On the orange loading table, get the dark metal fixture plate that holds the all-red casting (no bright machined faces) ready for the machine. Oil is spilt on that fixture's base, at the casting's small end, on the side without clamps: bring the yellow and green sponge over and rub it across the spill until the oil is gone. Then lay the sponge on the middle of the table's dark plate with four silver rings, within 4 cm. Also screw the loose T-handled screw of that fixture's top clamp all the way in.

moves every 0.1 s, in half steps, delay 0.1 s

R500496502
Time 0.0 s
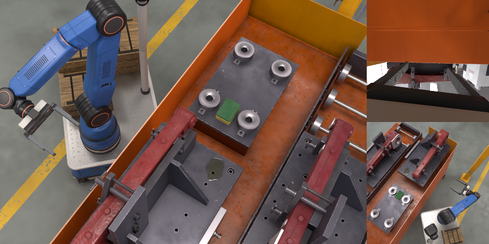C561 R410848423581507442558487580128

R510488505496498506500
R527474510491494517500
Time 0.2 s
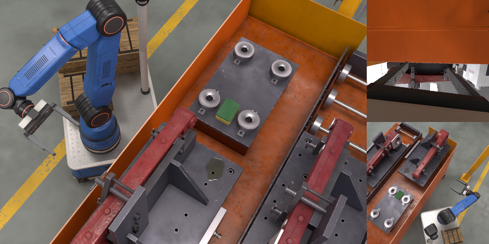C561 R410848423581507442558487580128

R547456515486490529500
R563442520480488539500
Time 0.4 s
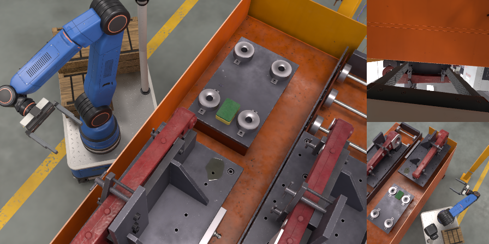C561 R414844425582512445556495583128

R574434523477486544500
R578432525475484546500
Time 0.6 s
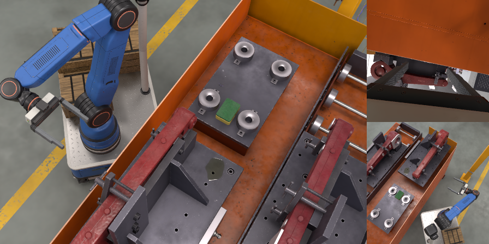C561 R421838427583521448551510585128

R559446520480488535500
R529472512489494517500
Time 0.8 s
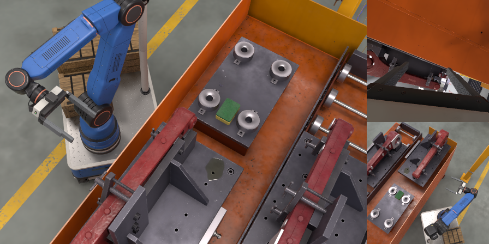C561 R430831429581530450543526586128

hold
hold
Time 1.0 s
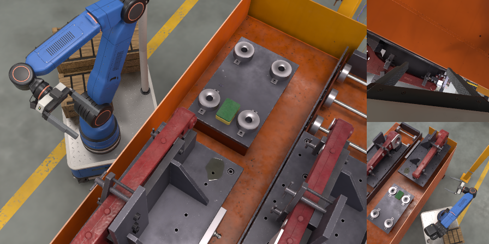C561 R432829430581532451540530586128

hold
hold
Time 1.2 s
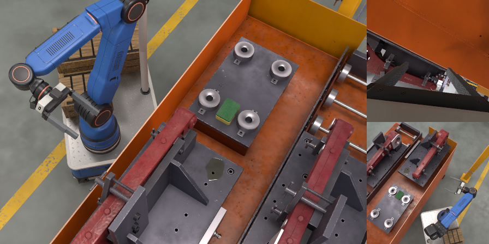C561 R431829430581532451541530586128

R500496502
R500494504
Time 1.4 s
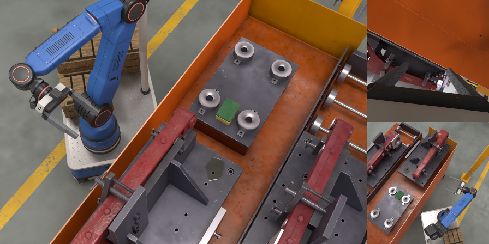C561 R431829430581532451541530586128

hold
hold
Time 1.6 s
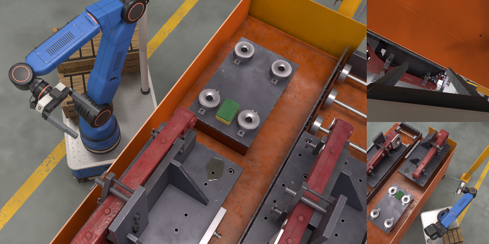C561 R431829430581532451541530586128

R502498502500498502500
R508504501497492510500
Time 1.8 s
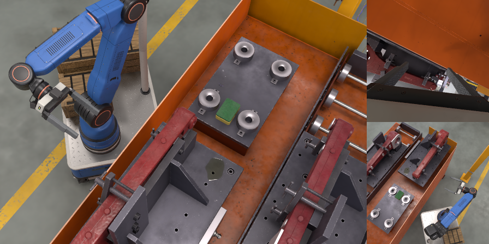C561 R432829430581532451541530586128

R516510501491482521500
R526514502484470529500
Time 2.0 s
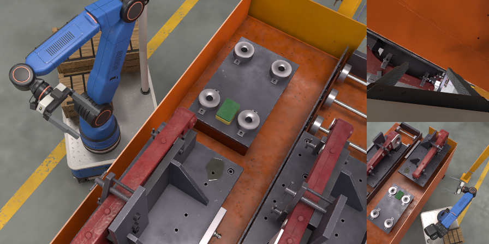C561 R433830430581535454535534587128

R534516506478462537500
R543512509474458538500
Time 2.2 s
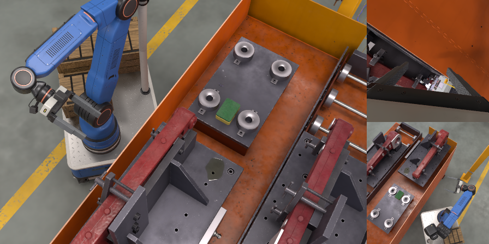C561 R436832430582543462519543588128

R551504515472454536500
R562490522468452530500
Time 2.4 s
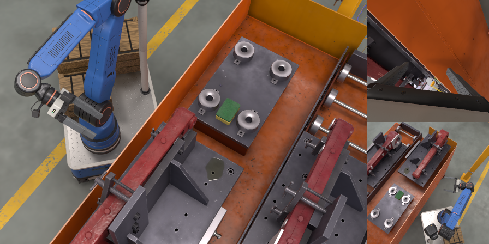C561 R441834431581551471497553585128

R570476532463452524500
R575468543463452518500
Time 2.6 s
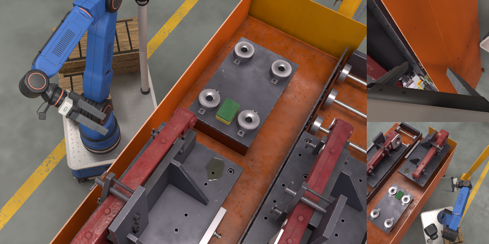C561 R448833433579557479476561575128

R577464551463452514500
R576460555463454512500
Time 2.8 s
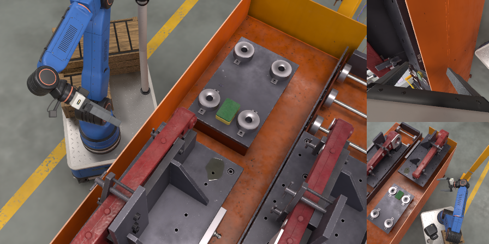C561 R457830438578560485459569560128

R572458555464458508500
R568460556464460504500
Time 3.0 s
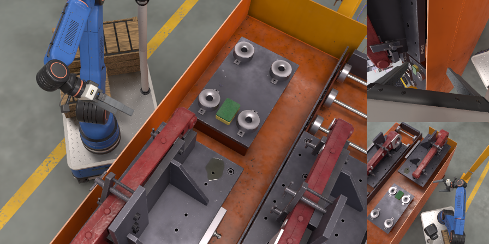C561 R465826444577563490446573542128

R564462554464460502500
R563460552464462502500
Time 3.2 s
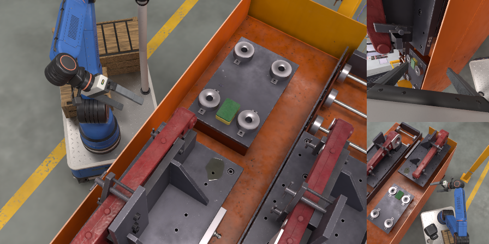C561 R472822449577563493439576523128

R561464546464466502500
R559468540464468500500
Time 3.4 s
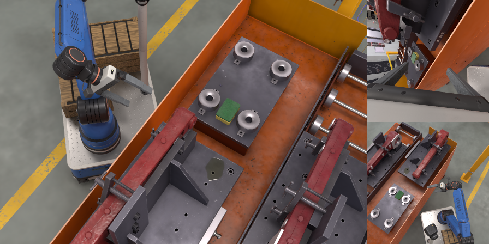C561 R479818455577564496436577503128

R558472532466470500500
R560476522466474500500
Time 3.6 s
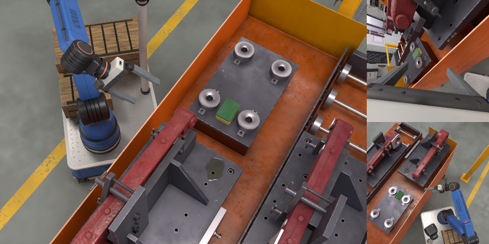C561 R485815458577564496436575485128

R561478516464476500500
R563482510464478500500
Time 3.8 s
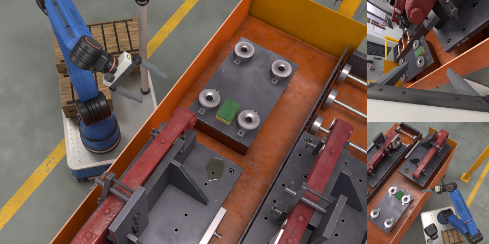C561 R491813460576565495437572469128

R566490502466482500500
R570496495468484502500
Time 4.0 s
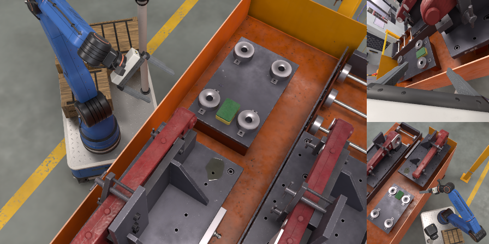C561 R498812461576564492440566455128

R572498493468484504500
R578504491466486506500
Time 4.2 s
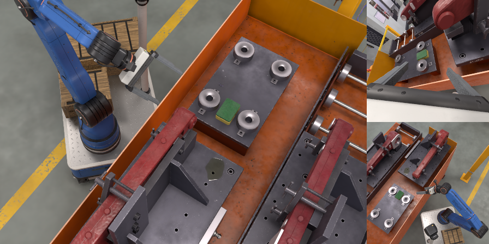C561 R506812460575565489442559444128

R586508490466490506500
R592516492466490506500
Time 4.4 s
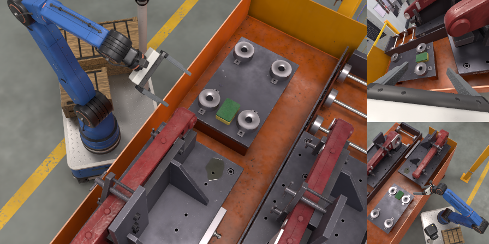C561 R514813459574566485443549434128

R594524498469492510500
R596532504469494512500
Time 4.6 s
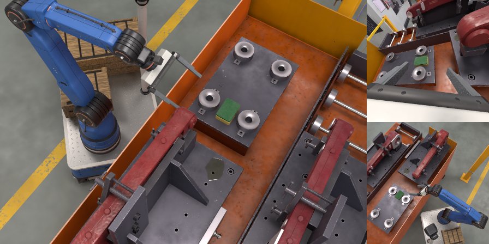C561 R524815458572566479444538426128

R599540514471494514500
R596544526473494516500
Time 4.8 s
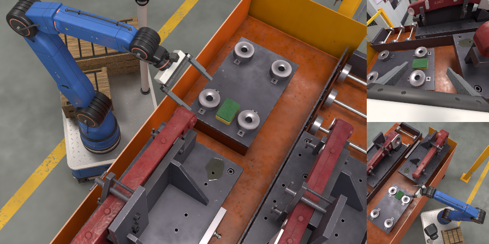C561 R535819458569567473444526421128

R586544535475494516500
R574540535477494514500
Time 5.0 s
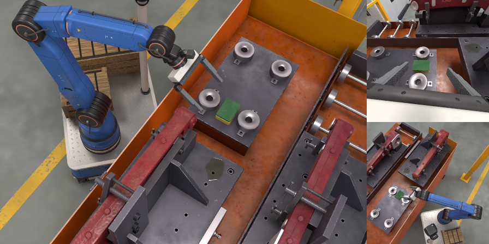C561 R545824461565569467445514418128

R554530529483496511500
R535520520490498507500
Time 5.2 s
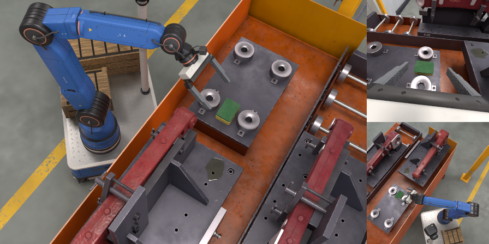C561 R553829464562569463446504416128

R517508511
hold
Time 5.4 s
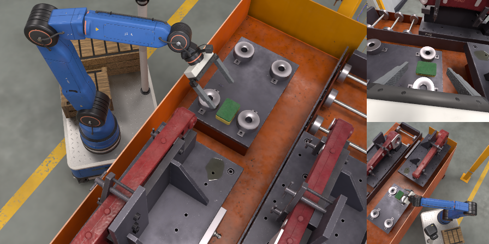C561 R556831466561569461446500416128

R498496502500500500500
hold
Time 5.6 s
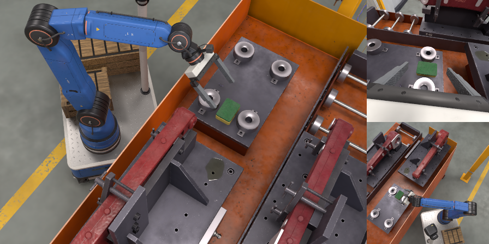C561 R556831466561569461446501416128

hold
hold
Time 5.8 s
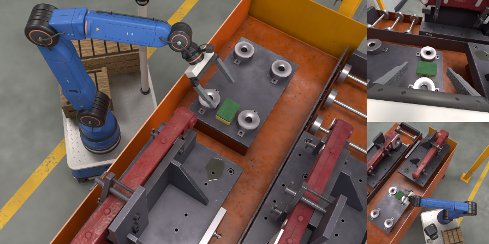C561 R556831466561569461446500416128

R500498502
R500498500
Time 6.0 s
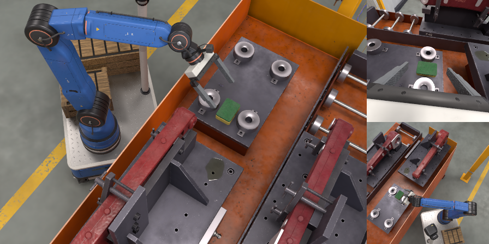C561 R556831466561569461446500416128

hold
hold
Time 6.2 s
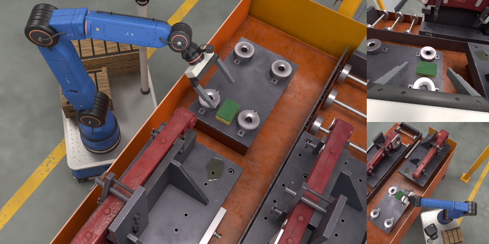C561 R556831466561569461446500416128

R500500502
R508518495
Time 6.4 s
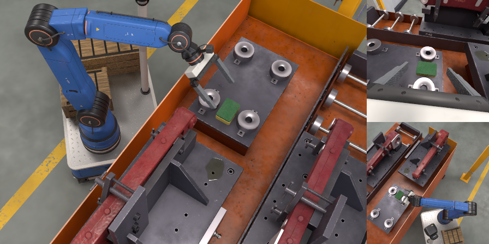C561 R556831466561569461446500416128

R519538489
R529556484
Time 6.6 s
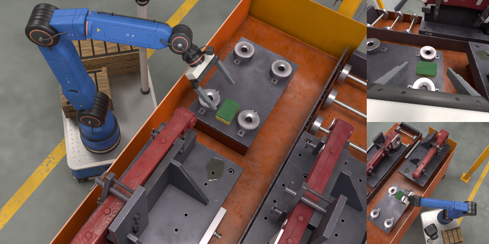C561 R557834465561569461446500416128

R533566482498498500500
R531564482
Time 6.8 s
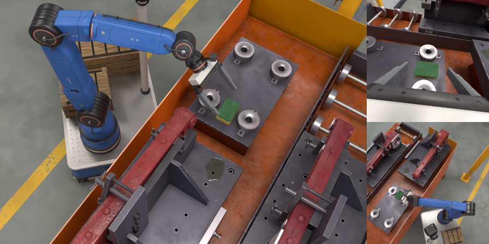C561 R560841463561569461446500416128

R525554486
R517540491
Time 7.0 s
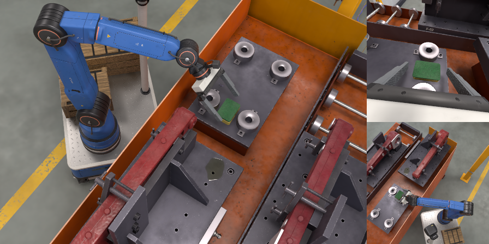C561 R564848461561569461447500415128

R514528493
R508514497
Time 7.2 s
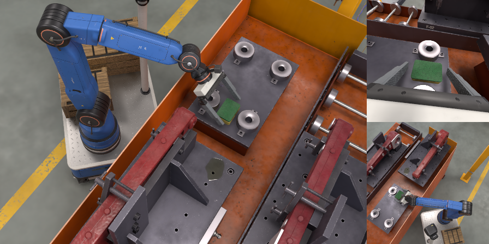C561 R565852459561569461447500415128

hold
hold
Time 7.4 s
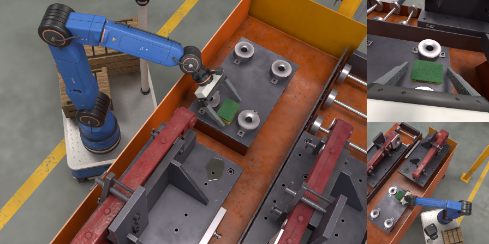C561 R566854459561569461447500415128

hold
hold
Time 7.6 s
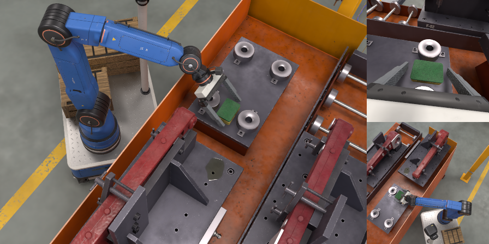C561 R566854459561569461447500415128

hold
hold
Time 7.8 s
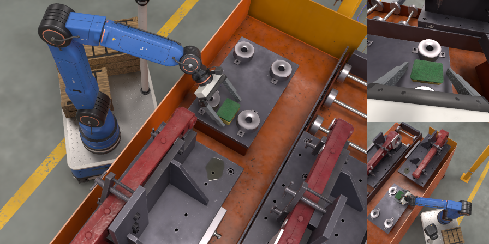C561 R566854459561569461447500415128

R500496502
hold
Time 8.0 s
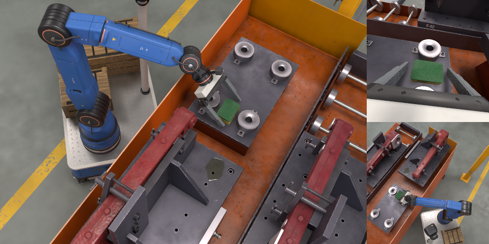C561 R566854459561569461447500415128

hold
R500496502500500500460
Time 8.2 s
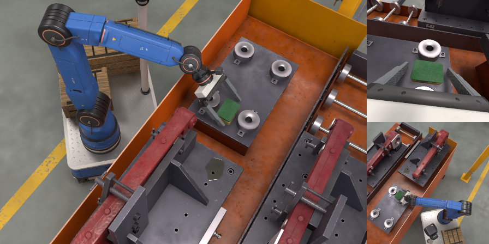C561 R566854459561569461447500415128

R500496502500500500460
R498496502500500500460
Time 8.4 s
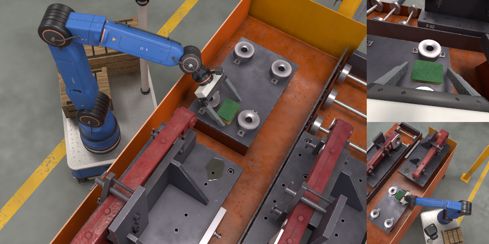C561 R566853459561569461447500415128

R498498502500500500460
R500498502500500500481
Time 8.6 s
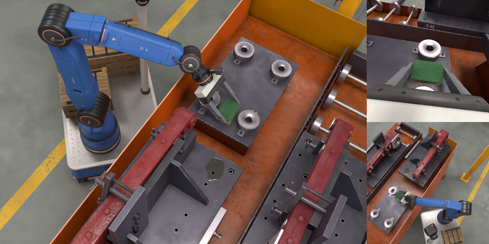C561 R566853459561569461447500415089

hold
hold
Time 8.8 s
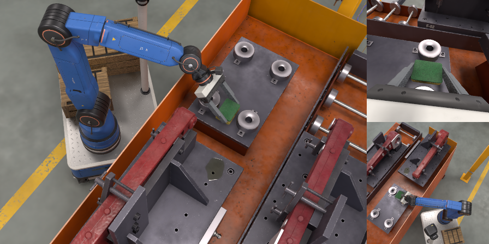C561 R566854459561569461447500415087

hold
R498494500500502500500
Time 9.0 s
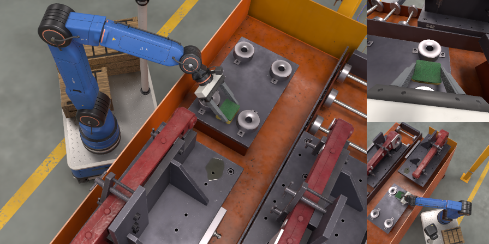C561 R566853459561569461447500415079

R498474498500508500500
R495448492500518500500
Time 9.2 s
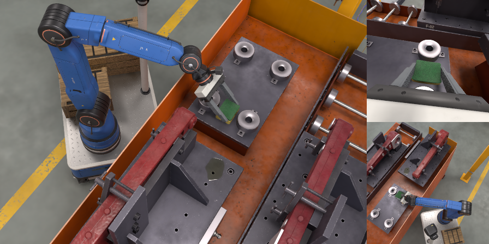C561 R566853459560569461445500416079

R495426478500530502500
R492416462500540500500
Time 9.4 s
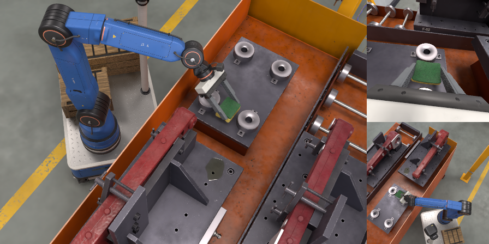C561 R565846458557569456439500421079

R491430446500546500500
R490446435498550500500
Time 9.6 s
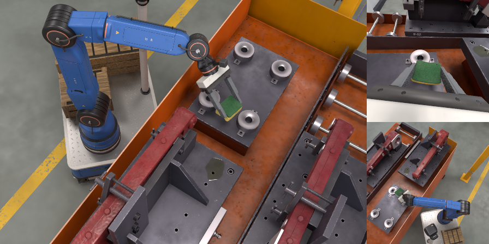C561 R564837453549570448427500432079

R489460429498552500500
R489468427498552500500
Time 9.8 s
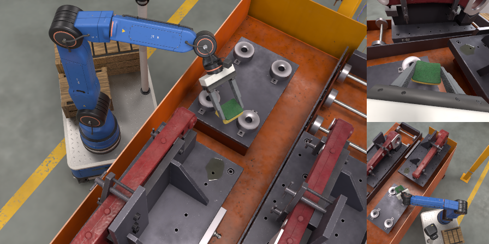C561 R563832445538570439415500447079

R489472425498552500500
R489472425498550500500
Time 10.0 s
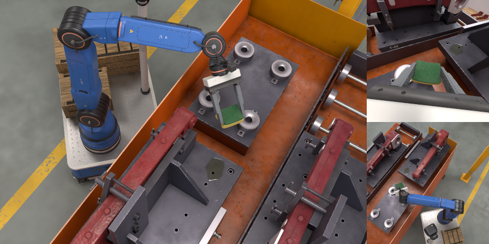C561 R562830437526570433407500464079

R487472427498550502500
R485474427498552502500
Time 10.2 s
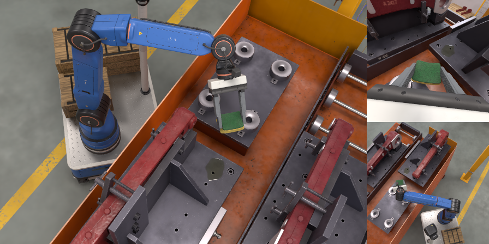C561 R561827429513570430402500482079

R483480427498552500500
R479486427498550500500
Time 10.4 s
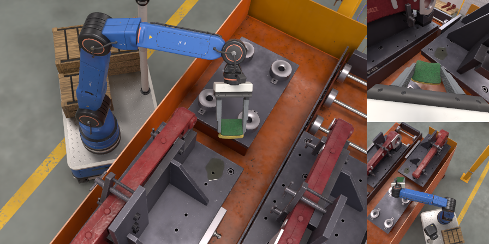C561 R559824421499570429400500501079

R475496427498548502500
R476506431498546502500
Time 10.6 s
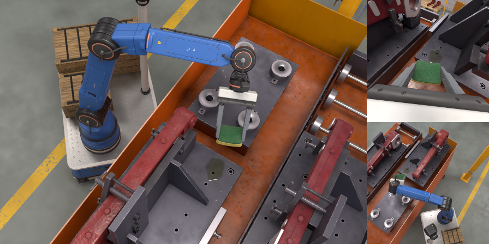C561 R557823413486570430402500519079

R478510445496536500500
R484508463496524500500
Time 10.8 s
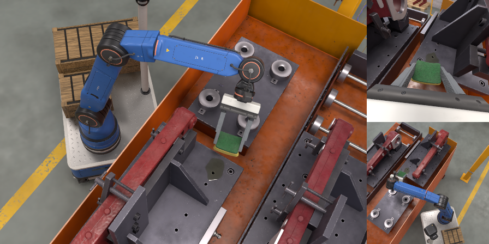C561 R555825406475570433406500535079

R489500483
hold
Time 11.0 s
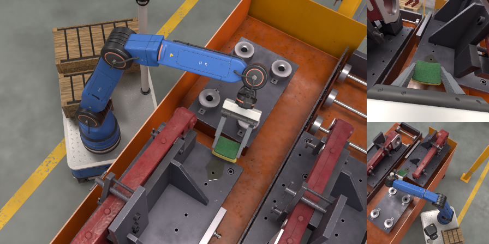C561 R553826403470569435409500541079

hold
hold
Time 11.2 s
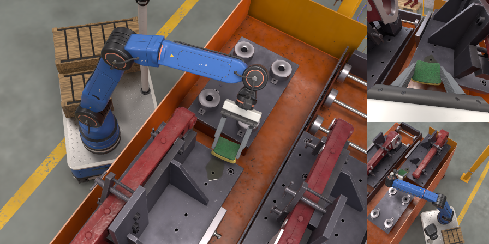C561 R553826402470569434409500542079

R491514491500502500500
R485532481
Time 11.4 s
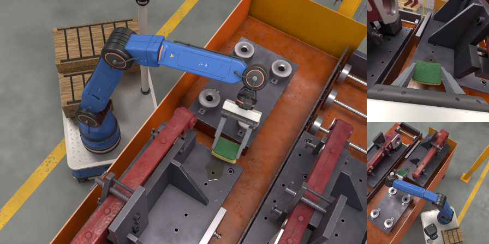C561 R553826402470569434409500542079

R480540477500504500500
R480536475
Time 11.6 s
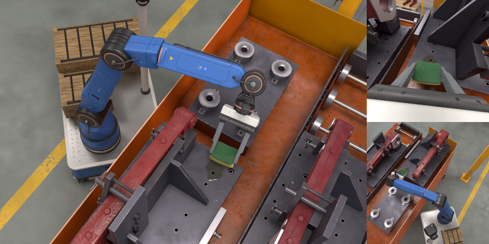C561 R551831399469569435410500543079

R474524464
R465508452
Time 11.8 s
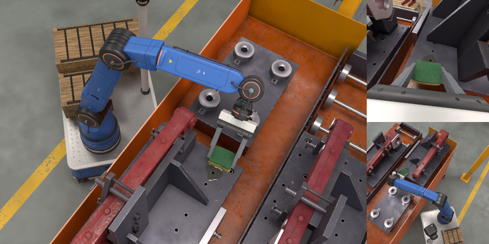C561 R549835396468569435410500544079

R460502446
R460500446
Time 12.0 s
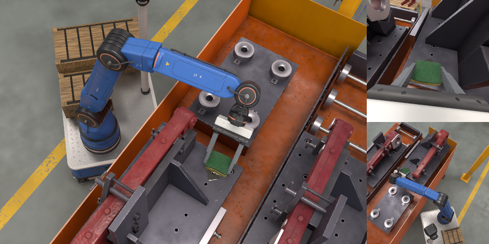C561 R545835391468569435410500544079

R465498454
R472498466
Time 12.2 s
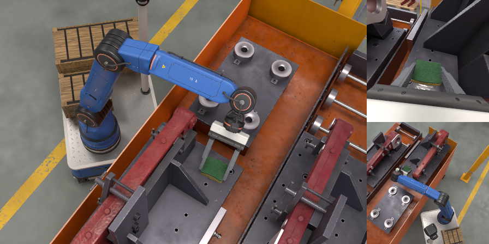C561 R542835385468569435410500544079

R481498487
R493498508500500500500
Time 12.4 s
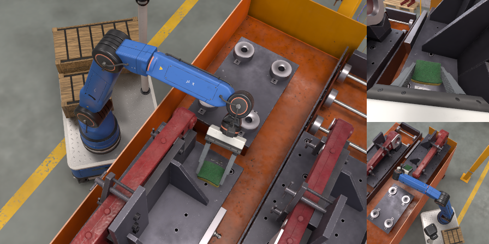C561 R539835382468569435410500544079

R510498531
R525498548
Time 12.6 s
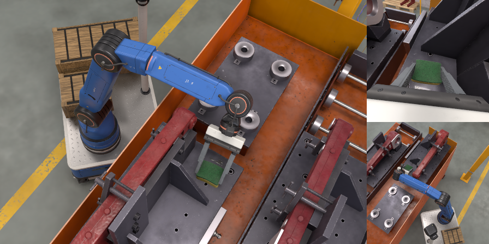C561 R539835384468569435410500544079

R536498556
R538498558
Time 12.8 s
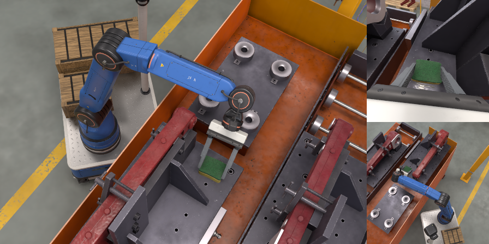C561 R542835389468569435410500544079

R536490556
R531480552
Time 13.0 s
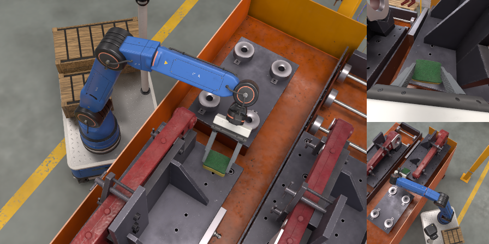C561 R546835395468569435410500544079

R525472540
R516470527
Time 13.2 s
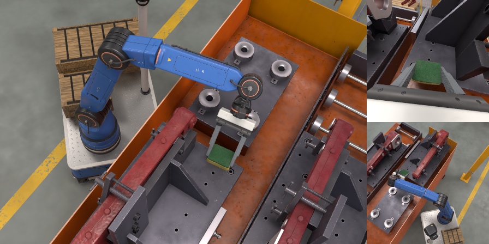C561 R550833400468569435410500544079

R507480516
R500490506
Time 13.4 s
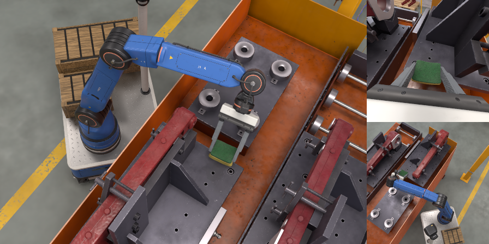C561 R551830402468569435410500544079

hold
hold
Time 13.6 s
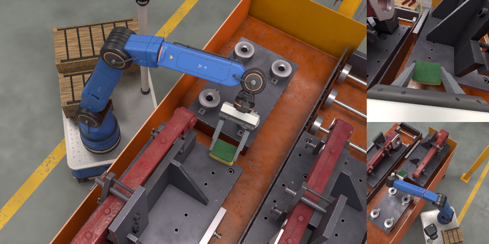C561 R551830402468569435410500544079

hold
hold
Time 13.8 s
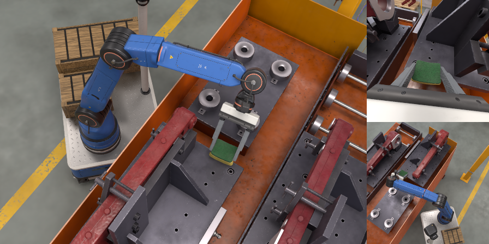C561 R551830402468569435410500544079

hold
R496494500
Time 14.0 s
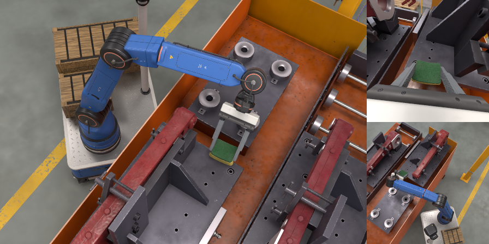C561 R551830402468569435410500544079

hold
hold
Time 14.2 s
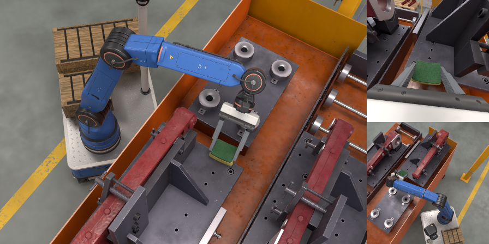C561 R551830402468569435410500544079

hold
R507494522500492500500
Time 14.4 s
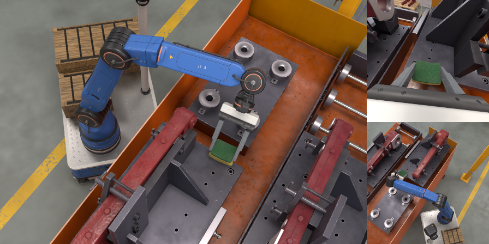C561 R551830402468569435410500544079

R519492543500484500500
R528490564500476500500
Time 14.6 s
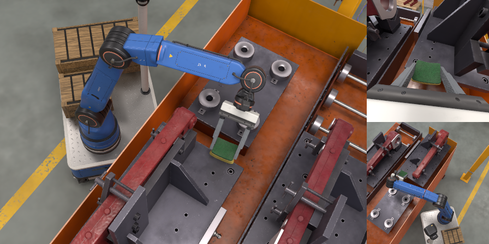C561 R553830405471569434408499540079

R535492582500468498500
R538492592500464498500
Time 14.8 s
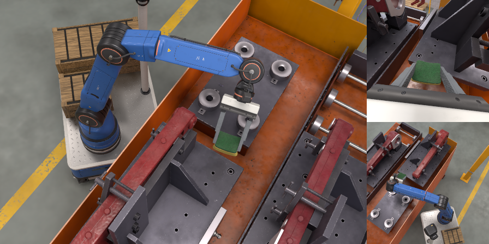C561 R556829413477569431405499531079

R538492596500462500500
R536498596502458500500
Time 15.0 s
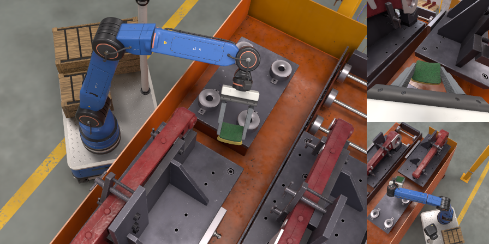C561 R561829423487569428401500517079

R534500596502458498500
R532500596502458498500
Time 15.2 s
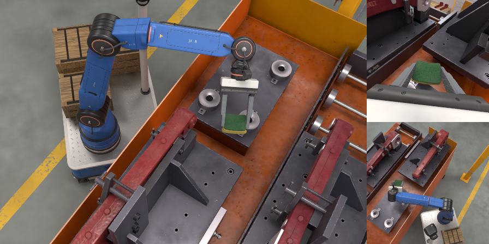C561 R565829433499569427400500501079

R532502596502458500500
R530504596502458500500
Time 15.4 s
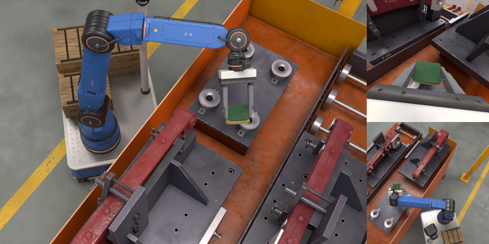C561 R569830443510569428401500486079

R530506598502458500500
R532510598502458500500
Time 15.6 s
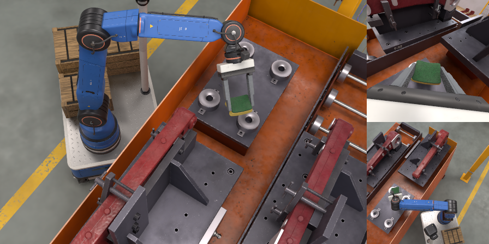C561 R572830454521569431405499470079

R532518596502458498500
R532528592502462498500
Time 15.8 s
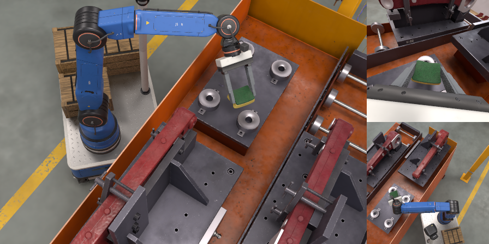C561 R576832464532569435410499456079

R530534588502464500500
R531544584502466500500
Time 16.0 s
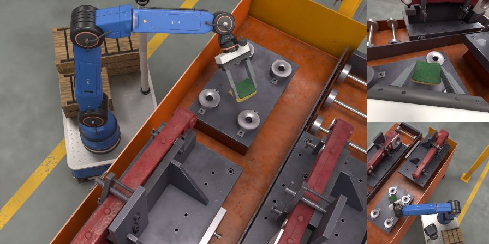C561 R579836474540569440417500444079

R529550576502470500500
R524554561502478500500
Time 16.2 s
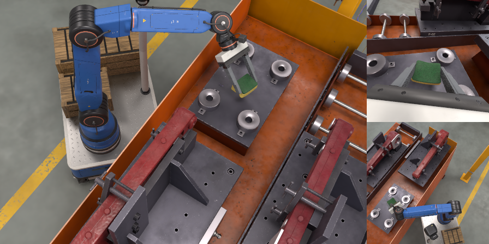C561 R583841483547569445425500434079

R517552545502484500500
R510544525500490500500
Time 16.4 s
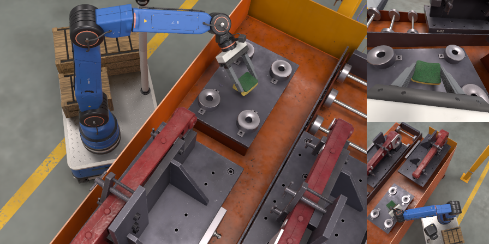C561 R585847489551569449430500429079

R503532512
R500516504502498500500
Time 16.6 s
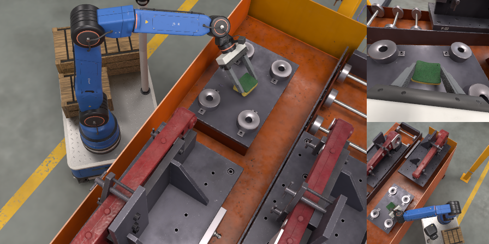C561 R586852491552569450432499427079

hold
hold
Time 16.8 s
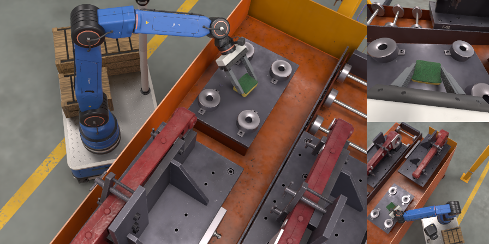C561 R586853491553569451432500427079

hold
R498498502500500500527
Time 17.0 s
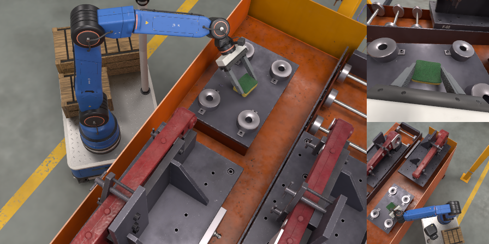C561 R586853491553569451432500427079

hold
hold
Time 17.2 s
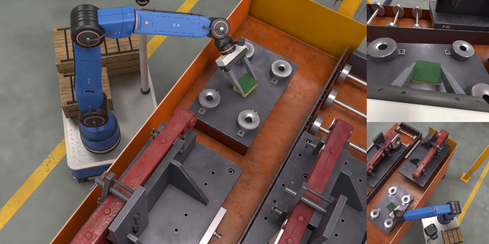C561 R586854491553569451432500427080

hold
hold
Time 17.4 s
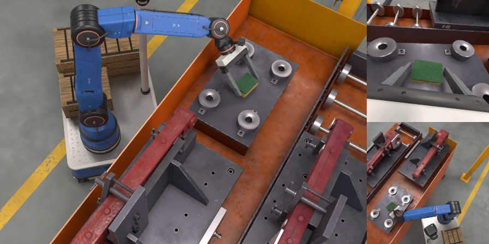C561 R586854491553569451432500427106

hold
hold
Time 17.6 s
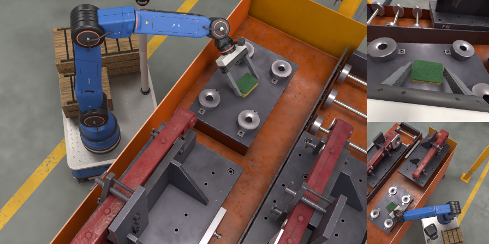C561 R586854491553569451432500427106

hold
hold
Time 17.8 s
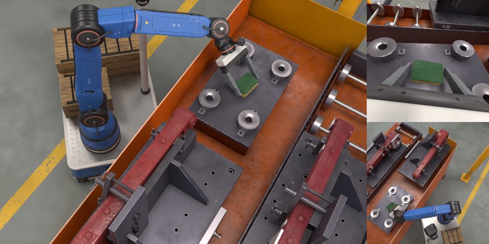C561 R586854491553569451432500427106

R500496502
hold
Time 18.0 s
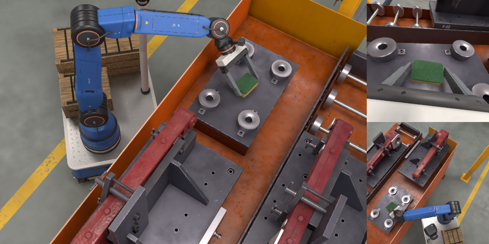C561 R586854491553569451432500427106

hold
hold
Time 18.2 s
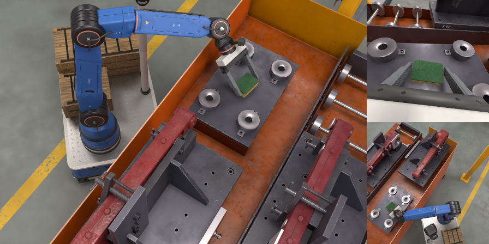C561 R586854491553569451432500427106

R494474506
R489448511
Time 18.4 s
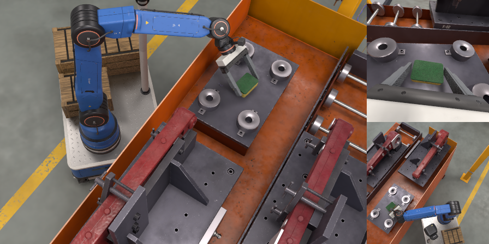C561 R586853491553570451432500427106

R477426510498498500500
R464414504496496500500
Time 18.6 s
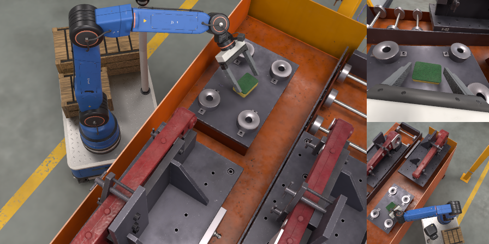C561 R585847492553569451432500426106

R443418490494494500500
R426430473490492503500
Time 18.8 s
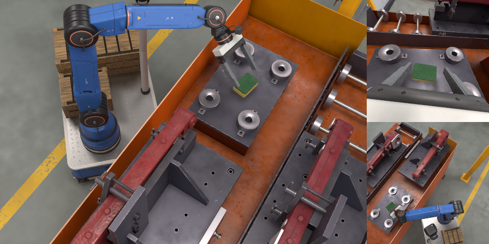C561 R580837492554569451434498425106

R417442461488488505500
R415448457486488505500
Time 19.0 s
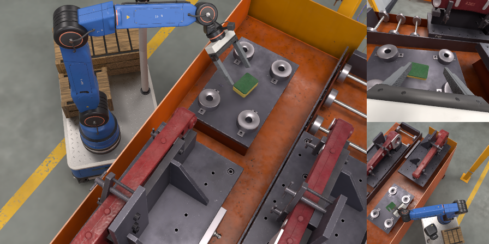C561 R572831489555567451437495423106

R413450456486488505500
R413452456486488505500
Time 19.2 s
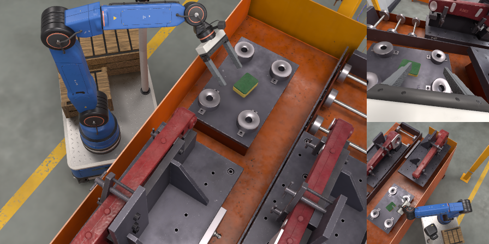C561 R562825484556566450441490420106

R415452453486488505500
R415452453486488507500
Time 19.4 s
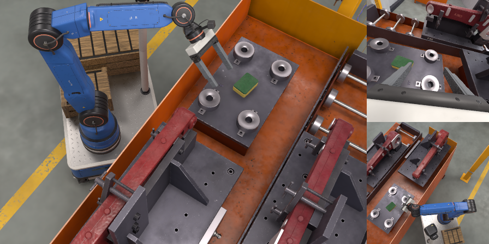C561 R553820478558564450445485418106

R415452453486488507500
R417454451486488505500
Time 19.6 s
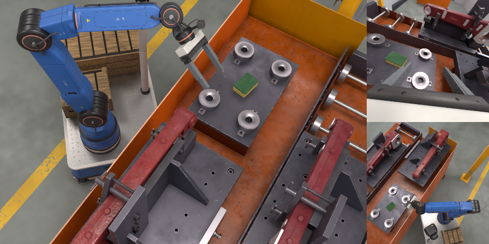C561 R543815473559563450450479416106

R419456449486486507500
R418458447486486507500
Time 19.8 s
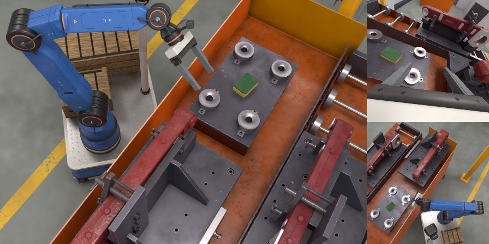C561 R534811467561562450455474414106

R418458443486488507500
R420460443486488507500
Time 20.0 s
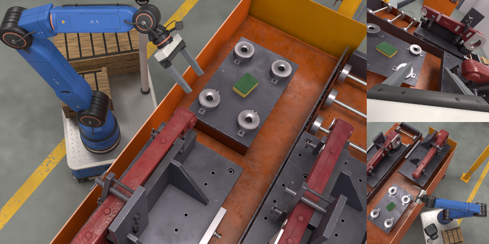C561 R525807461562561450461469413106

R428464445487490509500
R436470446487490509500
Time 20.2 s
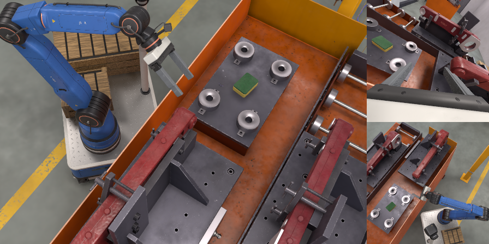C561 R516803455563560451466464413106

R445474447488490507500
R447476451488492505500
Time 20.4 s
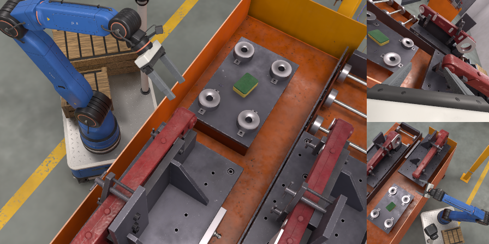C561 R509800449563560451471459413106

R451478453488492505500
R453478455488492507500
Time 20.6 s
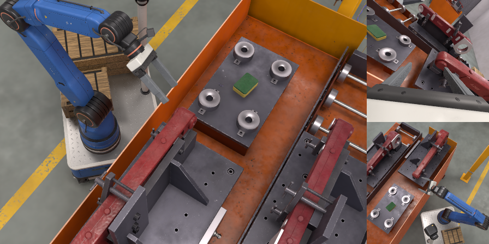C561 R504797443564559451475456414106

R455478455488494505500
R455480455488494505500
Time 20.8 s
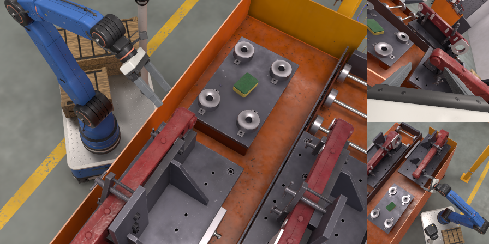C561 R499795438565558451479452415106

R455480455488492505500
R457482453486492505500
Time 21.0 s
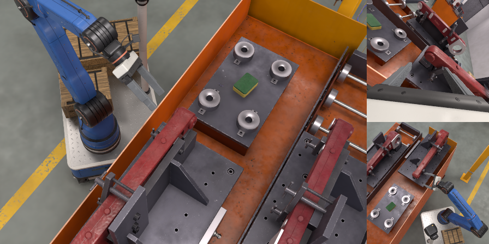C561 R493793433566557451482448416106

R457482453486494503500
R459482453488494503500
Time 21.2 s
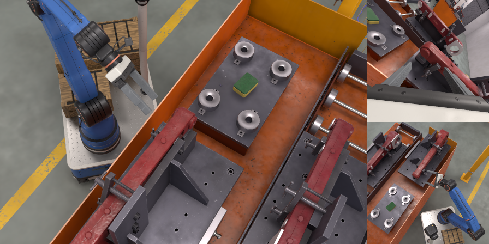C561 R489792428567555450486444418106

R457482449486492503500
R456484445484492503500
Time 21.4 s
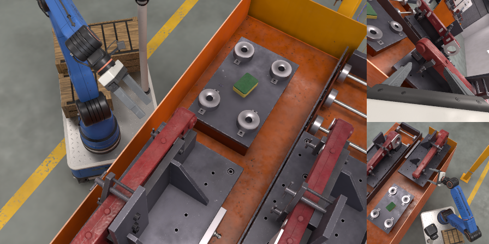C561 R484790422568554450489440420106

R456482441484494501500
R454482435480492499500
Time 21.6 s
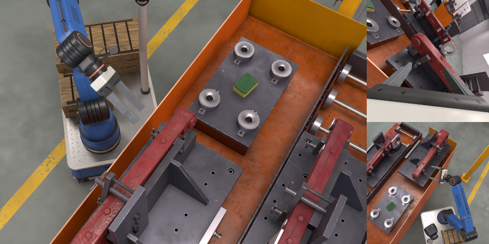C561 R479788416570551449492436424106

R451482427478492497500
R449482419474492496500
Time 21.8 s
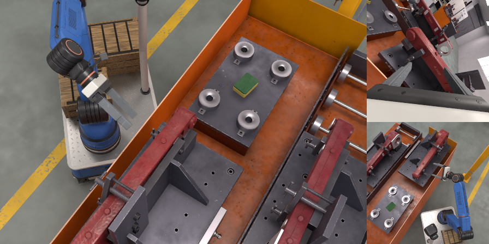C561 R473786408572547448494430429106

R446482413472492494500
R446482409469492490500
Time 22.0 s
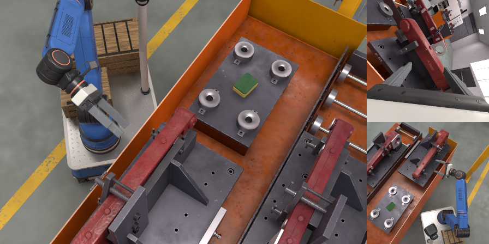C561 R468784399575540447495423436106

R448482407467492488500
R450482407465492488500
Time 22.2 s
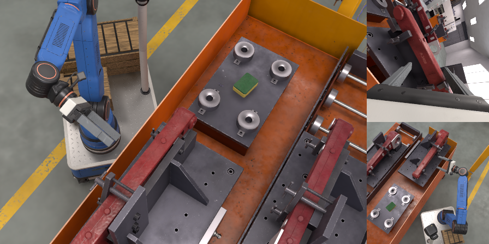C561 R462783389578531445494417445106

R452482409465492488500
R454482415467494486500
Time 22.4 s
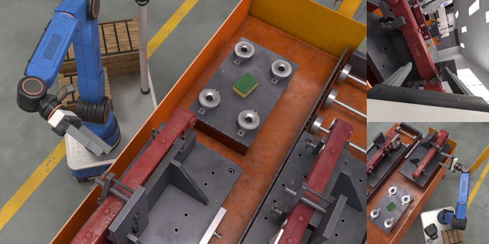C561 R456781378581520445492411456106

R459484422469494486500
R470488440475496490500
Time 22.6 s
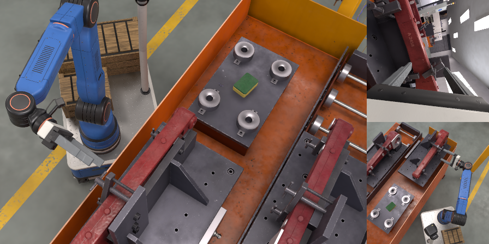C561 R450779369583509445489406467106

R481492459484496493500
R493492482492498495500
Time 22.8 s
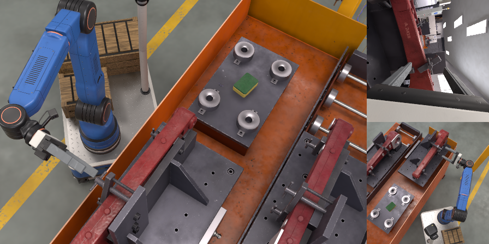C561 R447779363584502446486404474106

hold
hold
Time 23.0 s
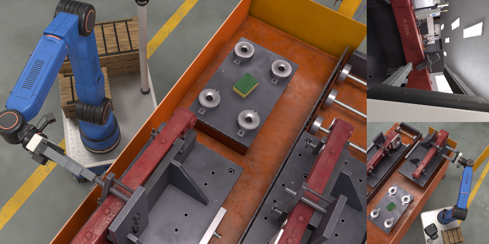C561 R446778361584500446485404476106

hold
hold
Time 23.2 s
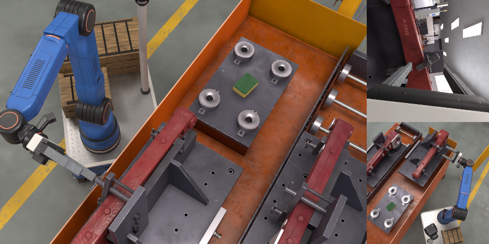C561 R446778361584500446484404476106

hold
R504498502
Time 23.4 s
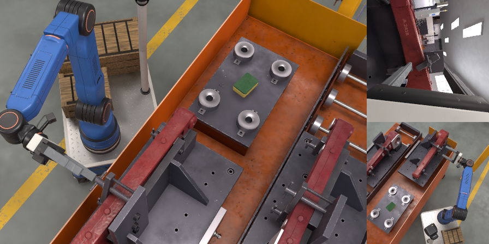C561 R446778361584500446484404476106

R506498504
R506496504
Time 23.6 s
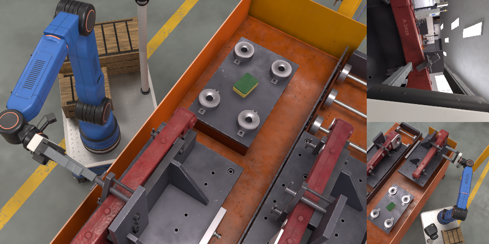C561 R447778361584500446484404476106

hold
hold
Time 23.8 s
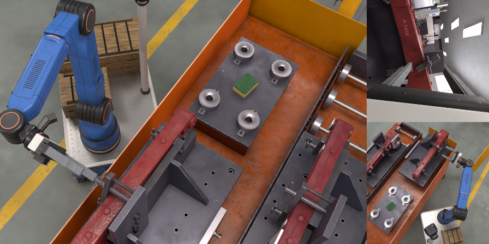C561 R447778361584500446484404476106

R514494495500500502482
R529492486
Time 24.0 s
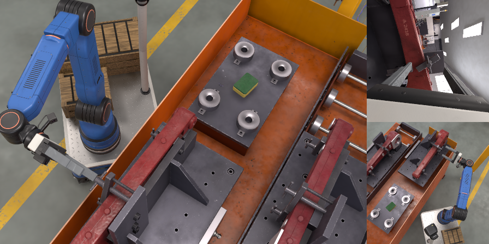C561 R447778361584500446484404476106

R537492482
R539492481
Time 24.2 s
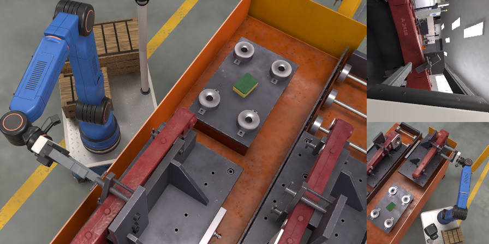C561 R451778359584501446485404476106

R535492484498500500500
R527492488
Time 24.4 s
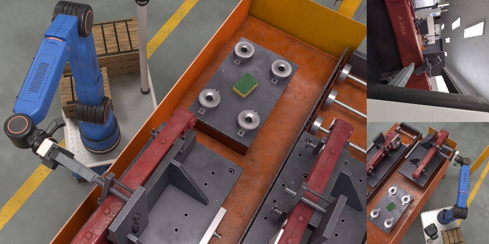C561 R455777357584501446485404476088

hold
R504496502
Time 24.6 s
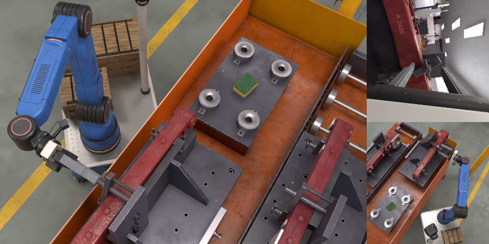C561 R458777355584500446485404477088

hold
hold
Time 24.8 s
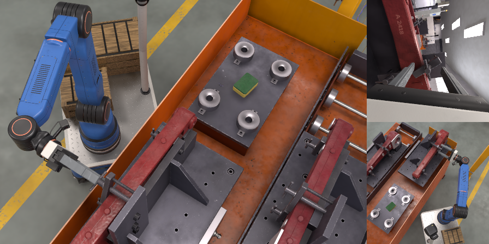C561 R458777355584500446485404477088

hold
hold
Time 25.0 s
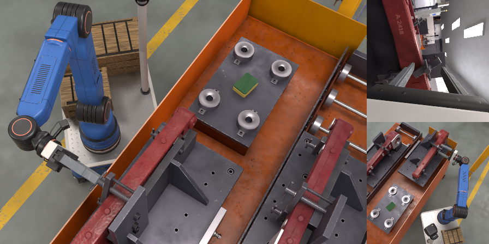C561 R458777355584500446485404477088

R500496502
R498496502
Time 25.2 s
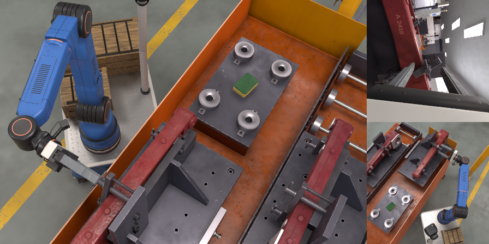C561 R458777355584500446485404477088

hold
hold
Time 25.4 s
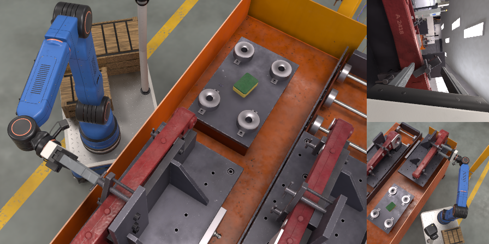C561 R457777355584500446485404477088

hold
R502496502500500500460
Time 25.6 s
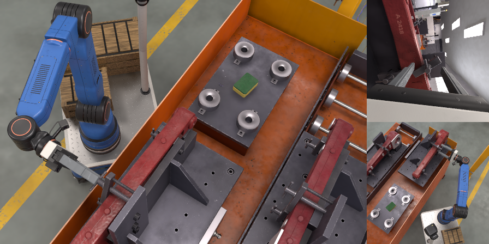C561 R457777355584500446485404477088

R502496502500500500460
R502496504500500500460
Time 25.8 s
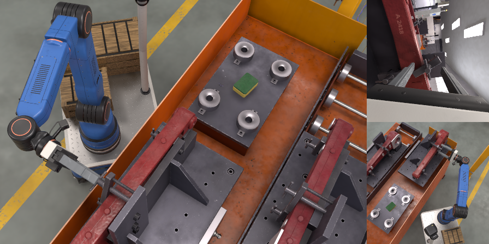C561 R457777355584500446485404477088

hold
hold
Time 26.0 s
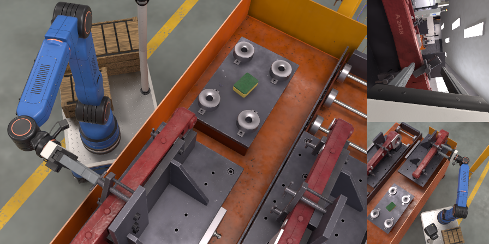C561 R457777355584500446485404476084

R502496502500500500460
R502496502500500500460
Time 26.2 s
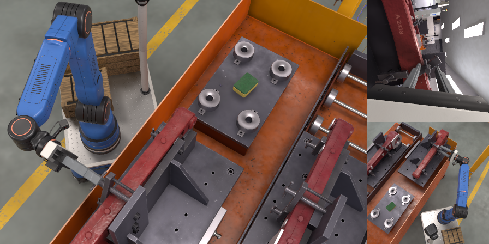C561 R457777355584500446485404476048

R500496502500500500460
R500496504500500500460
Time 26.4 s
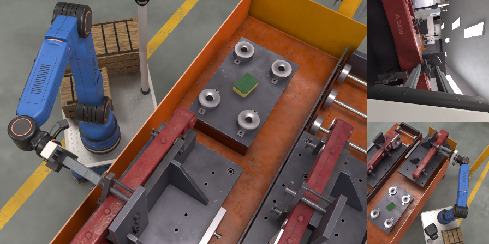C561 R457777355584500446485404476028

R500496502500500500481
hold
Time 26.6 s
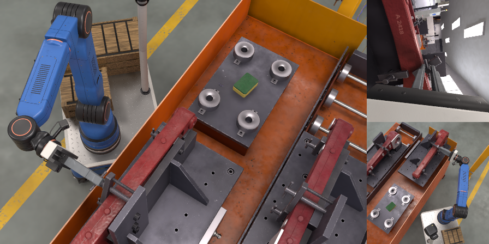C561 R457777355584500446485404476019

hold
R500496502519500489500
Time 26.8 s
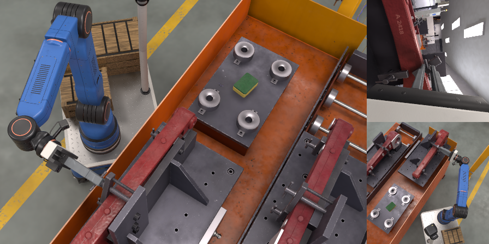C561 R457777355584500446485404476019

R500496502556500466500
R500496502581500449500
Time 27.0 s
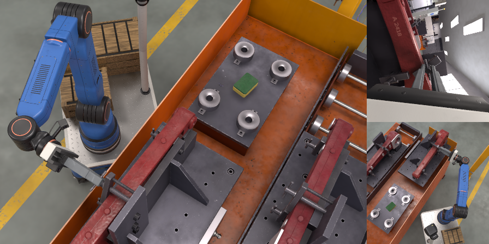C561 R457777355584500446478409465019

R500496504587500444500
R500496504587500444500
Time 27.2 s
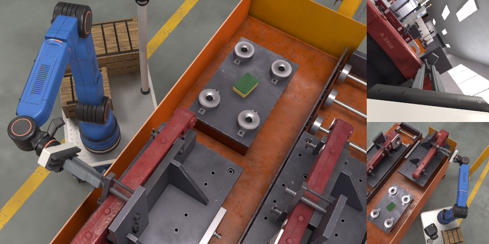C561 R457777355584500446461431439019

R500496504589500446500
R500496504589500446500
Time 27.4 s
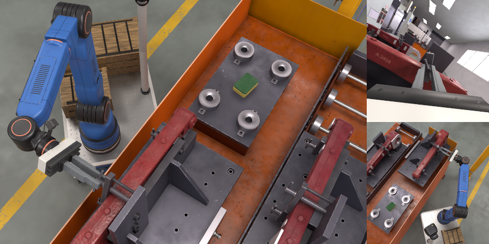C561 R457777355584500446450464421019

R502496504587500444500
R502496504587500444500
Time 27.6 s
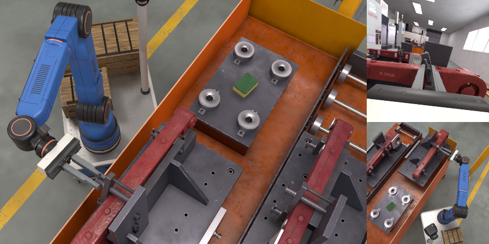C561 R457777355584501446446503416019

R502496504587500444500
R502496506587500444500
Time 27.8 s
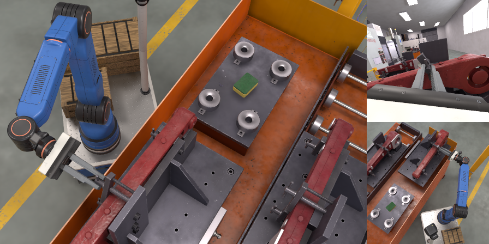C561 R457777355584500446451542423019

R502496506589500446500
R502496506589500446500
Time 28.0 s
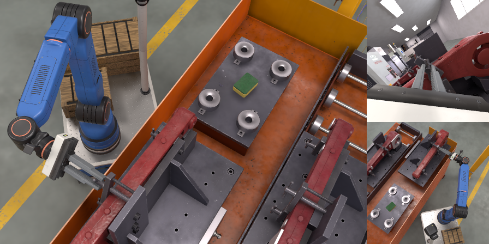C561 R457777355584500446464574443019

R502496506587500446500
R502496506587500446500
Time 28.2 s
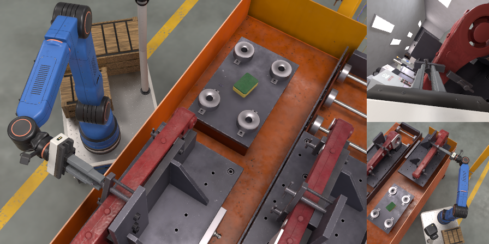C561 R457777355584500446482594472019

R502496506589500444500
R502494506589500444500
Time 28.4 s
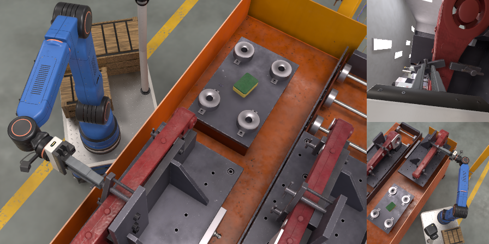C561 R457777355584500446503600504019

R502494506587500444500
R500494506587498444500
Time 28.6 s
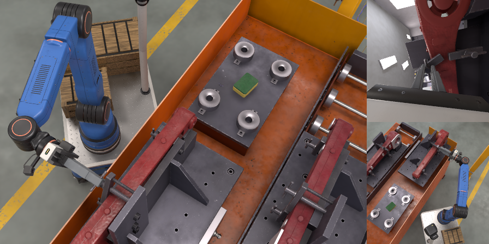C561 R457777355584500446524590537019

R500494506587498444500
R500494506587500444500
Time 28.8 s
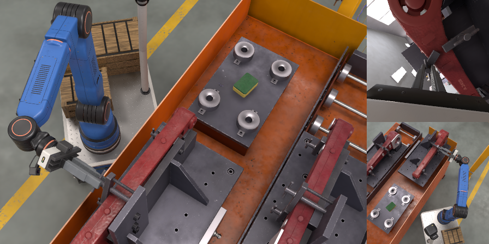C561 R457777355584500446540566563019

R500494506587500444500
R500494506565500458500
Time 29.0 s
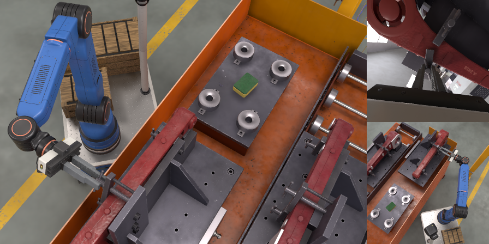C561 R457777355584501446551532580019

R500494506531500480500
hold
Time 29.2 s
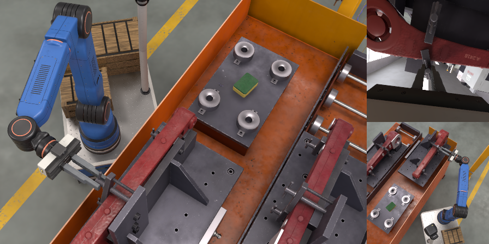C561 R457777355584501446554507584019

hold
R500494506500500500540
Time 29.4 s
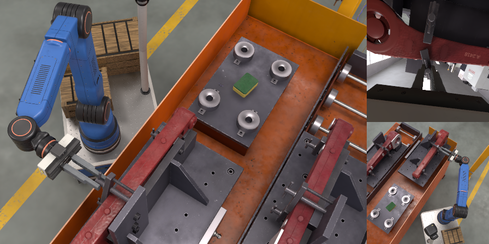C561 R457777355584501446554506584019

R500494506500500500540
R500494506498500500540
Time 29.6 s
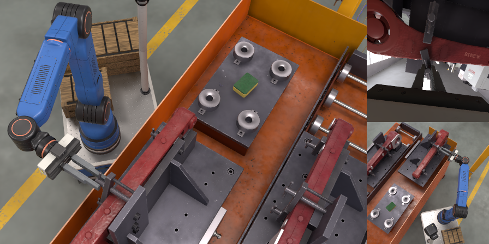C561 R457777355584501446554506584019

R500494506498500500540
R500494506500500500540
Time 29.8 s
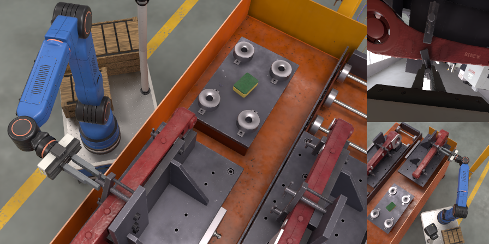C561 R457777355584501446554506584029

R500496502500500500540
R502496502500500500529
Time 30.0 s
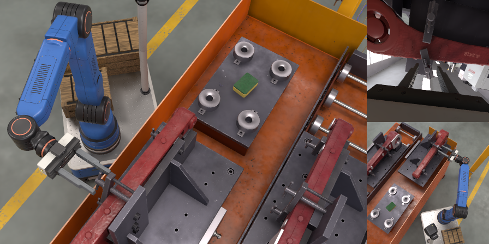C561 R457777355584501446554506584059

hold
hold
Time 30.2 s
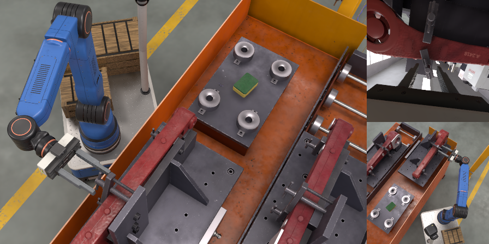C561 R457777355584501446554506584059

hold
R500496502492500505500
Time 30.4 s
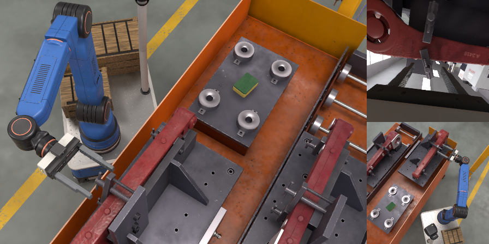C561 R457777355584501446554506584088

R500496502461500523500
R502496502429500545500
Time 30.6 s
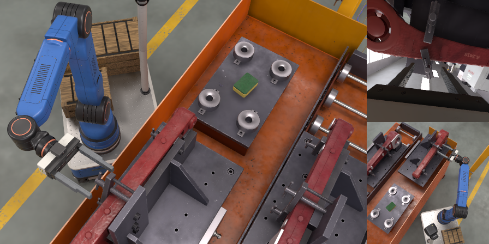C561 R457777355584501446553513584088

R502496504413500556500
R502496504410498558500
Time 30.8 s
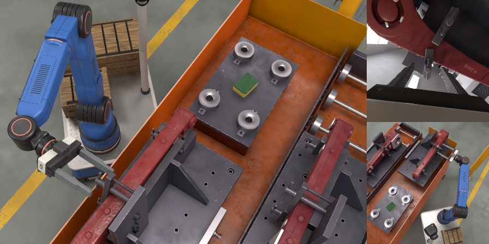C561 R457777355584500446547547574088

R502496502411498556500
R502498502411500556500
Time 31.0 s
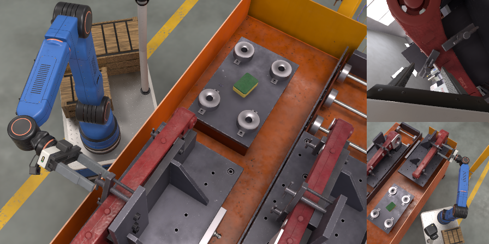C561 R457777355584500446533578553088

R500496504410500558500
R500496504412500558500
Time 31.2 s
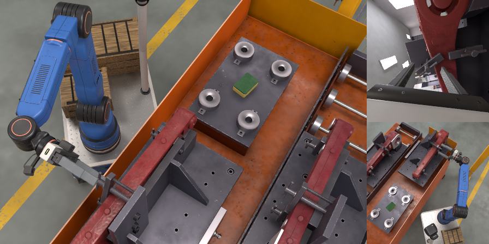C561 R457777355584500446514596523088

R502496502411500556500
R502496502411500556500
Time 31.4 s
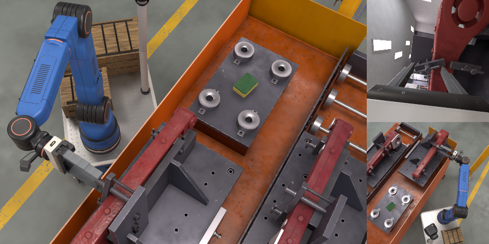C561 R457777355584500446493599489088

R502498502412500558500
R502496504412500558500
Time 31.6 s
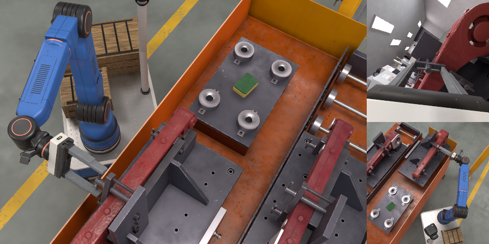C561 R457777355584500446472586457088

R502496504411498556500
R500496502411498556500
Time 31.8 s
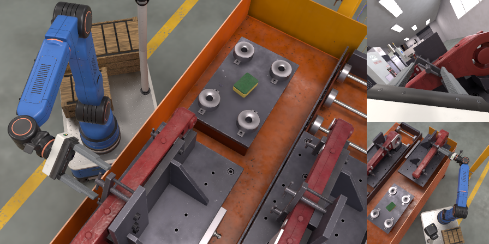C561 R457777355584500446456559432088

R500496502409500556500
R502496504415500554500
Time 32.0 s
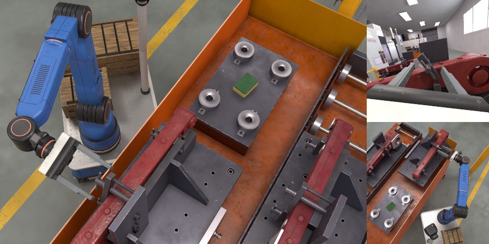C561 R457777355585500447448523418088

R502496504448500533500
hold
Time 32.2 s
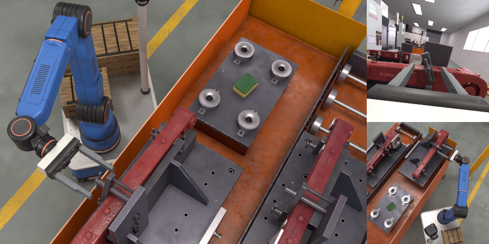C561 R457777355585500447447489416088

hold
hold
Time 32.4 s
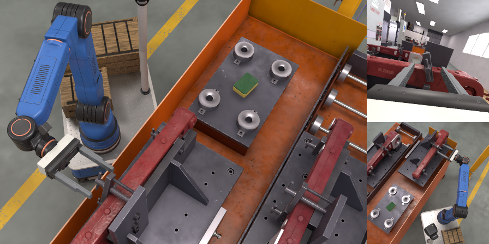C561 R457777355585500447447486416088

R502496502500500500460
R502496502500500500460
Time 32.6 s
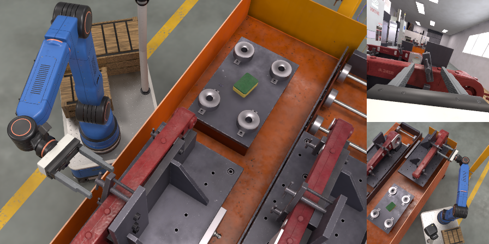C561 R457777355584500447447486416088

R502498504500500500460
hold
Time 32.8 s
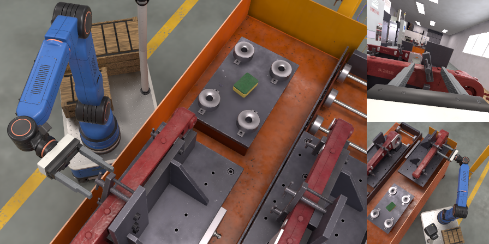C561 R457777355585500447447486416084

R500496502500500500460
R500496502500500500460
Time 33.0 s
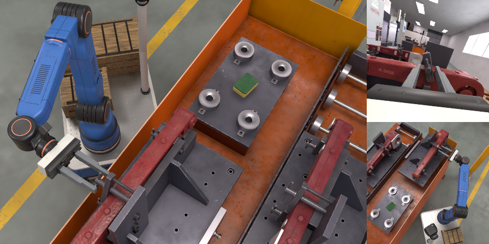C561 R457777355584500447447486416048

R502496502500500500460
R502496504500500500460
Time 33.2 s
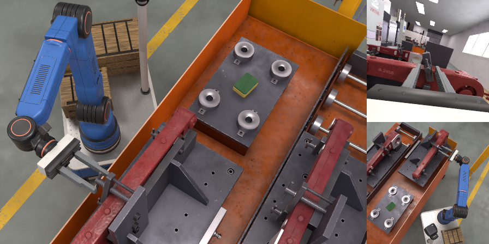C561 R457777355584500447447486416048

hold
R500496502500500500475
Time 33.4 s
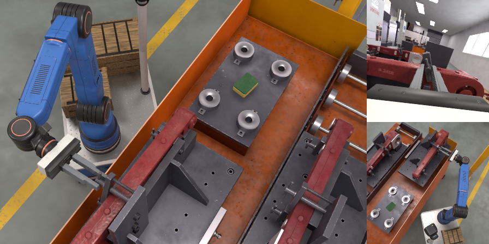C561 R457777355584500446447486416019

R502496504
hold
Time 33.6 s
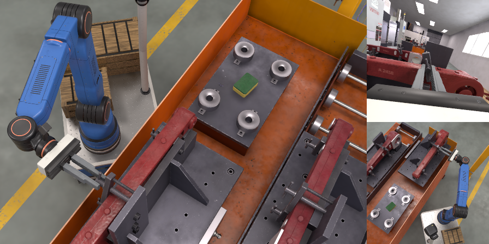C561 R457777355584500446447486416019

R502496504519500489500
R502496504556500464500
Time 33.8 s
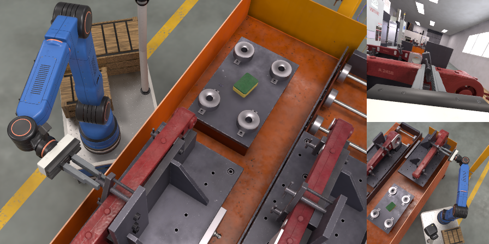C561 R457777355584500446447488416019

R502496504583500447500
R502496504592500442500
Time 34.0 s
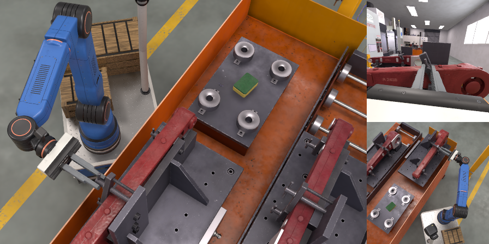C561 R457777355584500446447519417019

R502496504592500442500
R502496504592500442500
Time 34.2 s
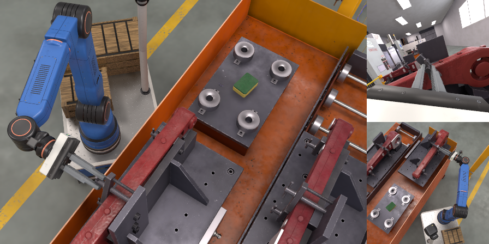C561 R457777355584500446455556430019

R502496504592500442500
R502496504594500440500
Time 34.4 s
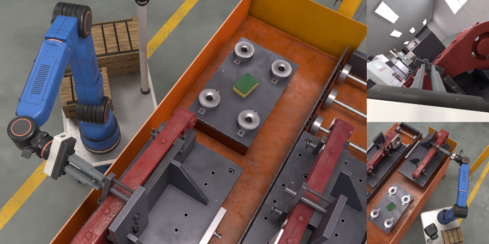C561 R457777355584500446470583454020

R502496504596500438500
R502496504596500438500
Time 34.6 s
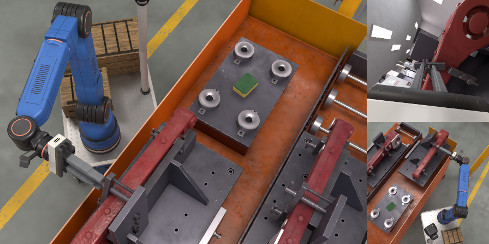C561 R457777355584500446490598485025

R502494506596500438500
R502494504596500438500
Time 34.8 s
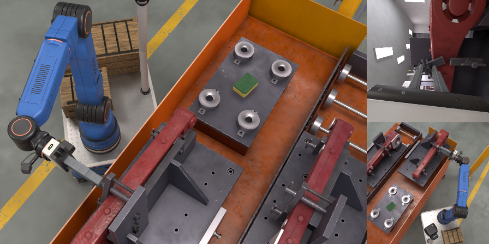C561 R457777355584500446512597519029

R502494504596500438500
R502494504598500438500
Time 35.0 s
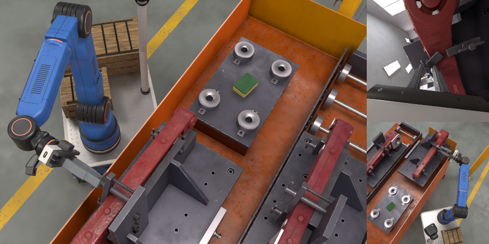C561 R457777355584501446531581550033

R502494504600500435500
R502494504600500435500
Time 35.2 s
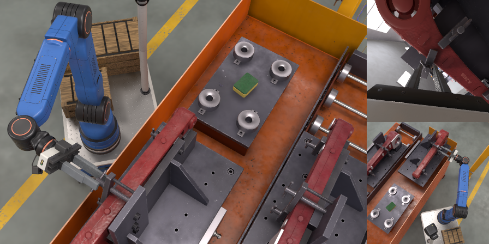C561 R457777355584501446546552572036

R502496504600500435500
R500496502600502433500
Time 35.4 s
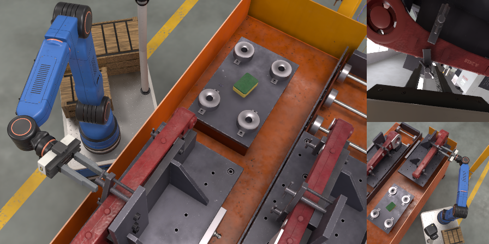C561 R457777355585501447553514584039

R500496502590502442500
R500498502571500455500
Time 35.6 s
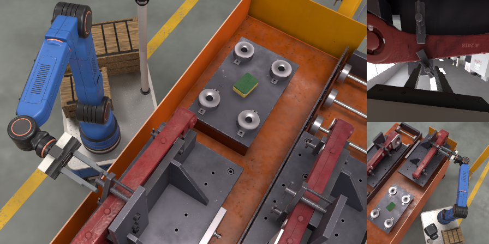C561 R457777355584500446552476582042

R500498502548500469500
hold
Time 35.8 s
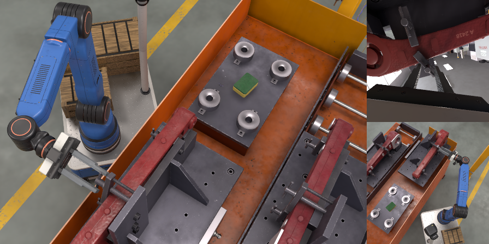C561 R457777355585500447548456576044

R502498504517500489500
hold
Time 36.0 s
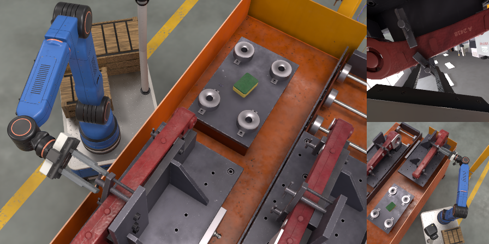C561 R457777355584500446547453574044

hold
R502498504515500491540
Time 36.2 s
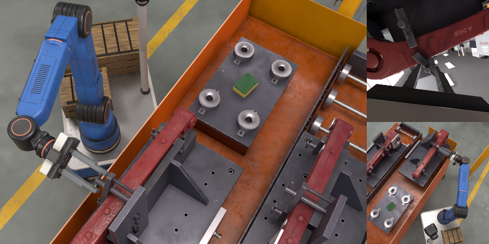C561 R457777355584500446547453574045

R502498504515500491540
R502498504515500491540
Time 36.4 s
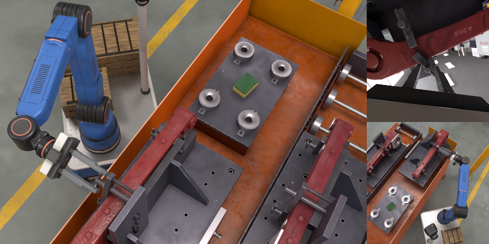C561 R457777355584500446547452574045

R502498504515500491540
R502498504515500491540
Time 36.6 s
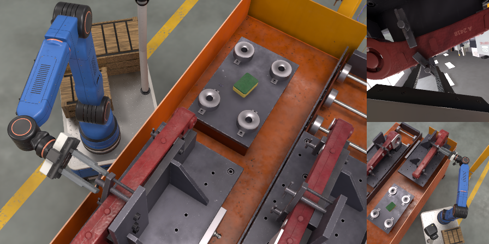C561 R457777355584500446547452574047

R500496504512500493527
R500496502
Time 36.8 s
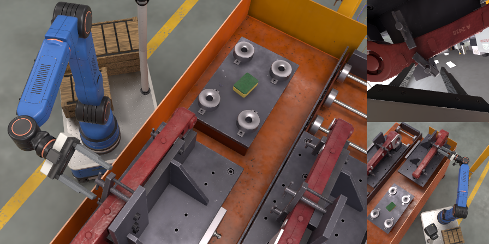C561 R457777355584500446546448572085

R502496502504500498500
R493496508
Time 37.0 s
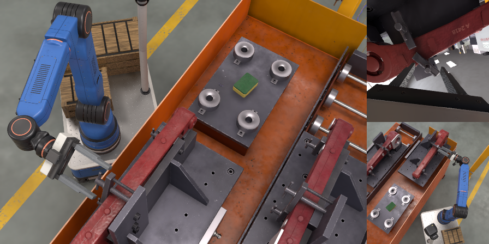C561 R457777355584500446546446571087

R475496520
R456496531
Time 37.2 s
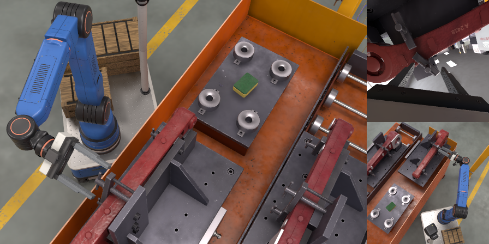C561 R456777356584500446545446571088

R441496542
R433494548
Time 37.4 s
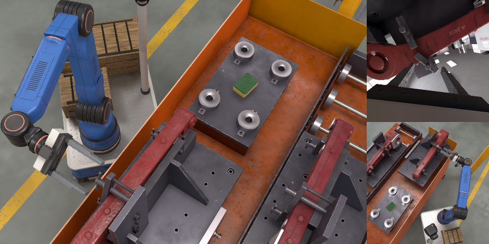C561 R450777360584500446545446571088

R433494548
R442496540
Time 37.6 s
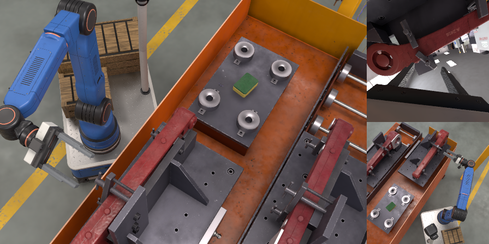C561 R442777365584500446545446571088

R460496529
R477496518
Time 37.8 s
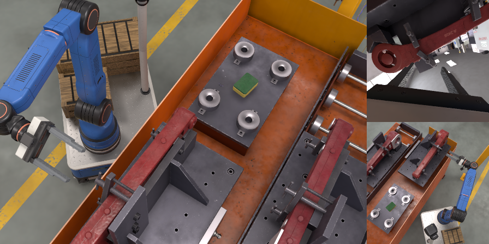C561 R436777369584500446545445570088

hold
hold
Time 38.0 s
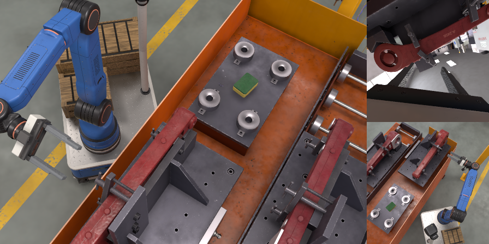C561 R434777370584500446545446571088

hold
hold
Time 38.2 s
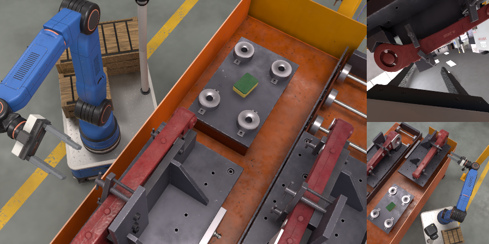C561 R434777370584500446545446571088

hold
hold
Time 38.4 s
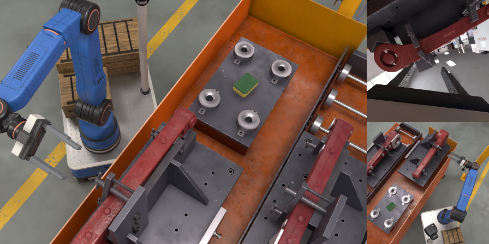C561 R434777370584500446545446571088

hold
hold
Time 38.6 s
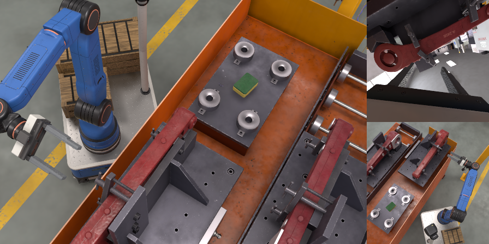C561 R434777370584500446545446571088

hold
hold
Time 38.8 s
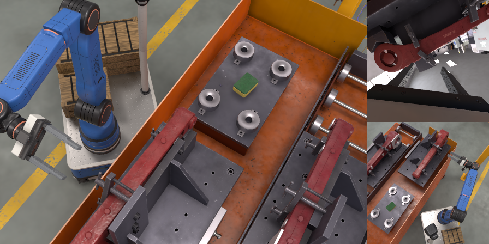C561 R434777370584500446545446571088

hold
hold
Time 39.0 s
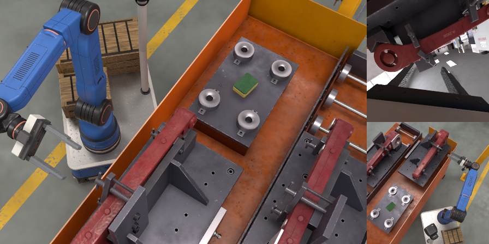C561 R434777370584500446545446571088

hold
hold
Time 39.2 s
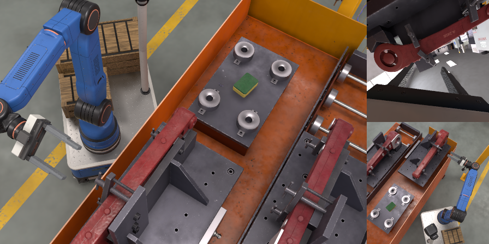C561 R434777370584500446545446571088

hold
hold
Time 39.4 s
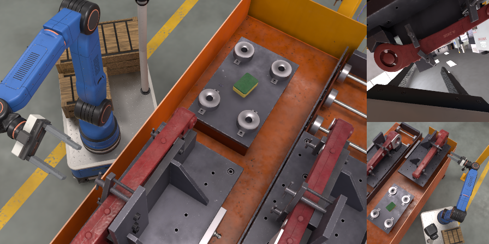C561 R434777370584500446545446571088

done
